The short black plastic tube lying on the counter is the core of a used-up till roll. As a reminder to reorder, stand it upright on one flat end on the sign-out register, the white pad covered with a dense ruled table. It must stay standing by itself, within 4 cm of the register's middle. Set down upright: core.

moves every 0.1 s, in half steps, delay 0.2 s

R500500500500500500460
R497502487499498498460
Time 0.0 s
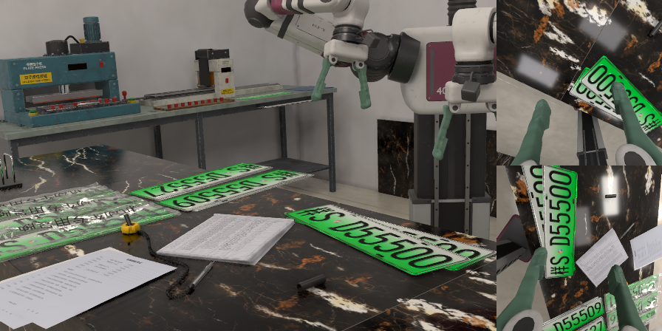C512 R547541589484595471406477476100e509487641 L594559519500600500401500513100e639520556

R493506465495498495460
R483514438490496491460
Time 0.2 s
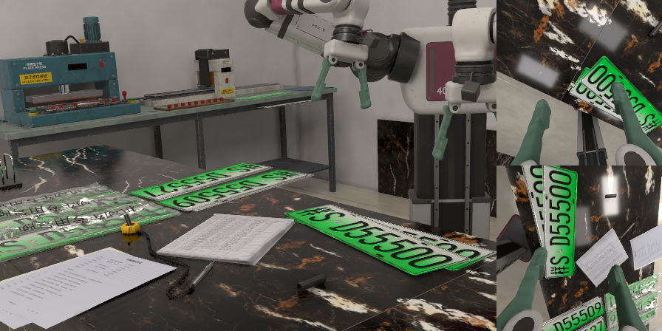C512 R547541589485595471406477476100e508487640 L594559519500600500401500512100e639520556

R473522414485492488460e465580468
R466526402479492484460e466586472
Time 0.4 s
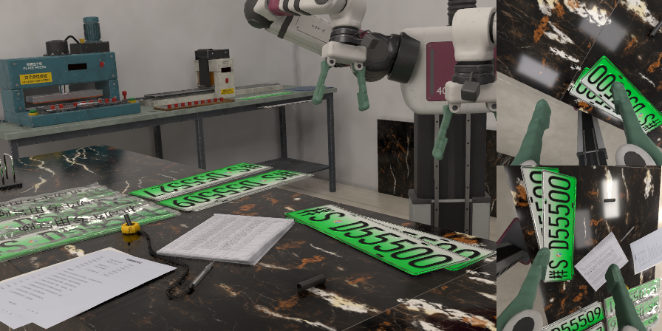C512 R546542584487594469405479475088e508487640 L594559520500600500401500513100e639519556

R460532401478492482460e490530497
R454534407475494483500e501494513
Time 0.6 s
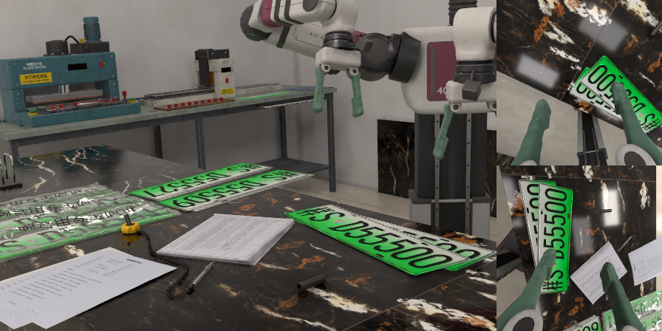C512 R543545574494593463405483473070e505495637 L594559520500600500401500513100e639520556

R452532415469494484500e494532507
R451534421467496485500e481574503
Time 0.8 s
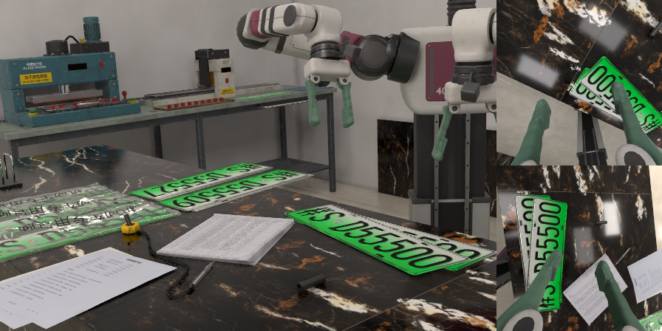C512 R538549563502590456405488472052e504499637 L593559519500600500401500512100e639520556

R445538426465498484500
R443540433462500486500
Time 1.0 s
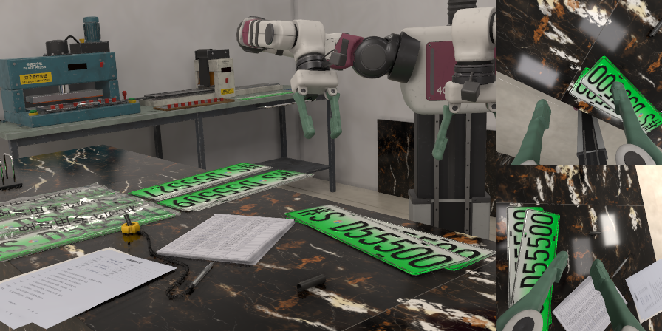C512 R532552554509584446405491471035e503502637 L594559519500600500401500513100e639519556

R446538444462502488500
R450536456464506488500
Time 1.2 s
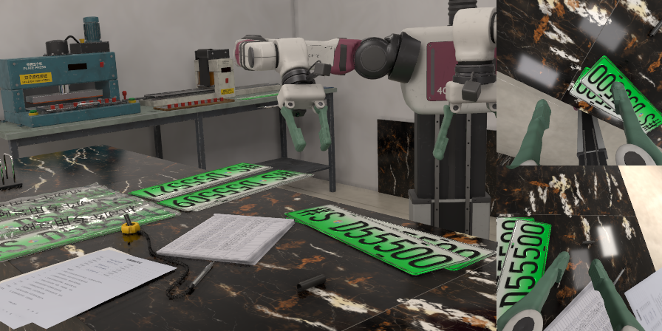C512 R526557546514575436404493471035e501512638 L594559520500600500401500513100e639520556

R453532465463510490500
R458530470463512492500
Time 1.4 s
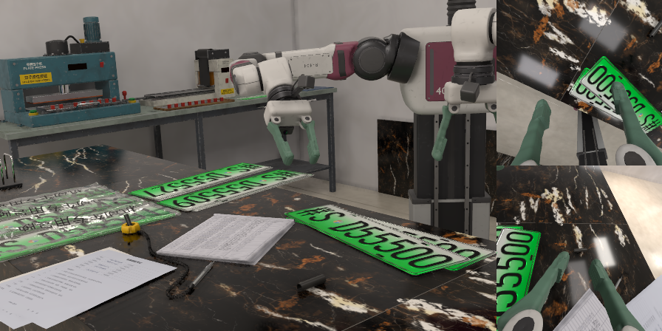C512 R520561540517565426404494473035e501522640 L593559519500600500401500513100e639520556

R462530471465514493500
R463530474467518493500
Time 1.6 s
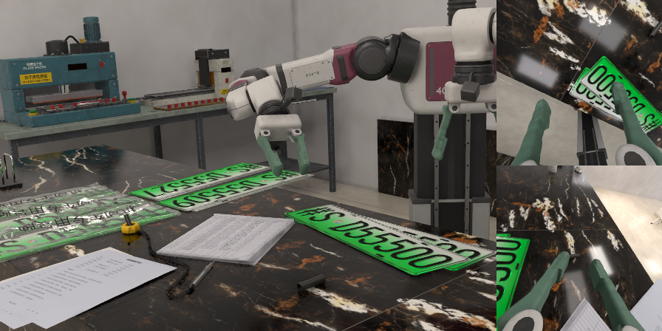C512 R515564537516554417403494478035e502532641 L594559519500600500401500513100e639520556

R467526475468520496500
R473524476470522496500
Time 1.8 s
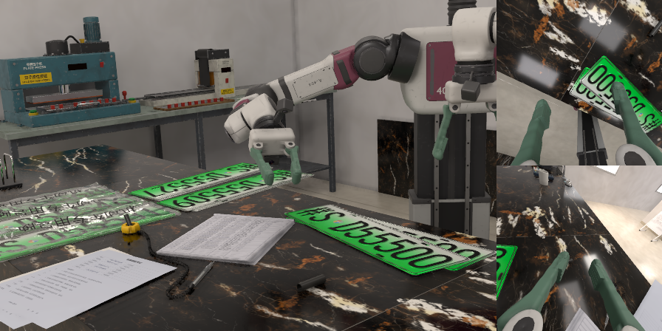C512 R511568534513542410401495484035e505543643 L594559520500600500401500513100e639520556

R479522478470524496500
R483522479472528495500
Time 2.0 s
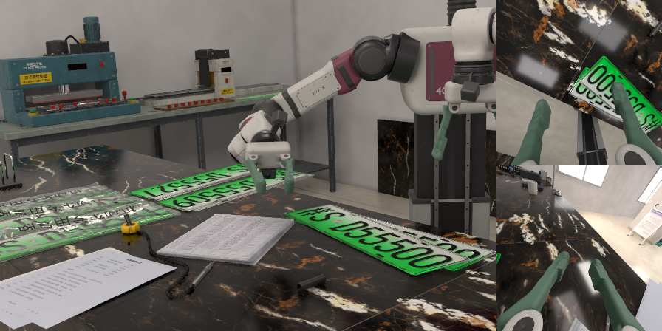C512 R508571531506531405400495492035e509552643 L594559519500600500401500513100e639520556

R485520477477530494500
R490516475479532494500
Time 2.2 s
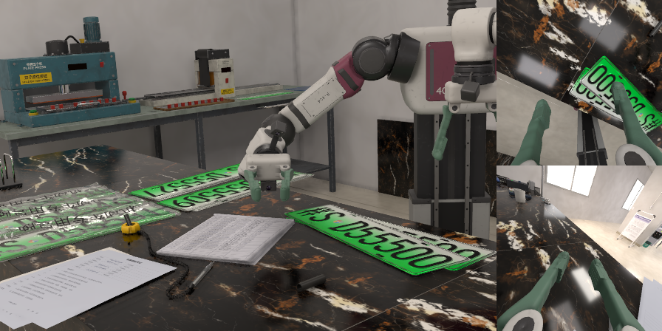C512 R505573529497520402400497502035e515562642 L594559519500600500401500513100e639520556

R495518474483534493500
R498510477487530494500e564550463
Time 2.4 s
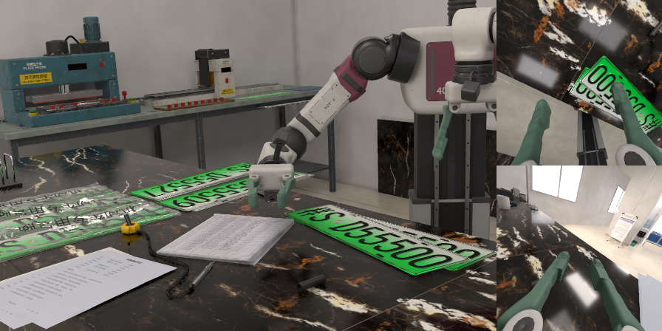C512 R504575526486512402401500514035e521570639 L594559520500600500401500513100e639520556

R503508482495522497500e565544465
R506512487499516496500
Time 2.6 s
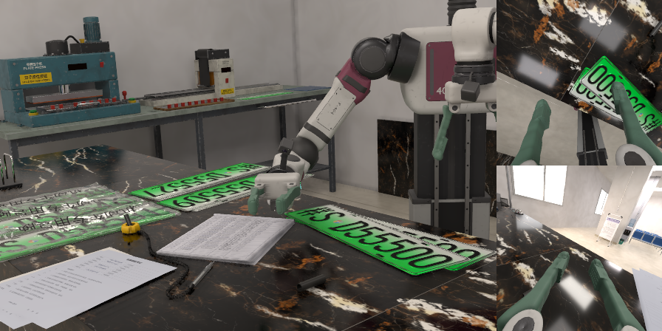C512 R503577523474506404404503526035e528576635 L594559519500600500401500513100e639520556

R506510487500514494500
R504508486500516494500
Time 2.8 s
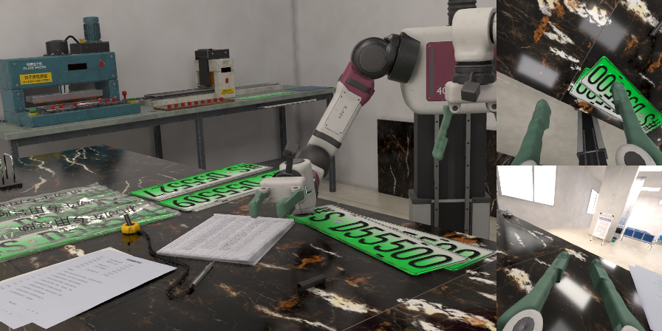C512 R504578521467505406406505533035e535581631 L594559519500600500401500513100e639519556

R509514482504524493500
R517520475509530488500
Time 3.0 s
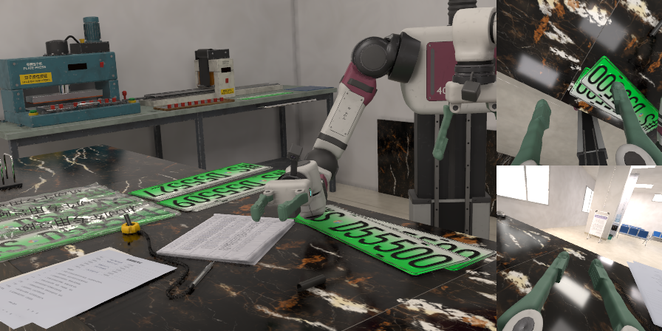C512 R504579519462506408408508538035e539583629 L594559519500600500401500513100e639519556

R526522474514530485500
R529524477519528484500
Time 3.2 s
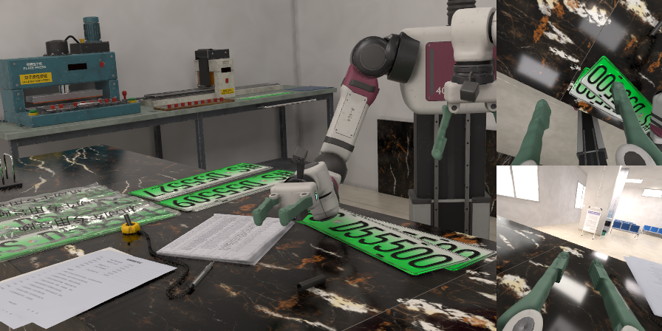C512 R505581517453509412413510548035e544585625 L593559520500600500401500513100e639519556

R529526483524524481500
R530528489525520482500
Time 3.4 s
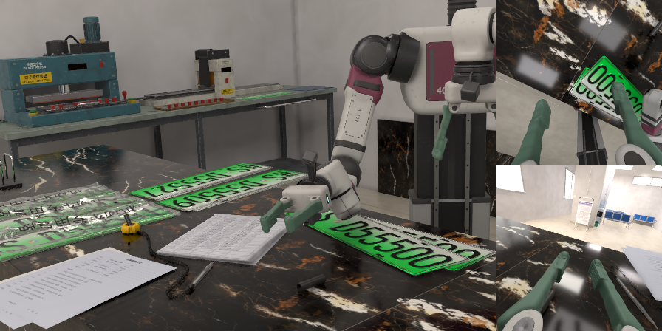C512 R508584514445518419419512558035e551586618 L594559519500600500401500513100e639519556

R531528494527518482500
R534528497530516481500
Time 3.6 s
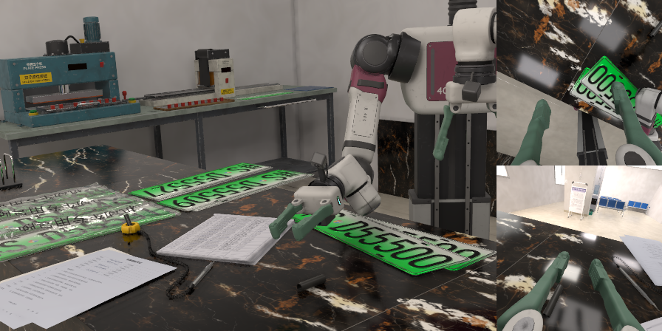C512 R512587512440529426425511565035e557586611 L594559519500600500401500512100e639520556

R537530500530514481500
R536528503530512481500
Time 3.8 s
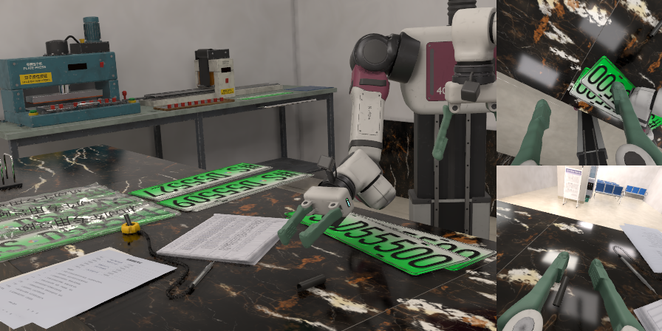C512 R515590512437541433430509571035e561585606 L594559520500600500401500513100e639520556

R530522504525510484500
R521516506520508489500
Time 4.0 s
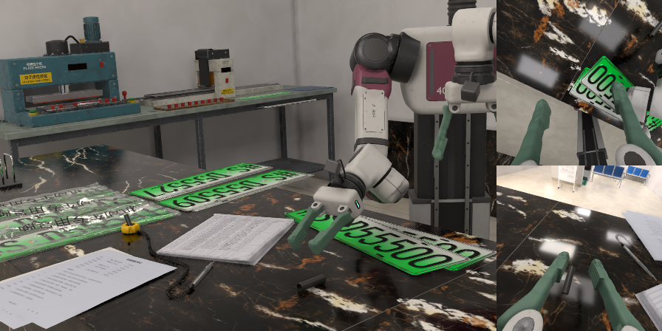C512 R520593512438552442434505575035e565583601 L594559519500600500401500513100e639519556

R514512504512504493500
R508506502507502496500
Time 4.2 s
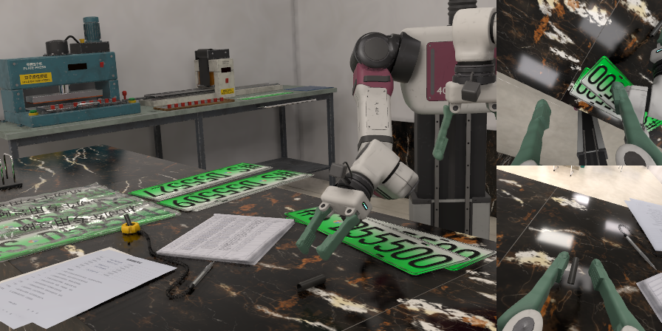C512 R523595512439560449437502578035e567581597 L594559519500600500401500513100e639519556

hold
hold
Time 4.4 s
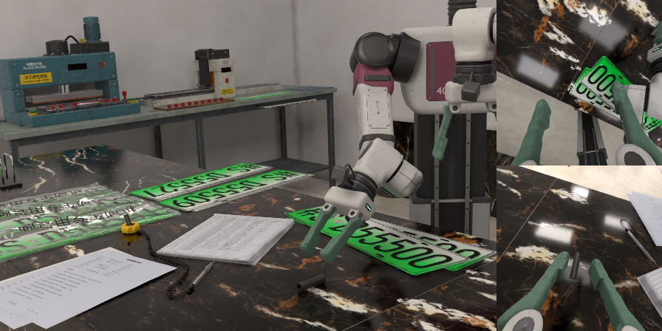C512 R524597513440564452438500579035e568580595 L594559519500600500401500513100e639519556

hold
R493510496
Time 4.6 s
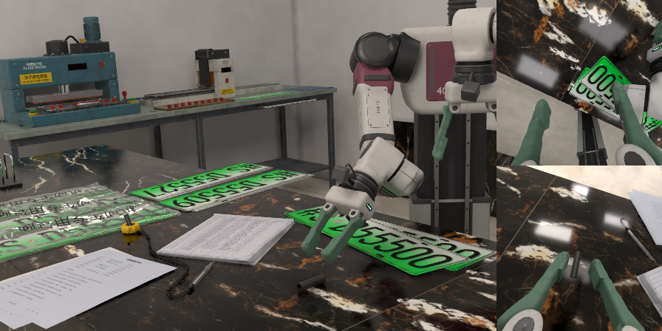C512 R524597513440565453439500579035e568579595 L594559519500600500401500513100e639519556

R487522493
R489534493498502499500
R491542494
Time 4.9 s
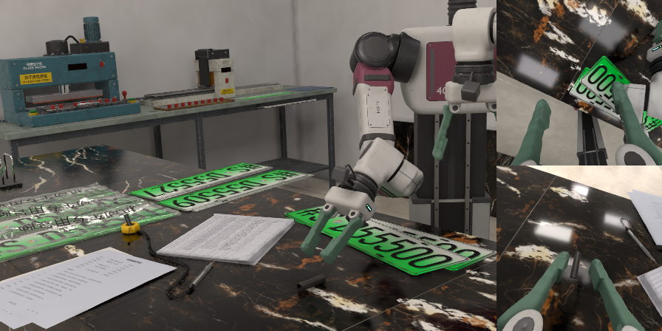C512 R524598512440565453439500579035e568579595 L594559519500600500401500513100e639519556

R495536497
R496524499
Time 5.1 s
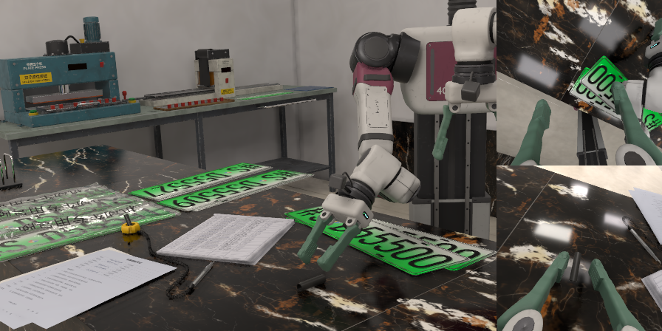C512 R522601511439564453439500579035e567579595 L594559519500600500401500513100e639520556

R498514499
R500508500
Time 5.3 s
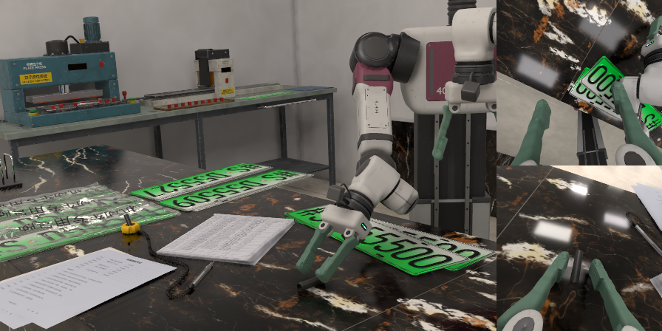C512 R521605511439564453439500580035e567579595 L594559519500600500401500513100e639520556

hold
hold
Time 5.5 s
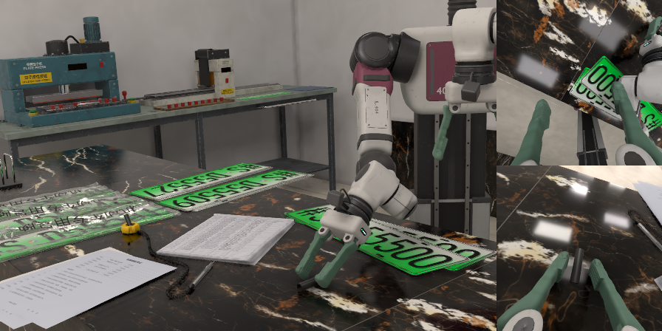C512 R521607511439564453439500580035e566579595 L594559519500600500401500513100e639520556

R501498498500500500477
hold
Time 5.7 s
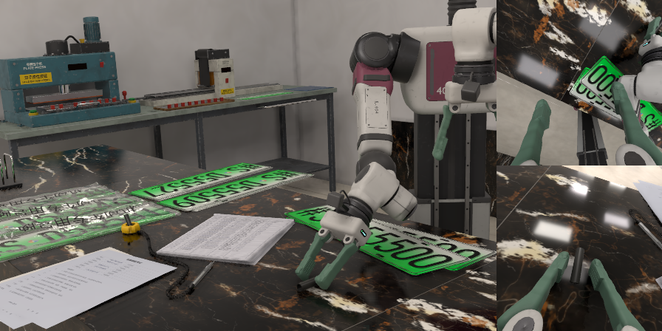C512 R521608511439564453439500579035e566579595 L594559519500600500401500513100e639520556

R500500500
hold
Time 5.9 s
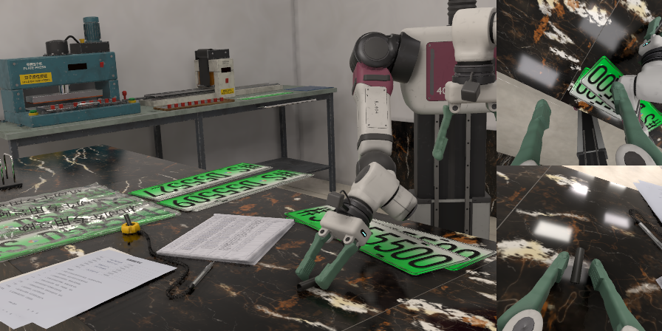C512 R521608511439564453439500579035e567579595 L594559519500600500401500513100e639520556

hold
hold
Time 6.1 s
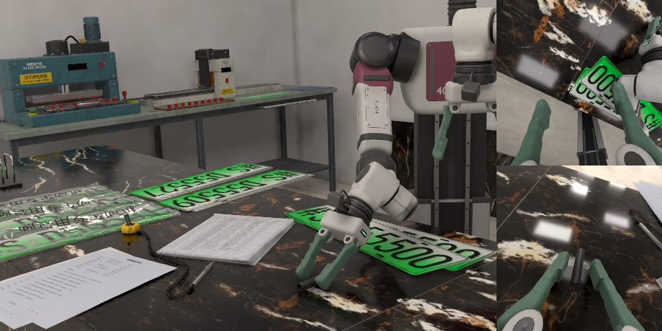C512 R521608511439564453439500579035e566579595 L594559519500600500401500513100e639519556

hold
hold
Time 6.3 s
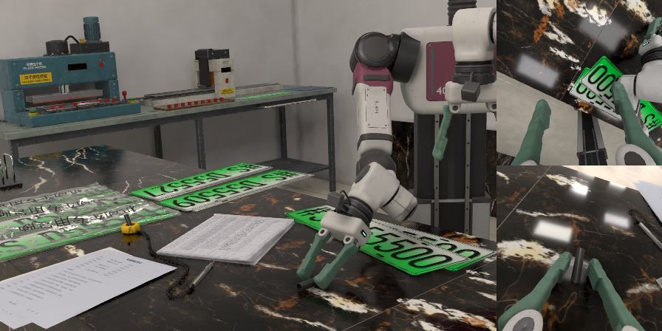C512 R521608511439564453439500579025e566579595 L594559519500600500401500513100e639519556

R500498500
R501494502
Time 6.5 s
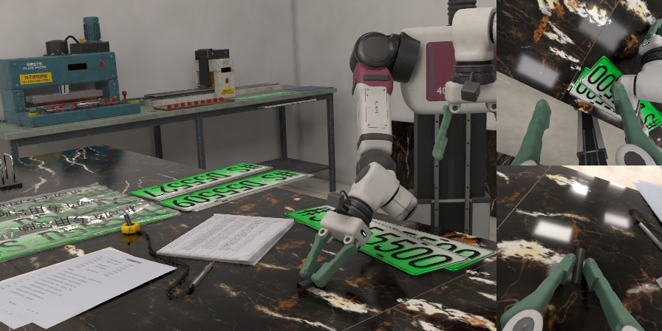C512 R521608511439564453439500579014e566579595 L594559519500600500401500513100e639519556

R501486502
R503482503
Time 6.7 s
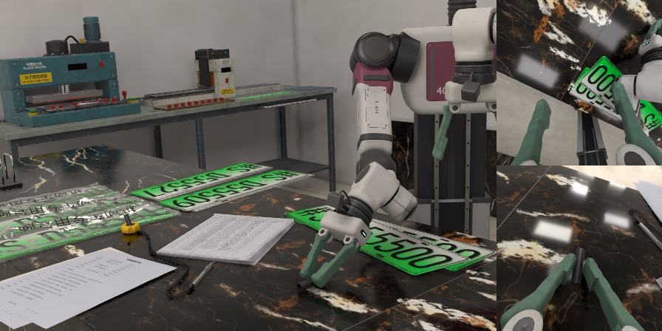C512 R521608511439564453439500579014e566579595 L594559519500600500401500513100e639519556

R503474503
R505462503
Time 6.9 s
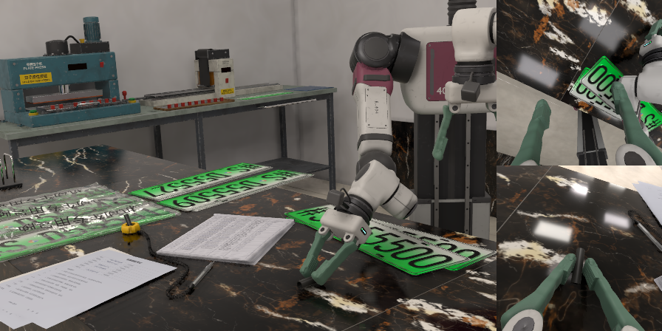C512 R521606511439564453439500579014e567579595 L594559519500600500401500513100e639519556

R507454504
R505464503
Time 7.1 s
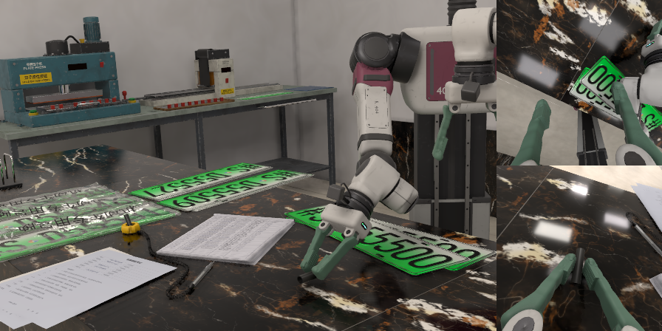C512 R522604511439564453439501579014e567579595 L594559519500600500401500513100e639519556

R501482502
R500494500
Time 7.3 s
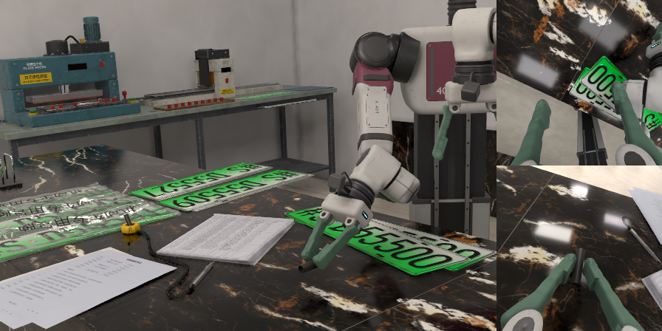C512 R522599512439564453439501579014e567579594 L594559519500600500401500513100e639519556

R500498500
hold
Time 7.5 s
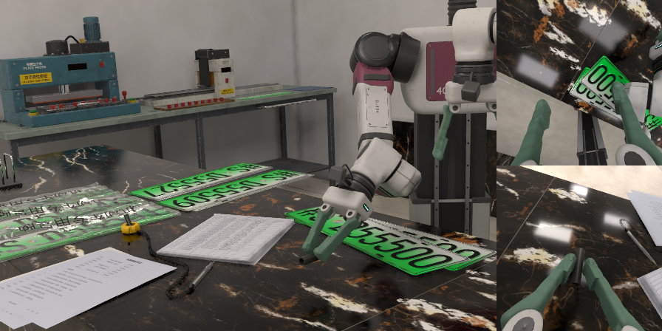C512 R523596512439564453439500579014e567579594 L594559519500600500401500513100e639519556

hold
R498494506495504497500
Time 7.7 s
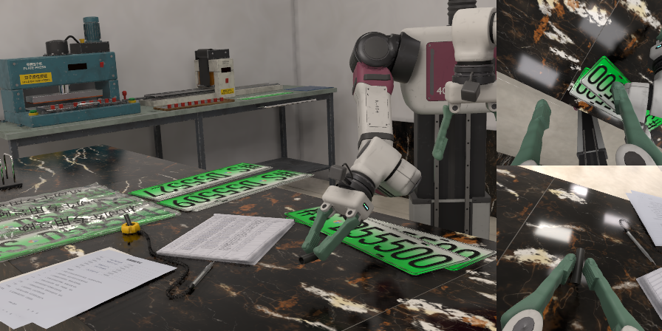C512 R523596512439564453439500579014e567579594 L594559519500600500401500513100e639519556

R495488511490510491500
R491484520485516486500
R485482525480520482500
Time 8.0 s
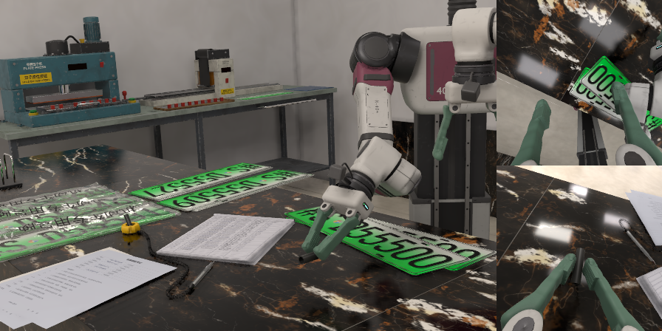C512 R523596512439564453440502580014e567579594 L594559519500600500401500513100e639519556

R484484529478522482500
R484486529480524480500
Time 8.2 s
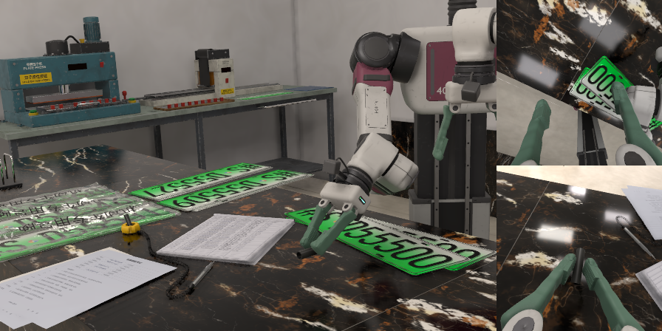C512 R522594514440565453445510583014e566580595 L594559519500600500401500513100e639519556

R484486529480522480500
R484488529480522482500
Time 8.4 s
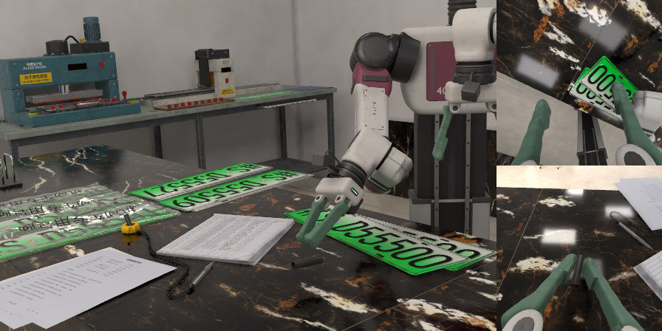C512 R520592518441565452454521586012e564581598 L594559519500600500401500513100e639519556

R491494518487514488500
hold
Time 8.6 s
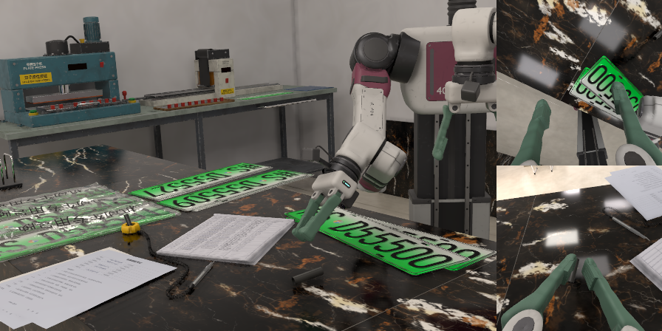C512 R518590521442566452463531588012e562581599 L594559519500600500401500513100e639519556

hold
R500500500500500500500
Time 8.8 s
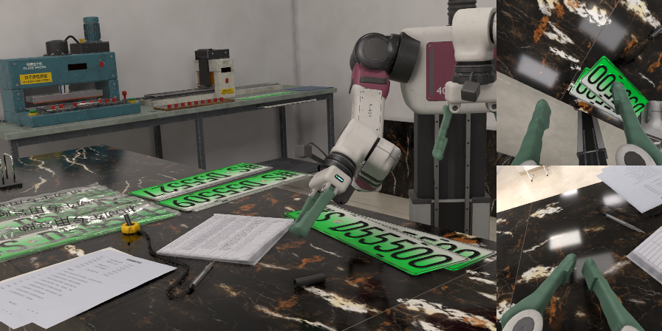C512 R517590523442566452470538588012e560582601 L594559520500600500401500513100e639519556

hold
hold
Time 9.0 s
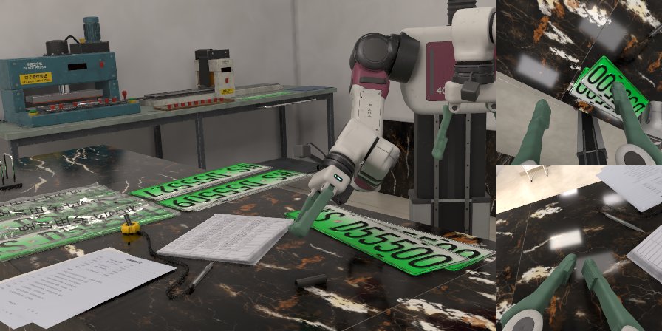C512 R517590523442566452471538588012e560582601 L594559520500600500401500513100e639519556

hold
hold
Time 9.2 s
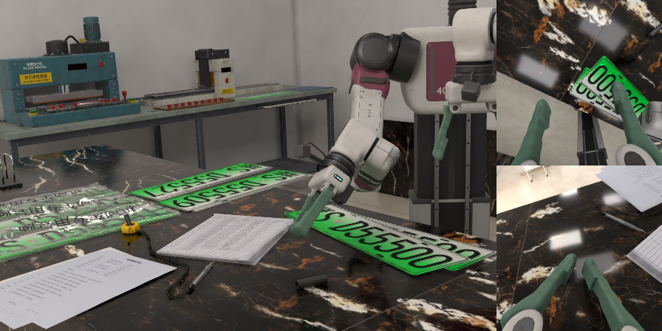C512 R517590523443566452471538588012e560582601 L594559519500600500401500513100e639520556

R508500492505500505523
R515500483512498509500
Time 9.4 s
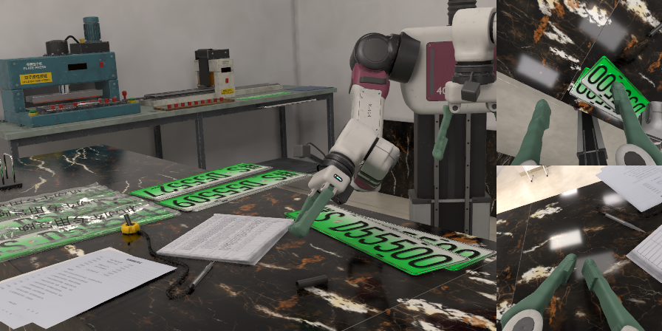C512 R517590523443566452471538588012e560582601 L594559519500600500401500513100e639520556

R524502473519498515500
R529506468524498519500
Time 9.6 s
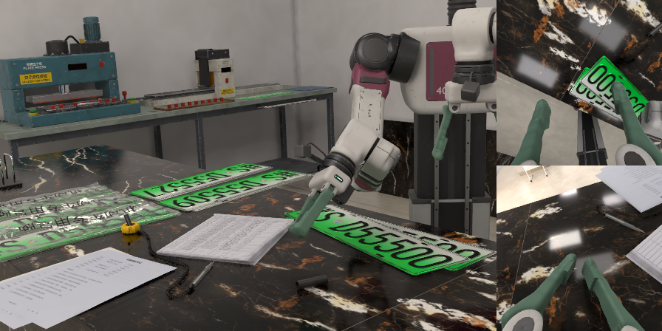C512 R517590523442566453470537588012e561582600 L594559520500600500401500513100e639520556

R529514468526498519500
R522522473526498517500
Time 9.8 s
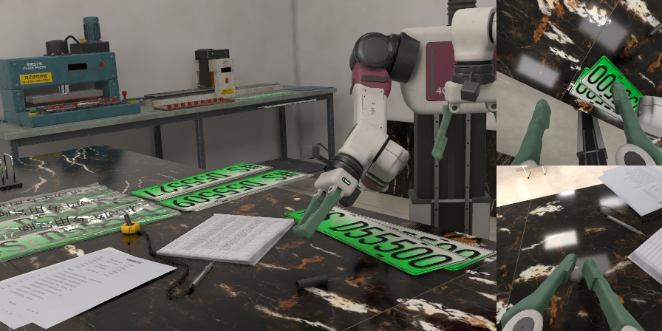C512 R519590520438566457468529590012e565580596 L594559520500600500401500513100e639520556

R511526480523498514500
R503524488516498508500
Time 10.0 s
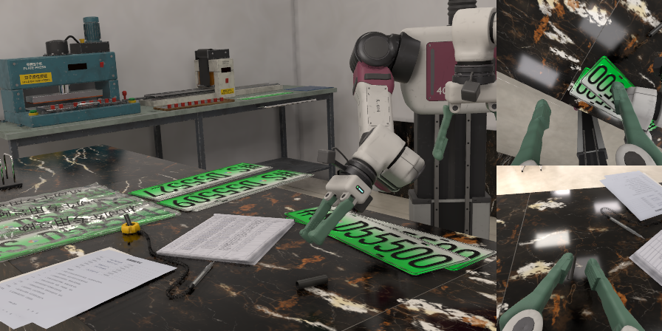C512 R523592516434565463465517592026e569577592 L594559519500600500401500513100e639520556

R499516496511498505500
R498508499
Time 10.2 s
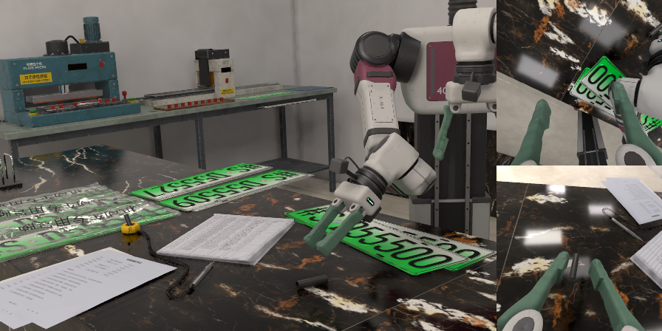C512 R524595514430564469464506593035e571575588 L594559519500600500401500512100e639520556

R500504500502500501500
hold
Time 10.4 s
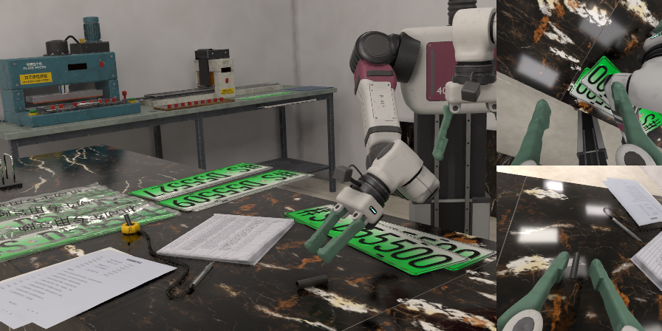C512 R524597513429564472463500593035e571574587 L594559519500600500401500513100e639519556

hold
hold
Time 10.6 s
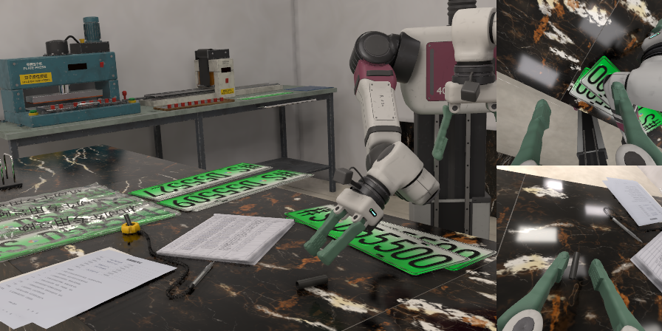C512 R524597513428564472463499593035e571573586 L594559519500600500401500513100e639519556

R492510498
R486520496
R487532494498500499500
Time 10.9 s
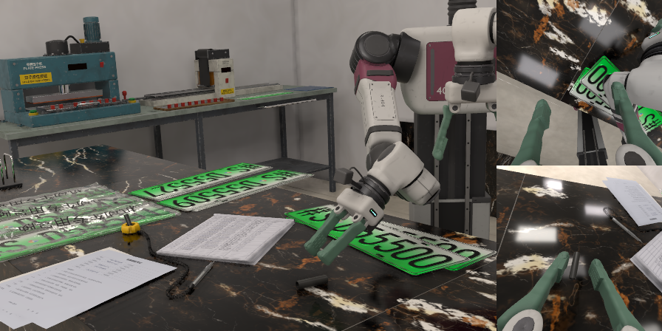C512 R524597513429564472463500593035e571573586 L594559519500600500401500513100e639519556

R491540496
R494534498
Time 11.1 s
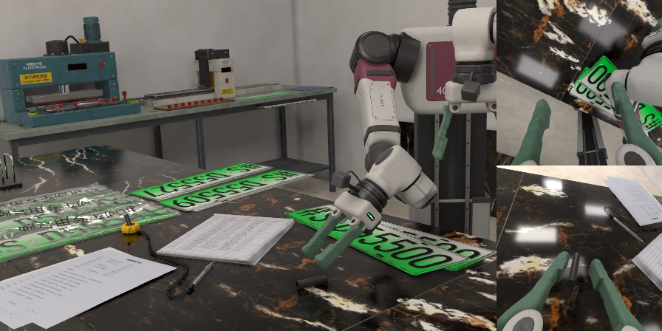C512 R523599512428564472463500593035e570573586 L594559519500600500401500513100e639519556

R496522499
R498514499
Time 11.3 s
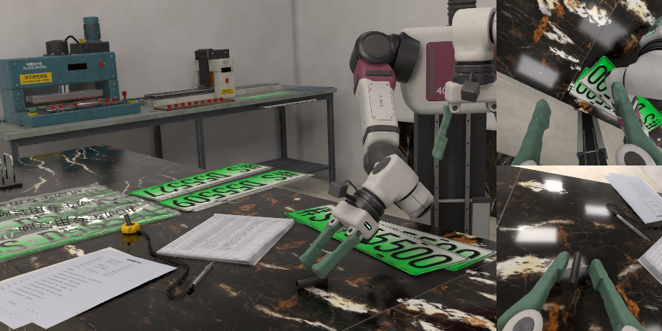C512 R521604512429564472464500593035e569573586 L594559519500600500401500513100e639520556

R500508500
hold
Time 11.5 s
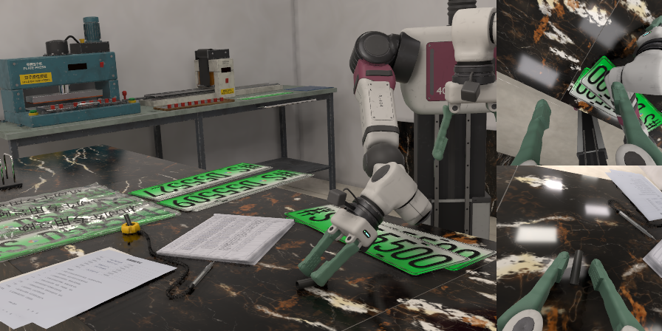C512 R521607512429564472464500593035e569573586 L594559519500600500401500513100e639520556

R500500500
R500500500501500498477
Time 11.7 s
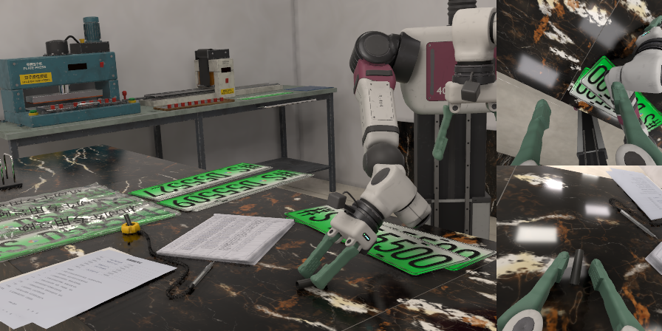C512 R521608512429564472463500593035e569573586 L594559519500600500401500513100e639520556

hold
R500498500500500500500
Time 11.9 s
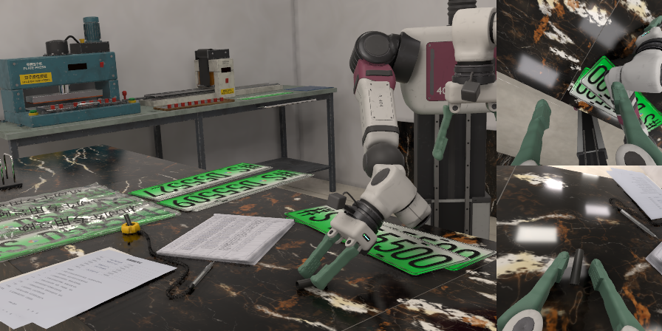C512 R521608512429564472463500593035e569573586 L594559519500600500401500513100e639520556

hold
hold
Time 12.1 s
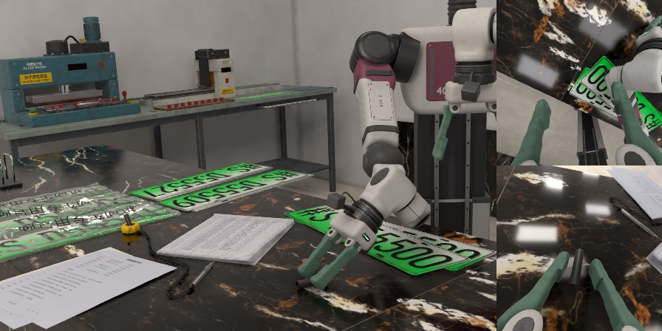C512 R521608512429565472463500593035e569573586 L594559519500600500401500513100e639520556

hold
hold
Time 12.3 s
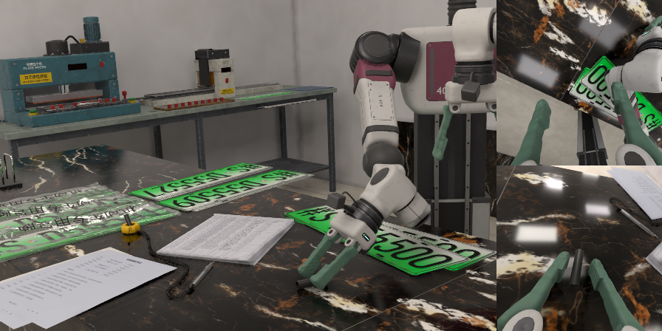C512 R521608512429565472463500593031e569573586 L594559519500600500401500513100e639519556

hold
hold
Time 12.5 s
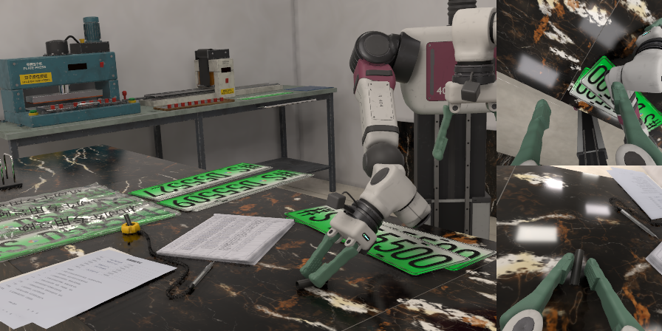C512 R521608512429565472463500593014e569573586 L594559519500600500401500513100e639519556

R502494501
R502488501
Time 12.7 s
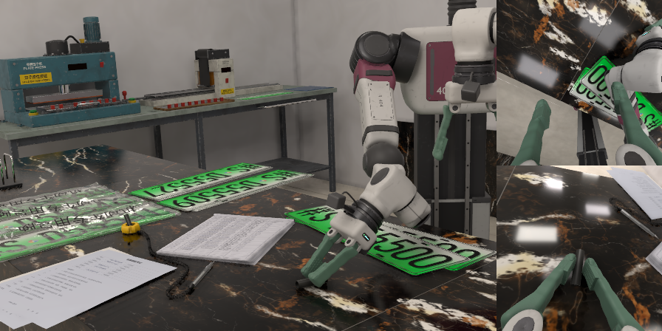C512 R521608512429565472463500593014e569573586 L594559519500600500401500513100e639519556

R504482501
R504474501
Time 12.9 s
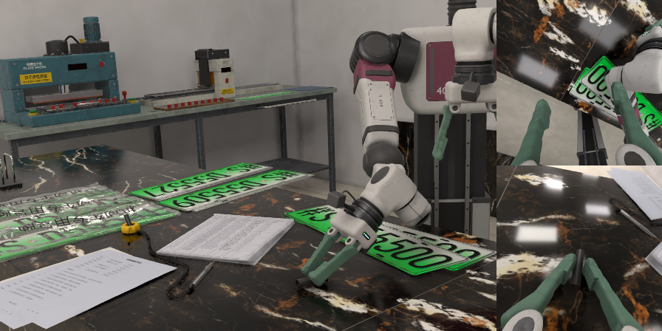C512 R521606512429565472463500593014e569573586 L594559519500600500401500513100e639519556

R505462503
R507454504
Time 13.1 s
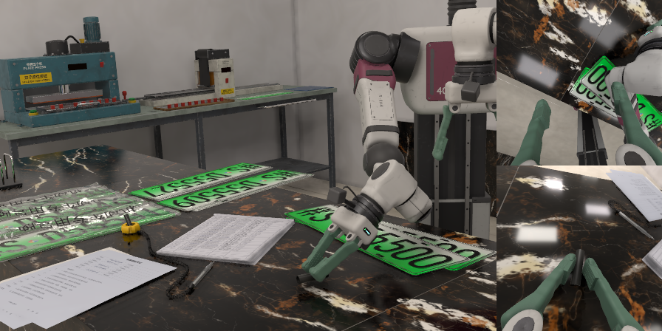C512 R521604512429565472463500593014e569573586 L594559519500600500401500513100e639519556

R505464503
R502480501
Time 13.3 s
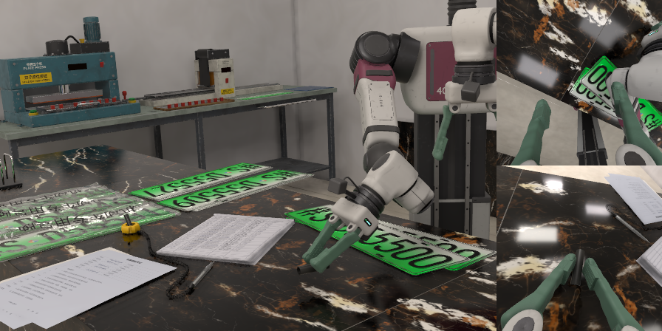C512 R522600512429565472463501593014e569573586 L594559519500600500401500513100e639519556

hold
R500498500
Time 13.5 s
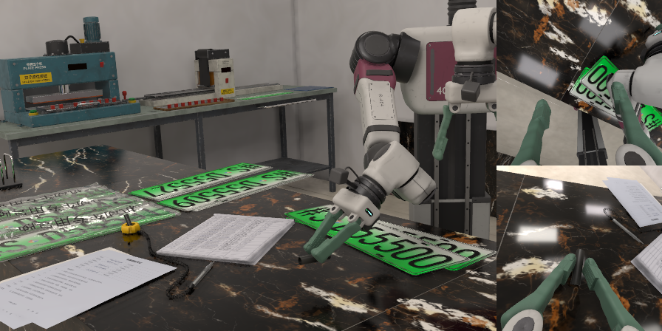C512 R523596512429565472463500593014e569573586 L594559519500600500401500513100e639519556

hold
hold
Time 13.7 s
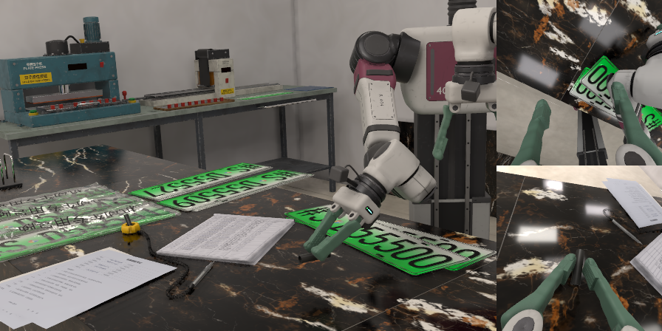C512 R523596512429565472463500593014e569573586 L594559519500600500401500513100e639519556

R498494506494504498500
R495488511487508494500
R489484520480514491500
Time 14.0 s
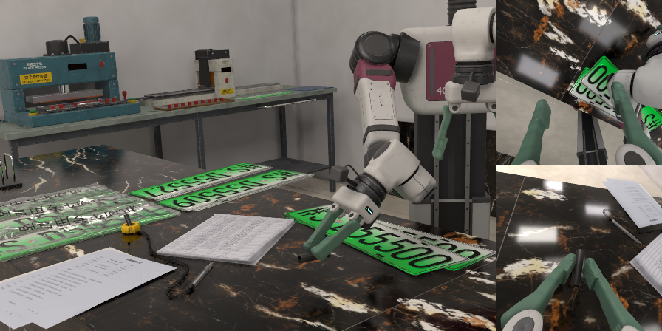C512 R522596512429565472463500593014e570573586 L594559519500600500401500513100e639519556

R485482527476518488500
R484482531475520485500
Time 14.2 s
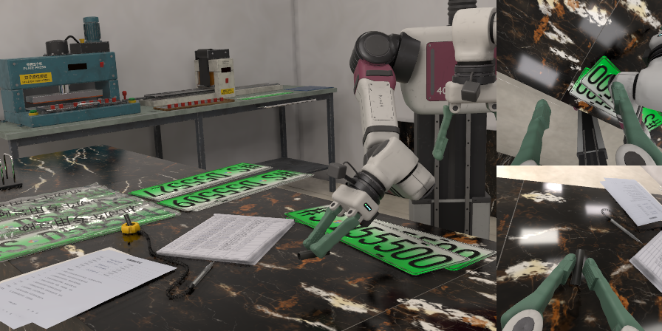C512 R522594514430565470467508594014e568575588 L594559519500600500401500513100e639519556

R484486531473520485500
R484488531473520487500
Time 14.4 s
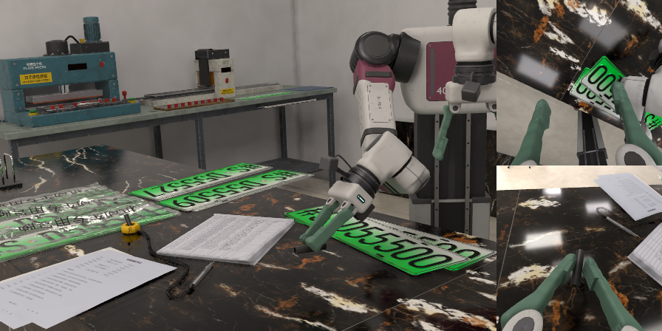C512 R520593516431565469473516595014e568576589 L594559519500600500401500513100e639519556

R484488531475522485500
R483490533475522485500
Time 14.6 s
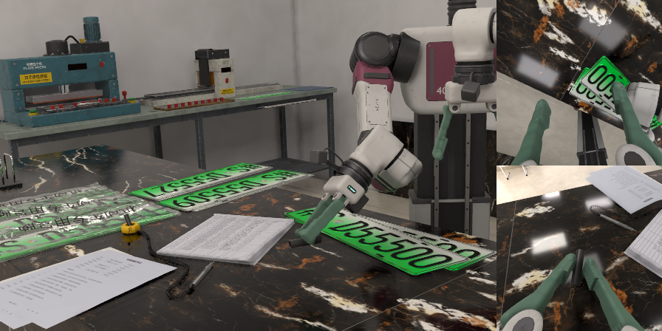C512 R519591520432566468482527594014e566577592 L594559519500600500401500513100e639519556

R481492532475520485500
R481492532475520485500
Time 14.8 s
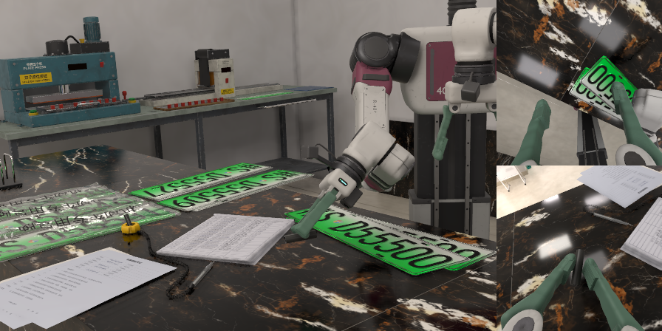C512 R517590523433567466491538592014e564579595 L594559519500600500401500513100e639519556

R483494533475522483500
R483494535477522484500
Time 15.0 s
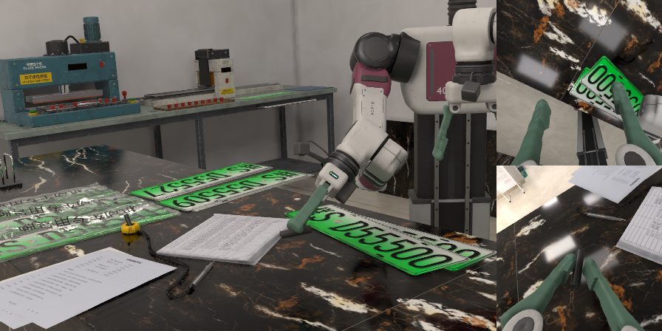C512 R515589527435567465501547588014e561580598 L594559519500600500401500513100e639519556

R483494533477520484500
R483496533475520483500
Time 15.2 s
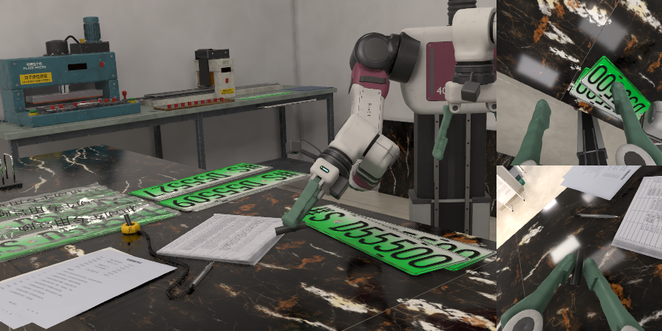C512 R513588531436568464511555583014e559582601 L594559519500600500401500513100e639519556

R481498534477522484500
R481498534477522484500
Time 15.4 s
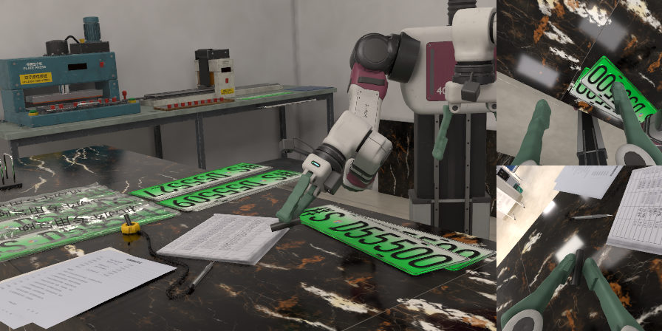C512 R511587534438568462521561576014e556583604 L594559519500600500401500513100e639519556

R483498533478522482500
R483498533478522482500
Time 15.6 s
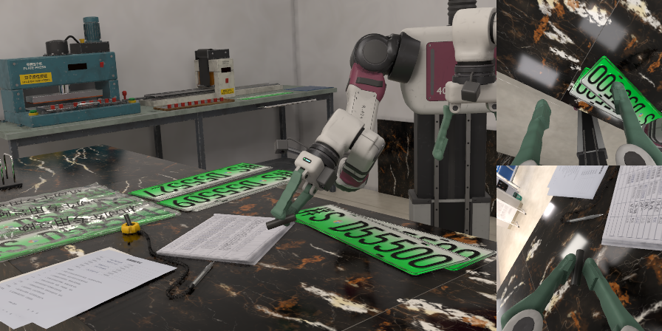C512 R509587538439569461531566568014e553583608 L594559519500600500401500513100e639519556

R483498533478522482500
R483500535478522482500
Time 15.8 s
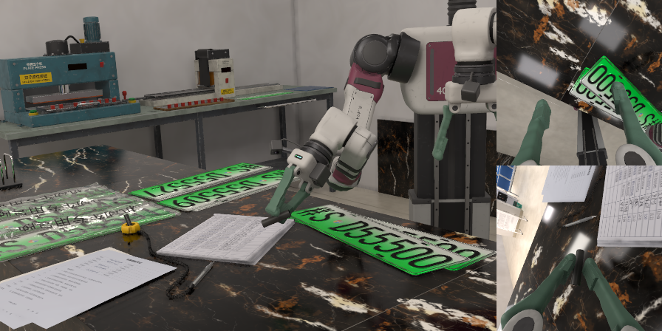C512 R507587542440570460542569559014e549583612 L594559519500600500401500513100e639519556

R481500534480522482500
R481500534480522482500
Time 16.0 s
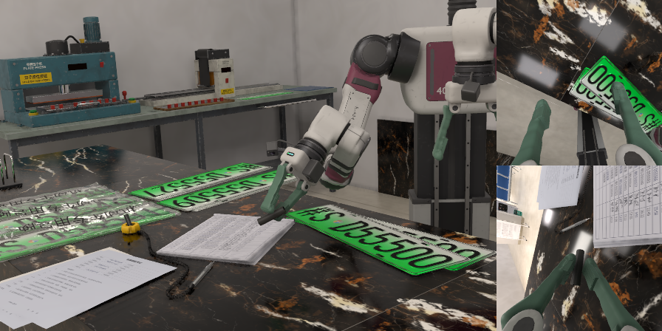C512 R504587546442570459553571546014e543583619 L594559519500600500401500513100e639519556

R483500535478522482500
R483502533478522480500
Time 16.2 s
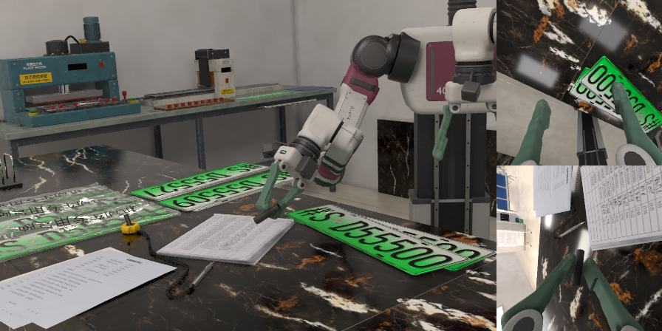C512 R503587549443571458560570538014e541582621 L594559519500600500401500513100e639519556

R483502533480522480500
R483502535480522480500
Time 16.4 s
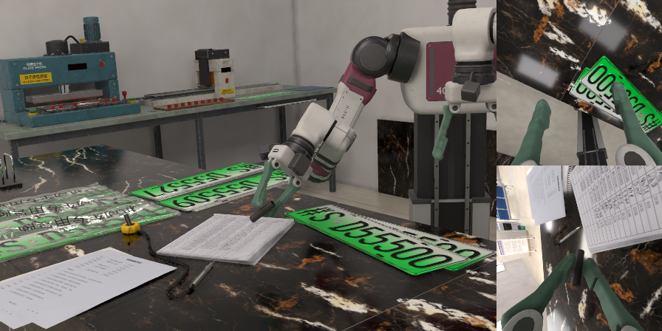C512 R501587553445571457567569527014e536581627 L594559519500600500401500513100e639519556

R483504535480524480500
R483506535480524480500
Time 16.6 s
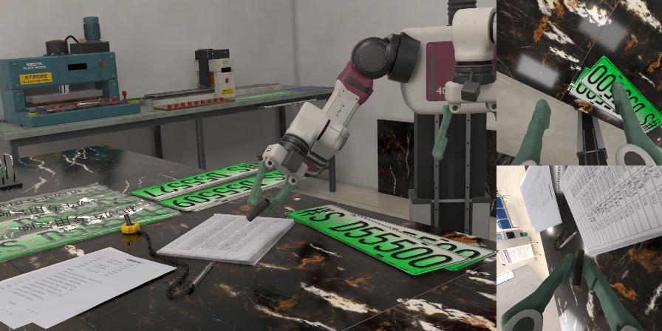C512 R499587557446572456574565516014e531578633 L594559519500600500401500513100e639519556

R481506532480522480500
R481504532480522480500
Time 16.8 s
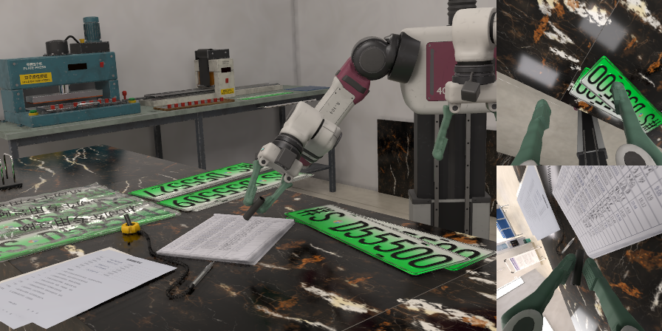C512 R497588561448573455580560504014e526574640 L594559519500600500401500513100e639519556

R483506535481524478500
R483508533481524478500
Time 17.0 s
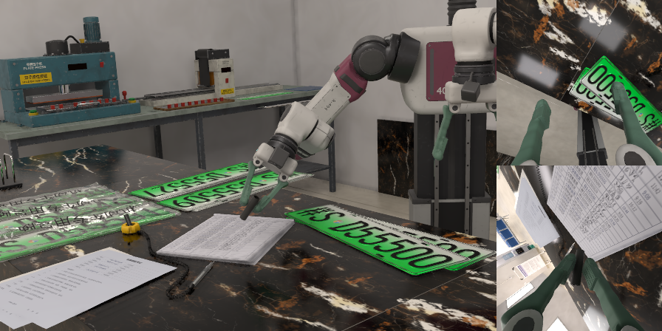C512 R495588564450573454584553493014e521569647 L594559519500600500401500513100e639519556

R483508533481524478500
R483510533483524479500
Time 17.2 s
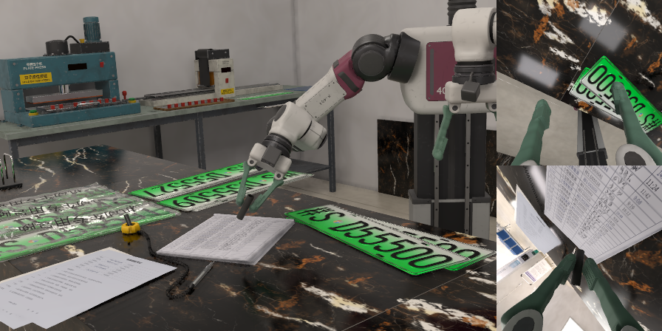C512 R492589569452574453587543478014e515558656 L594559519500600500401500513100e639519556

R483512533483524479500
R483514533483524479500
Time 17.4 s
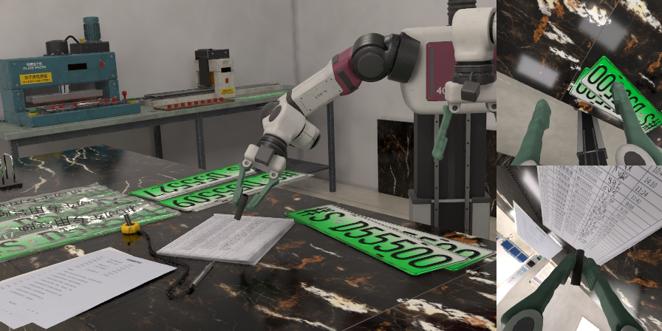C512 R491590572453574452588536470014e513553659 L594559519500600500401500513100e639519556

R484514531483524479500
R484518529483524479500
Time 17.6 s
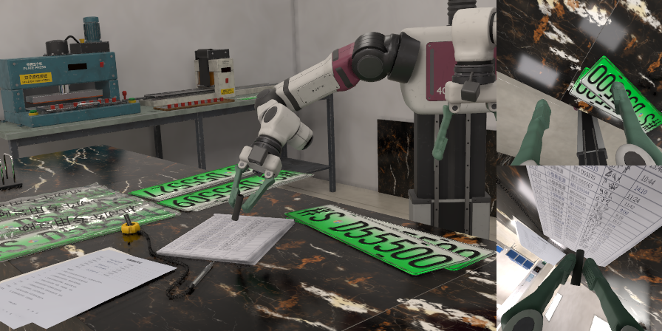C512 R489592575455575452587527460014e511546663 L594559519500600500401500513100e639519556

R485520527485524479500
R490518522488520482500
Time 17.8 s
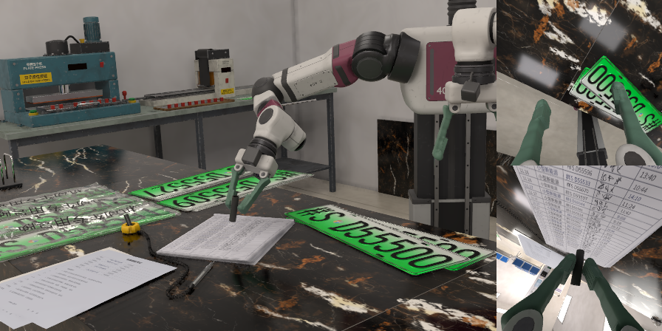C512 R487593579456575451585517450014e510539666 L594559519500600500401500513100e639519556

R494516515491516487500
R496510509494510492500
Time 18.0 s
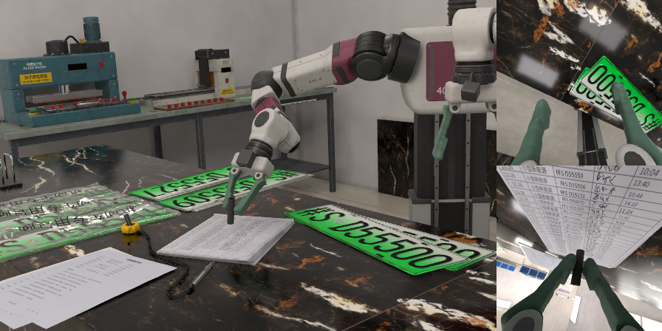C512 R485596582458576450581507442014e510535668 L594559519500600500401500513100e639519556

R497504503497504495500
R499502502
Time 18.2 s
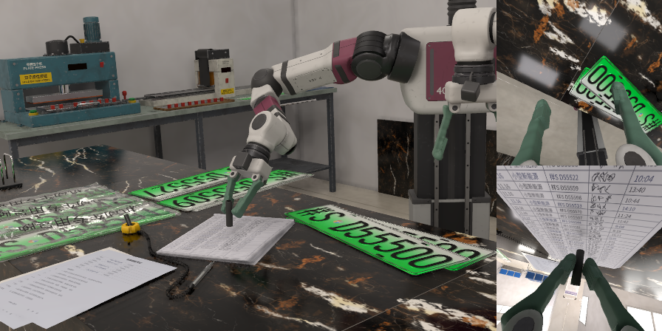C512 R484597584459576450577501437014e510535669 L594559519500600500401500513100e639519556

hold
hold
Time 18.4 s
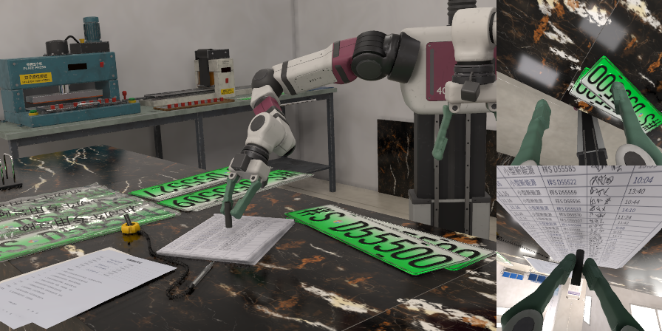C512 R484598584459576450576498435014e510535669 L594559519500600500401500513100e639519556

R500510500500502500500
R502520501
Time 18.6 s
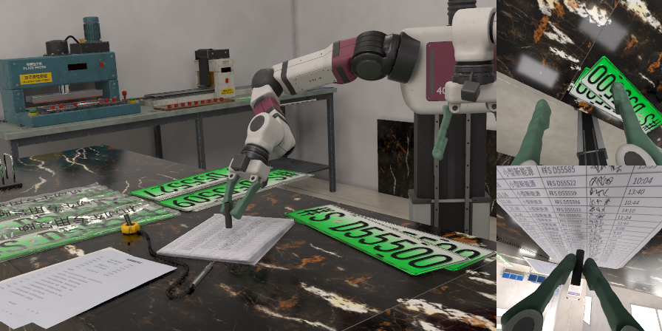C512 R484598584460577450576498435014e510535669 L594559519500600500401500513100e639519556

R502520501
R500516500
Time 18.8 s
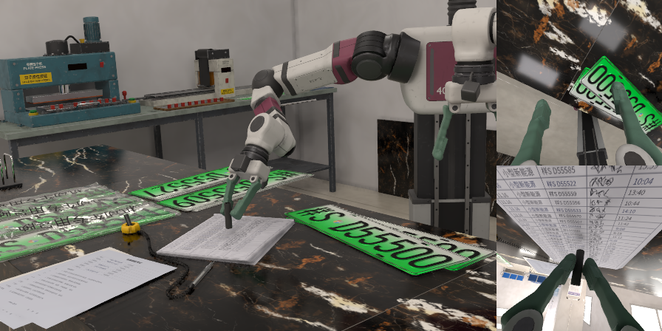C512 R484599584459577450576498435014e511537670 L594559519500600500401500513100e639519556

R500512500
R502506501
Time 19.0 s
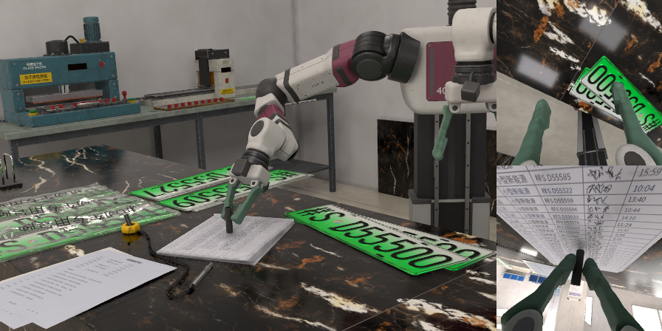C512 R484601584459576450576498435014e513542670 L594559519500600500401500513100e639519556

hold
R500502500
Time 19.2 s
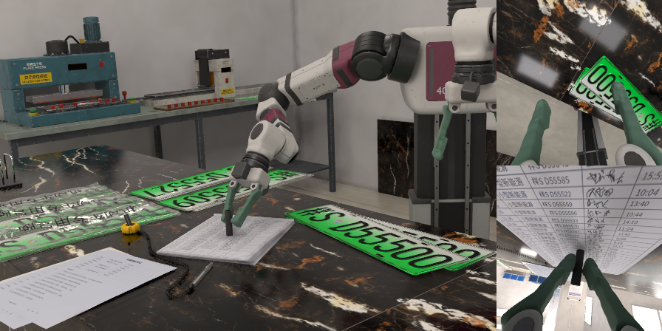C512 R484603584459577450576498435014e514545671 L594559519500600500401500513100e639519556

hold
hold
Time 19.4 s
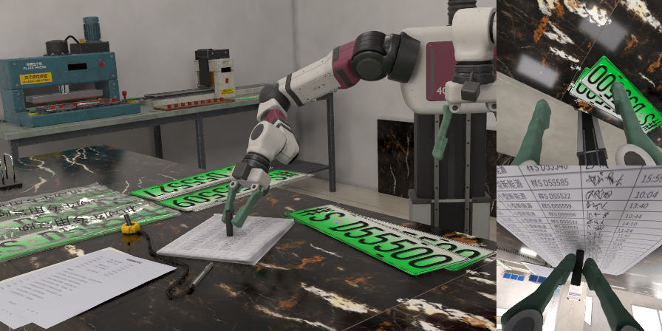C512 R484603584459576450576498435013e515545671 L594559520500600500401500513100e639519556

R500502500500500500522
hold
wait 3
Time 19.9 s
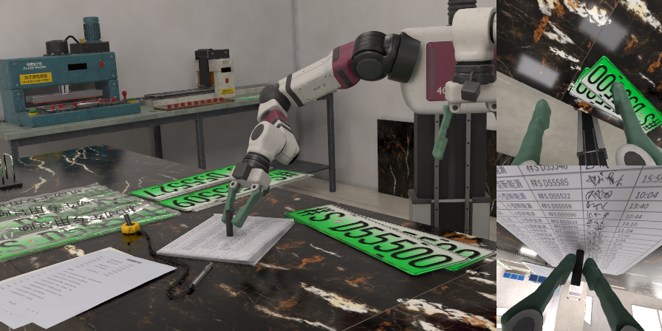C512 R484603584459576450576498435013e515546671 L594559520500600500401500513100e639520556

hold
hold
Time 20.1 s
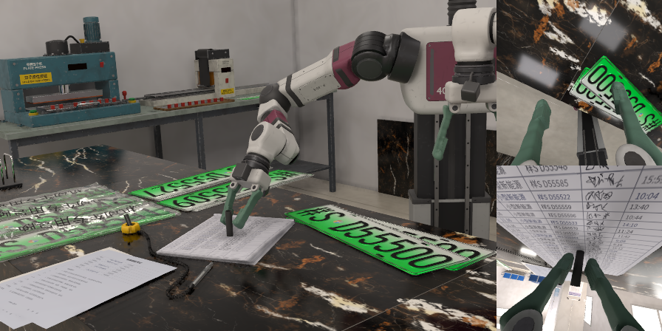C512 R484603584459576450576498435025e515546671 L594559519500600500401500513100e639520556

hold
R505498505500500500540
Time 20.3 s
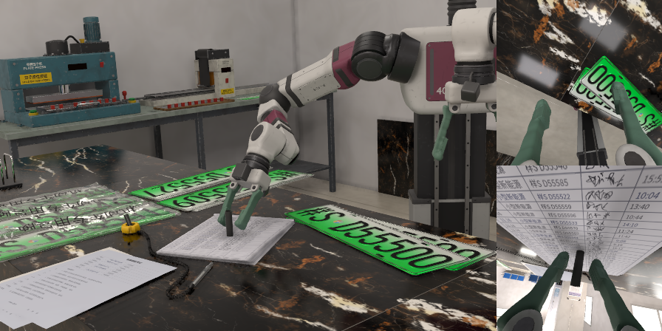C512 R484603584459576450576498435036e515546671 L594559519500600500401500513100e639520556

R512496516500500500540
R527492532500500500540
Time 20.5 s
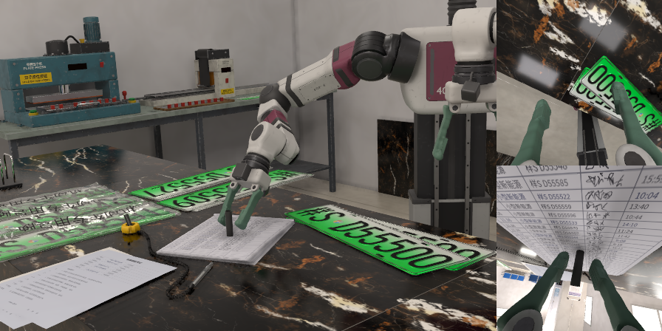C512 R484603584459576450576498435036e515546671 L594559519500600500401500513100e639519556

R544488553500500500540
R549486556500500500537
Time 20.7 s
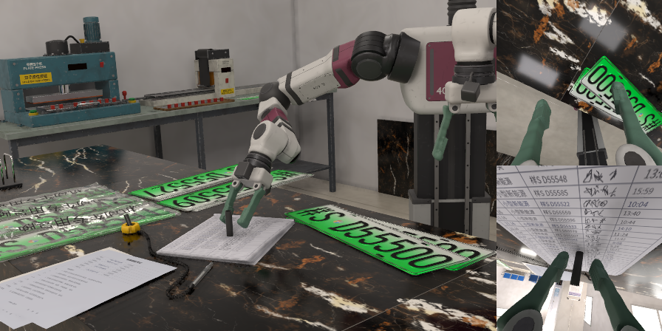C512 R486603587459576450576498435039e515544672 L594559519500600500401500513100e639519556

R541486548
R527490532
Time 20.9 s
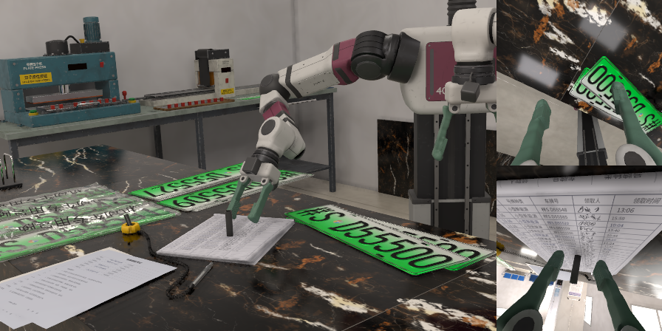C512 R491601593459576450576498435055e515539676 L594559519500600500401500513100e639519556

R516496519
R506500508
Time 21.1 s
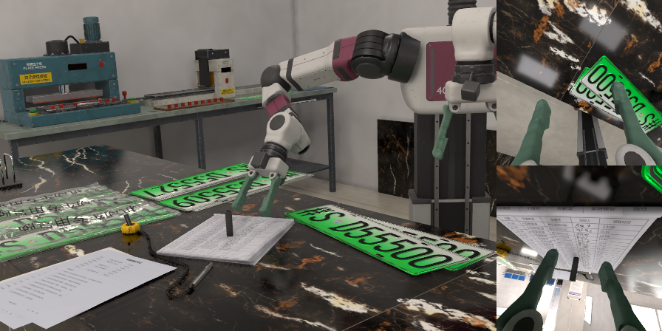C512 R495600598459576450576498435073e516534680 L594559520500600500401500513100e639519556

R501500502
hold
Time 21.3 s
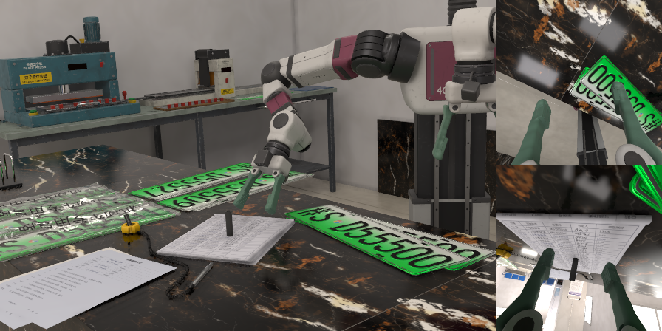C512 R497599600459576450576498435080e517531682 L594559520500600500401500513100e639519556

hold
hold
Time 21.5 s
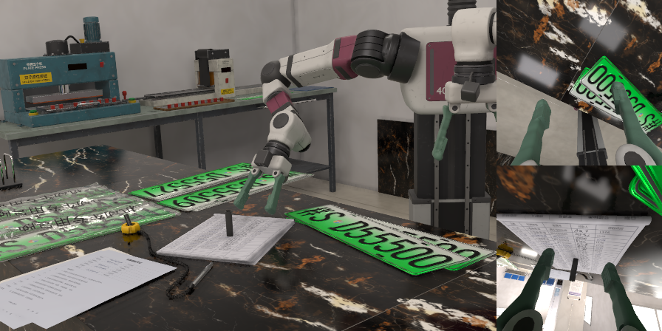C512 R497599600459576450576498435080e517531682 L594559519500600500401500513100e639519556

hold
hold
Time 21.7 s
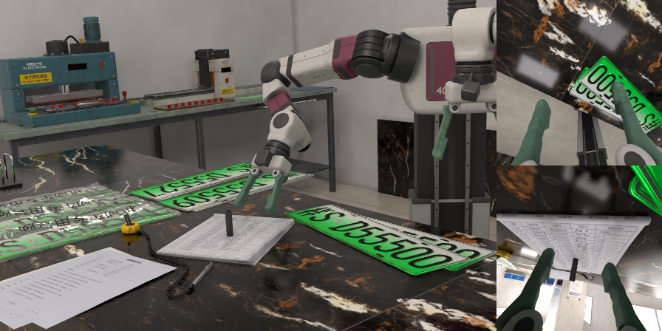C512 R497599600459576450576498435080e517531682 L594559519500600500401500513100e639519556

hold
hold
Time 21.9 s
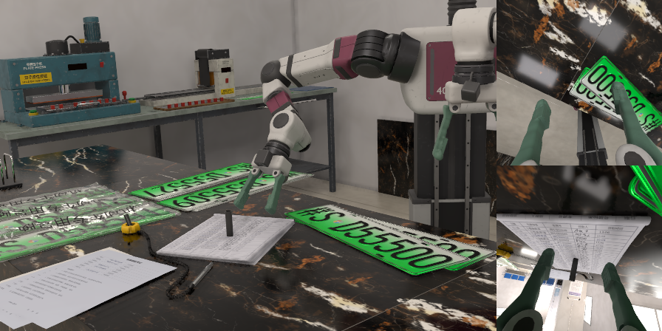C512 R497599600459576450576498435080e517531682 L594559519500600500401500513100e639520556

hold
hold
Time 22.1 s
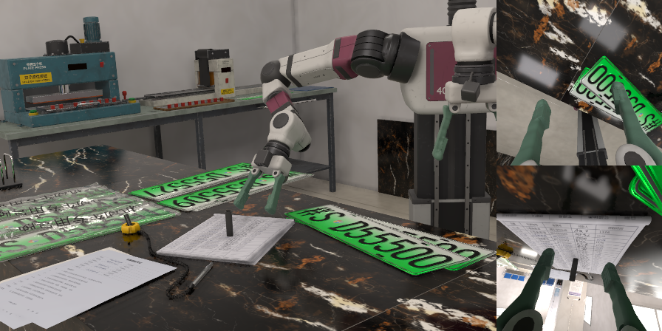C512 R497599600459577450576498435080e517531682 L594559519500600500401500513100e639520556

hold
hold
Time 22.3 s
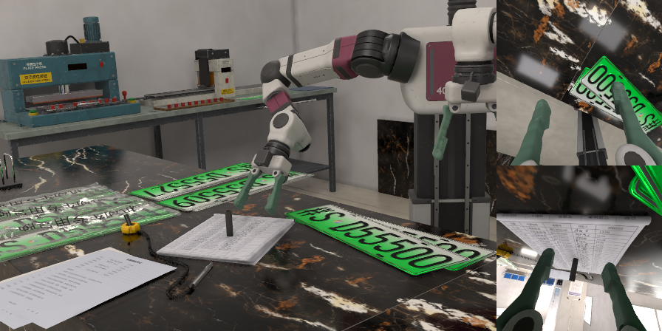C512 R497599600459576450576498435080e517531682 L594559519500600500401500513100e639520556

done
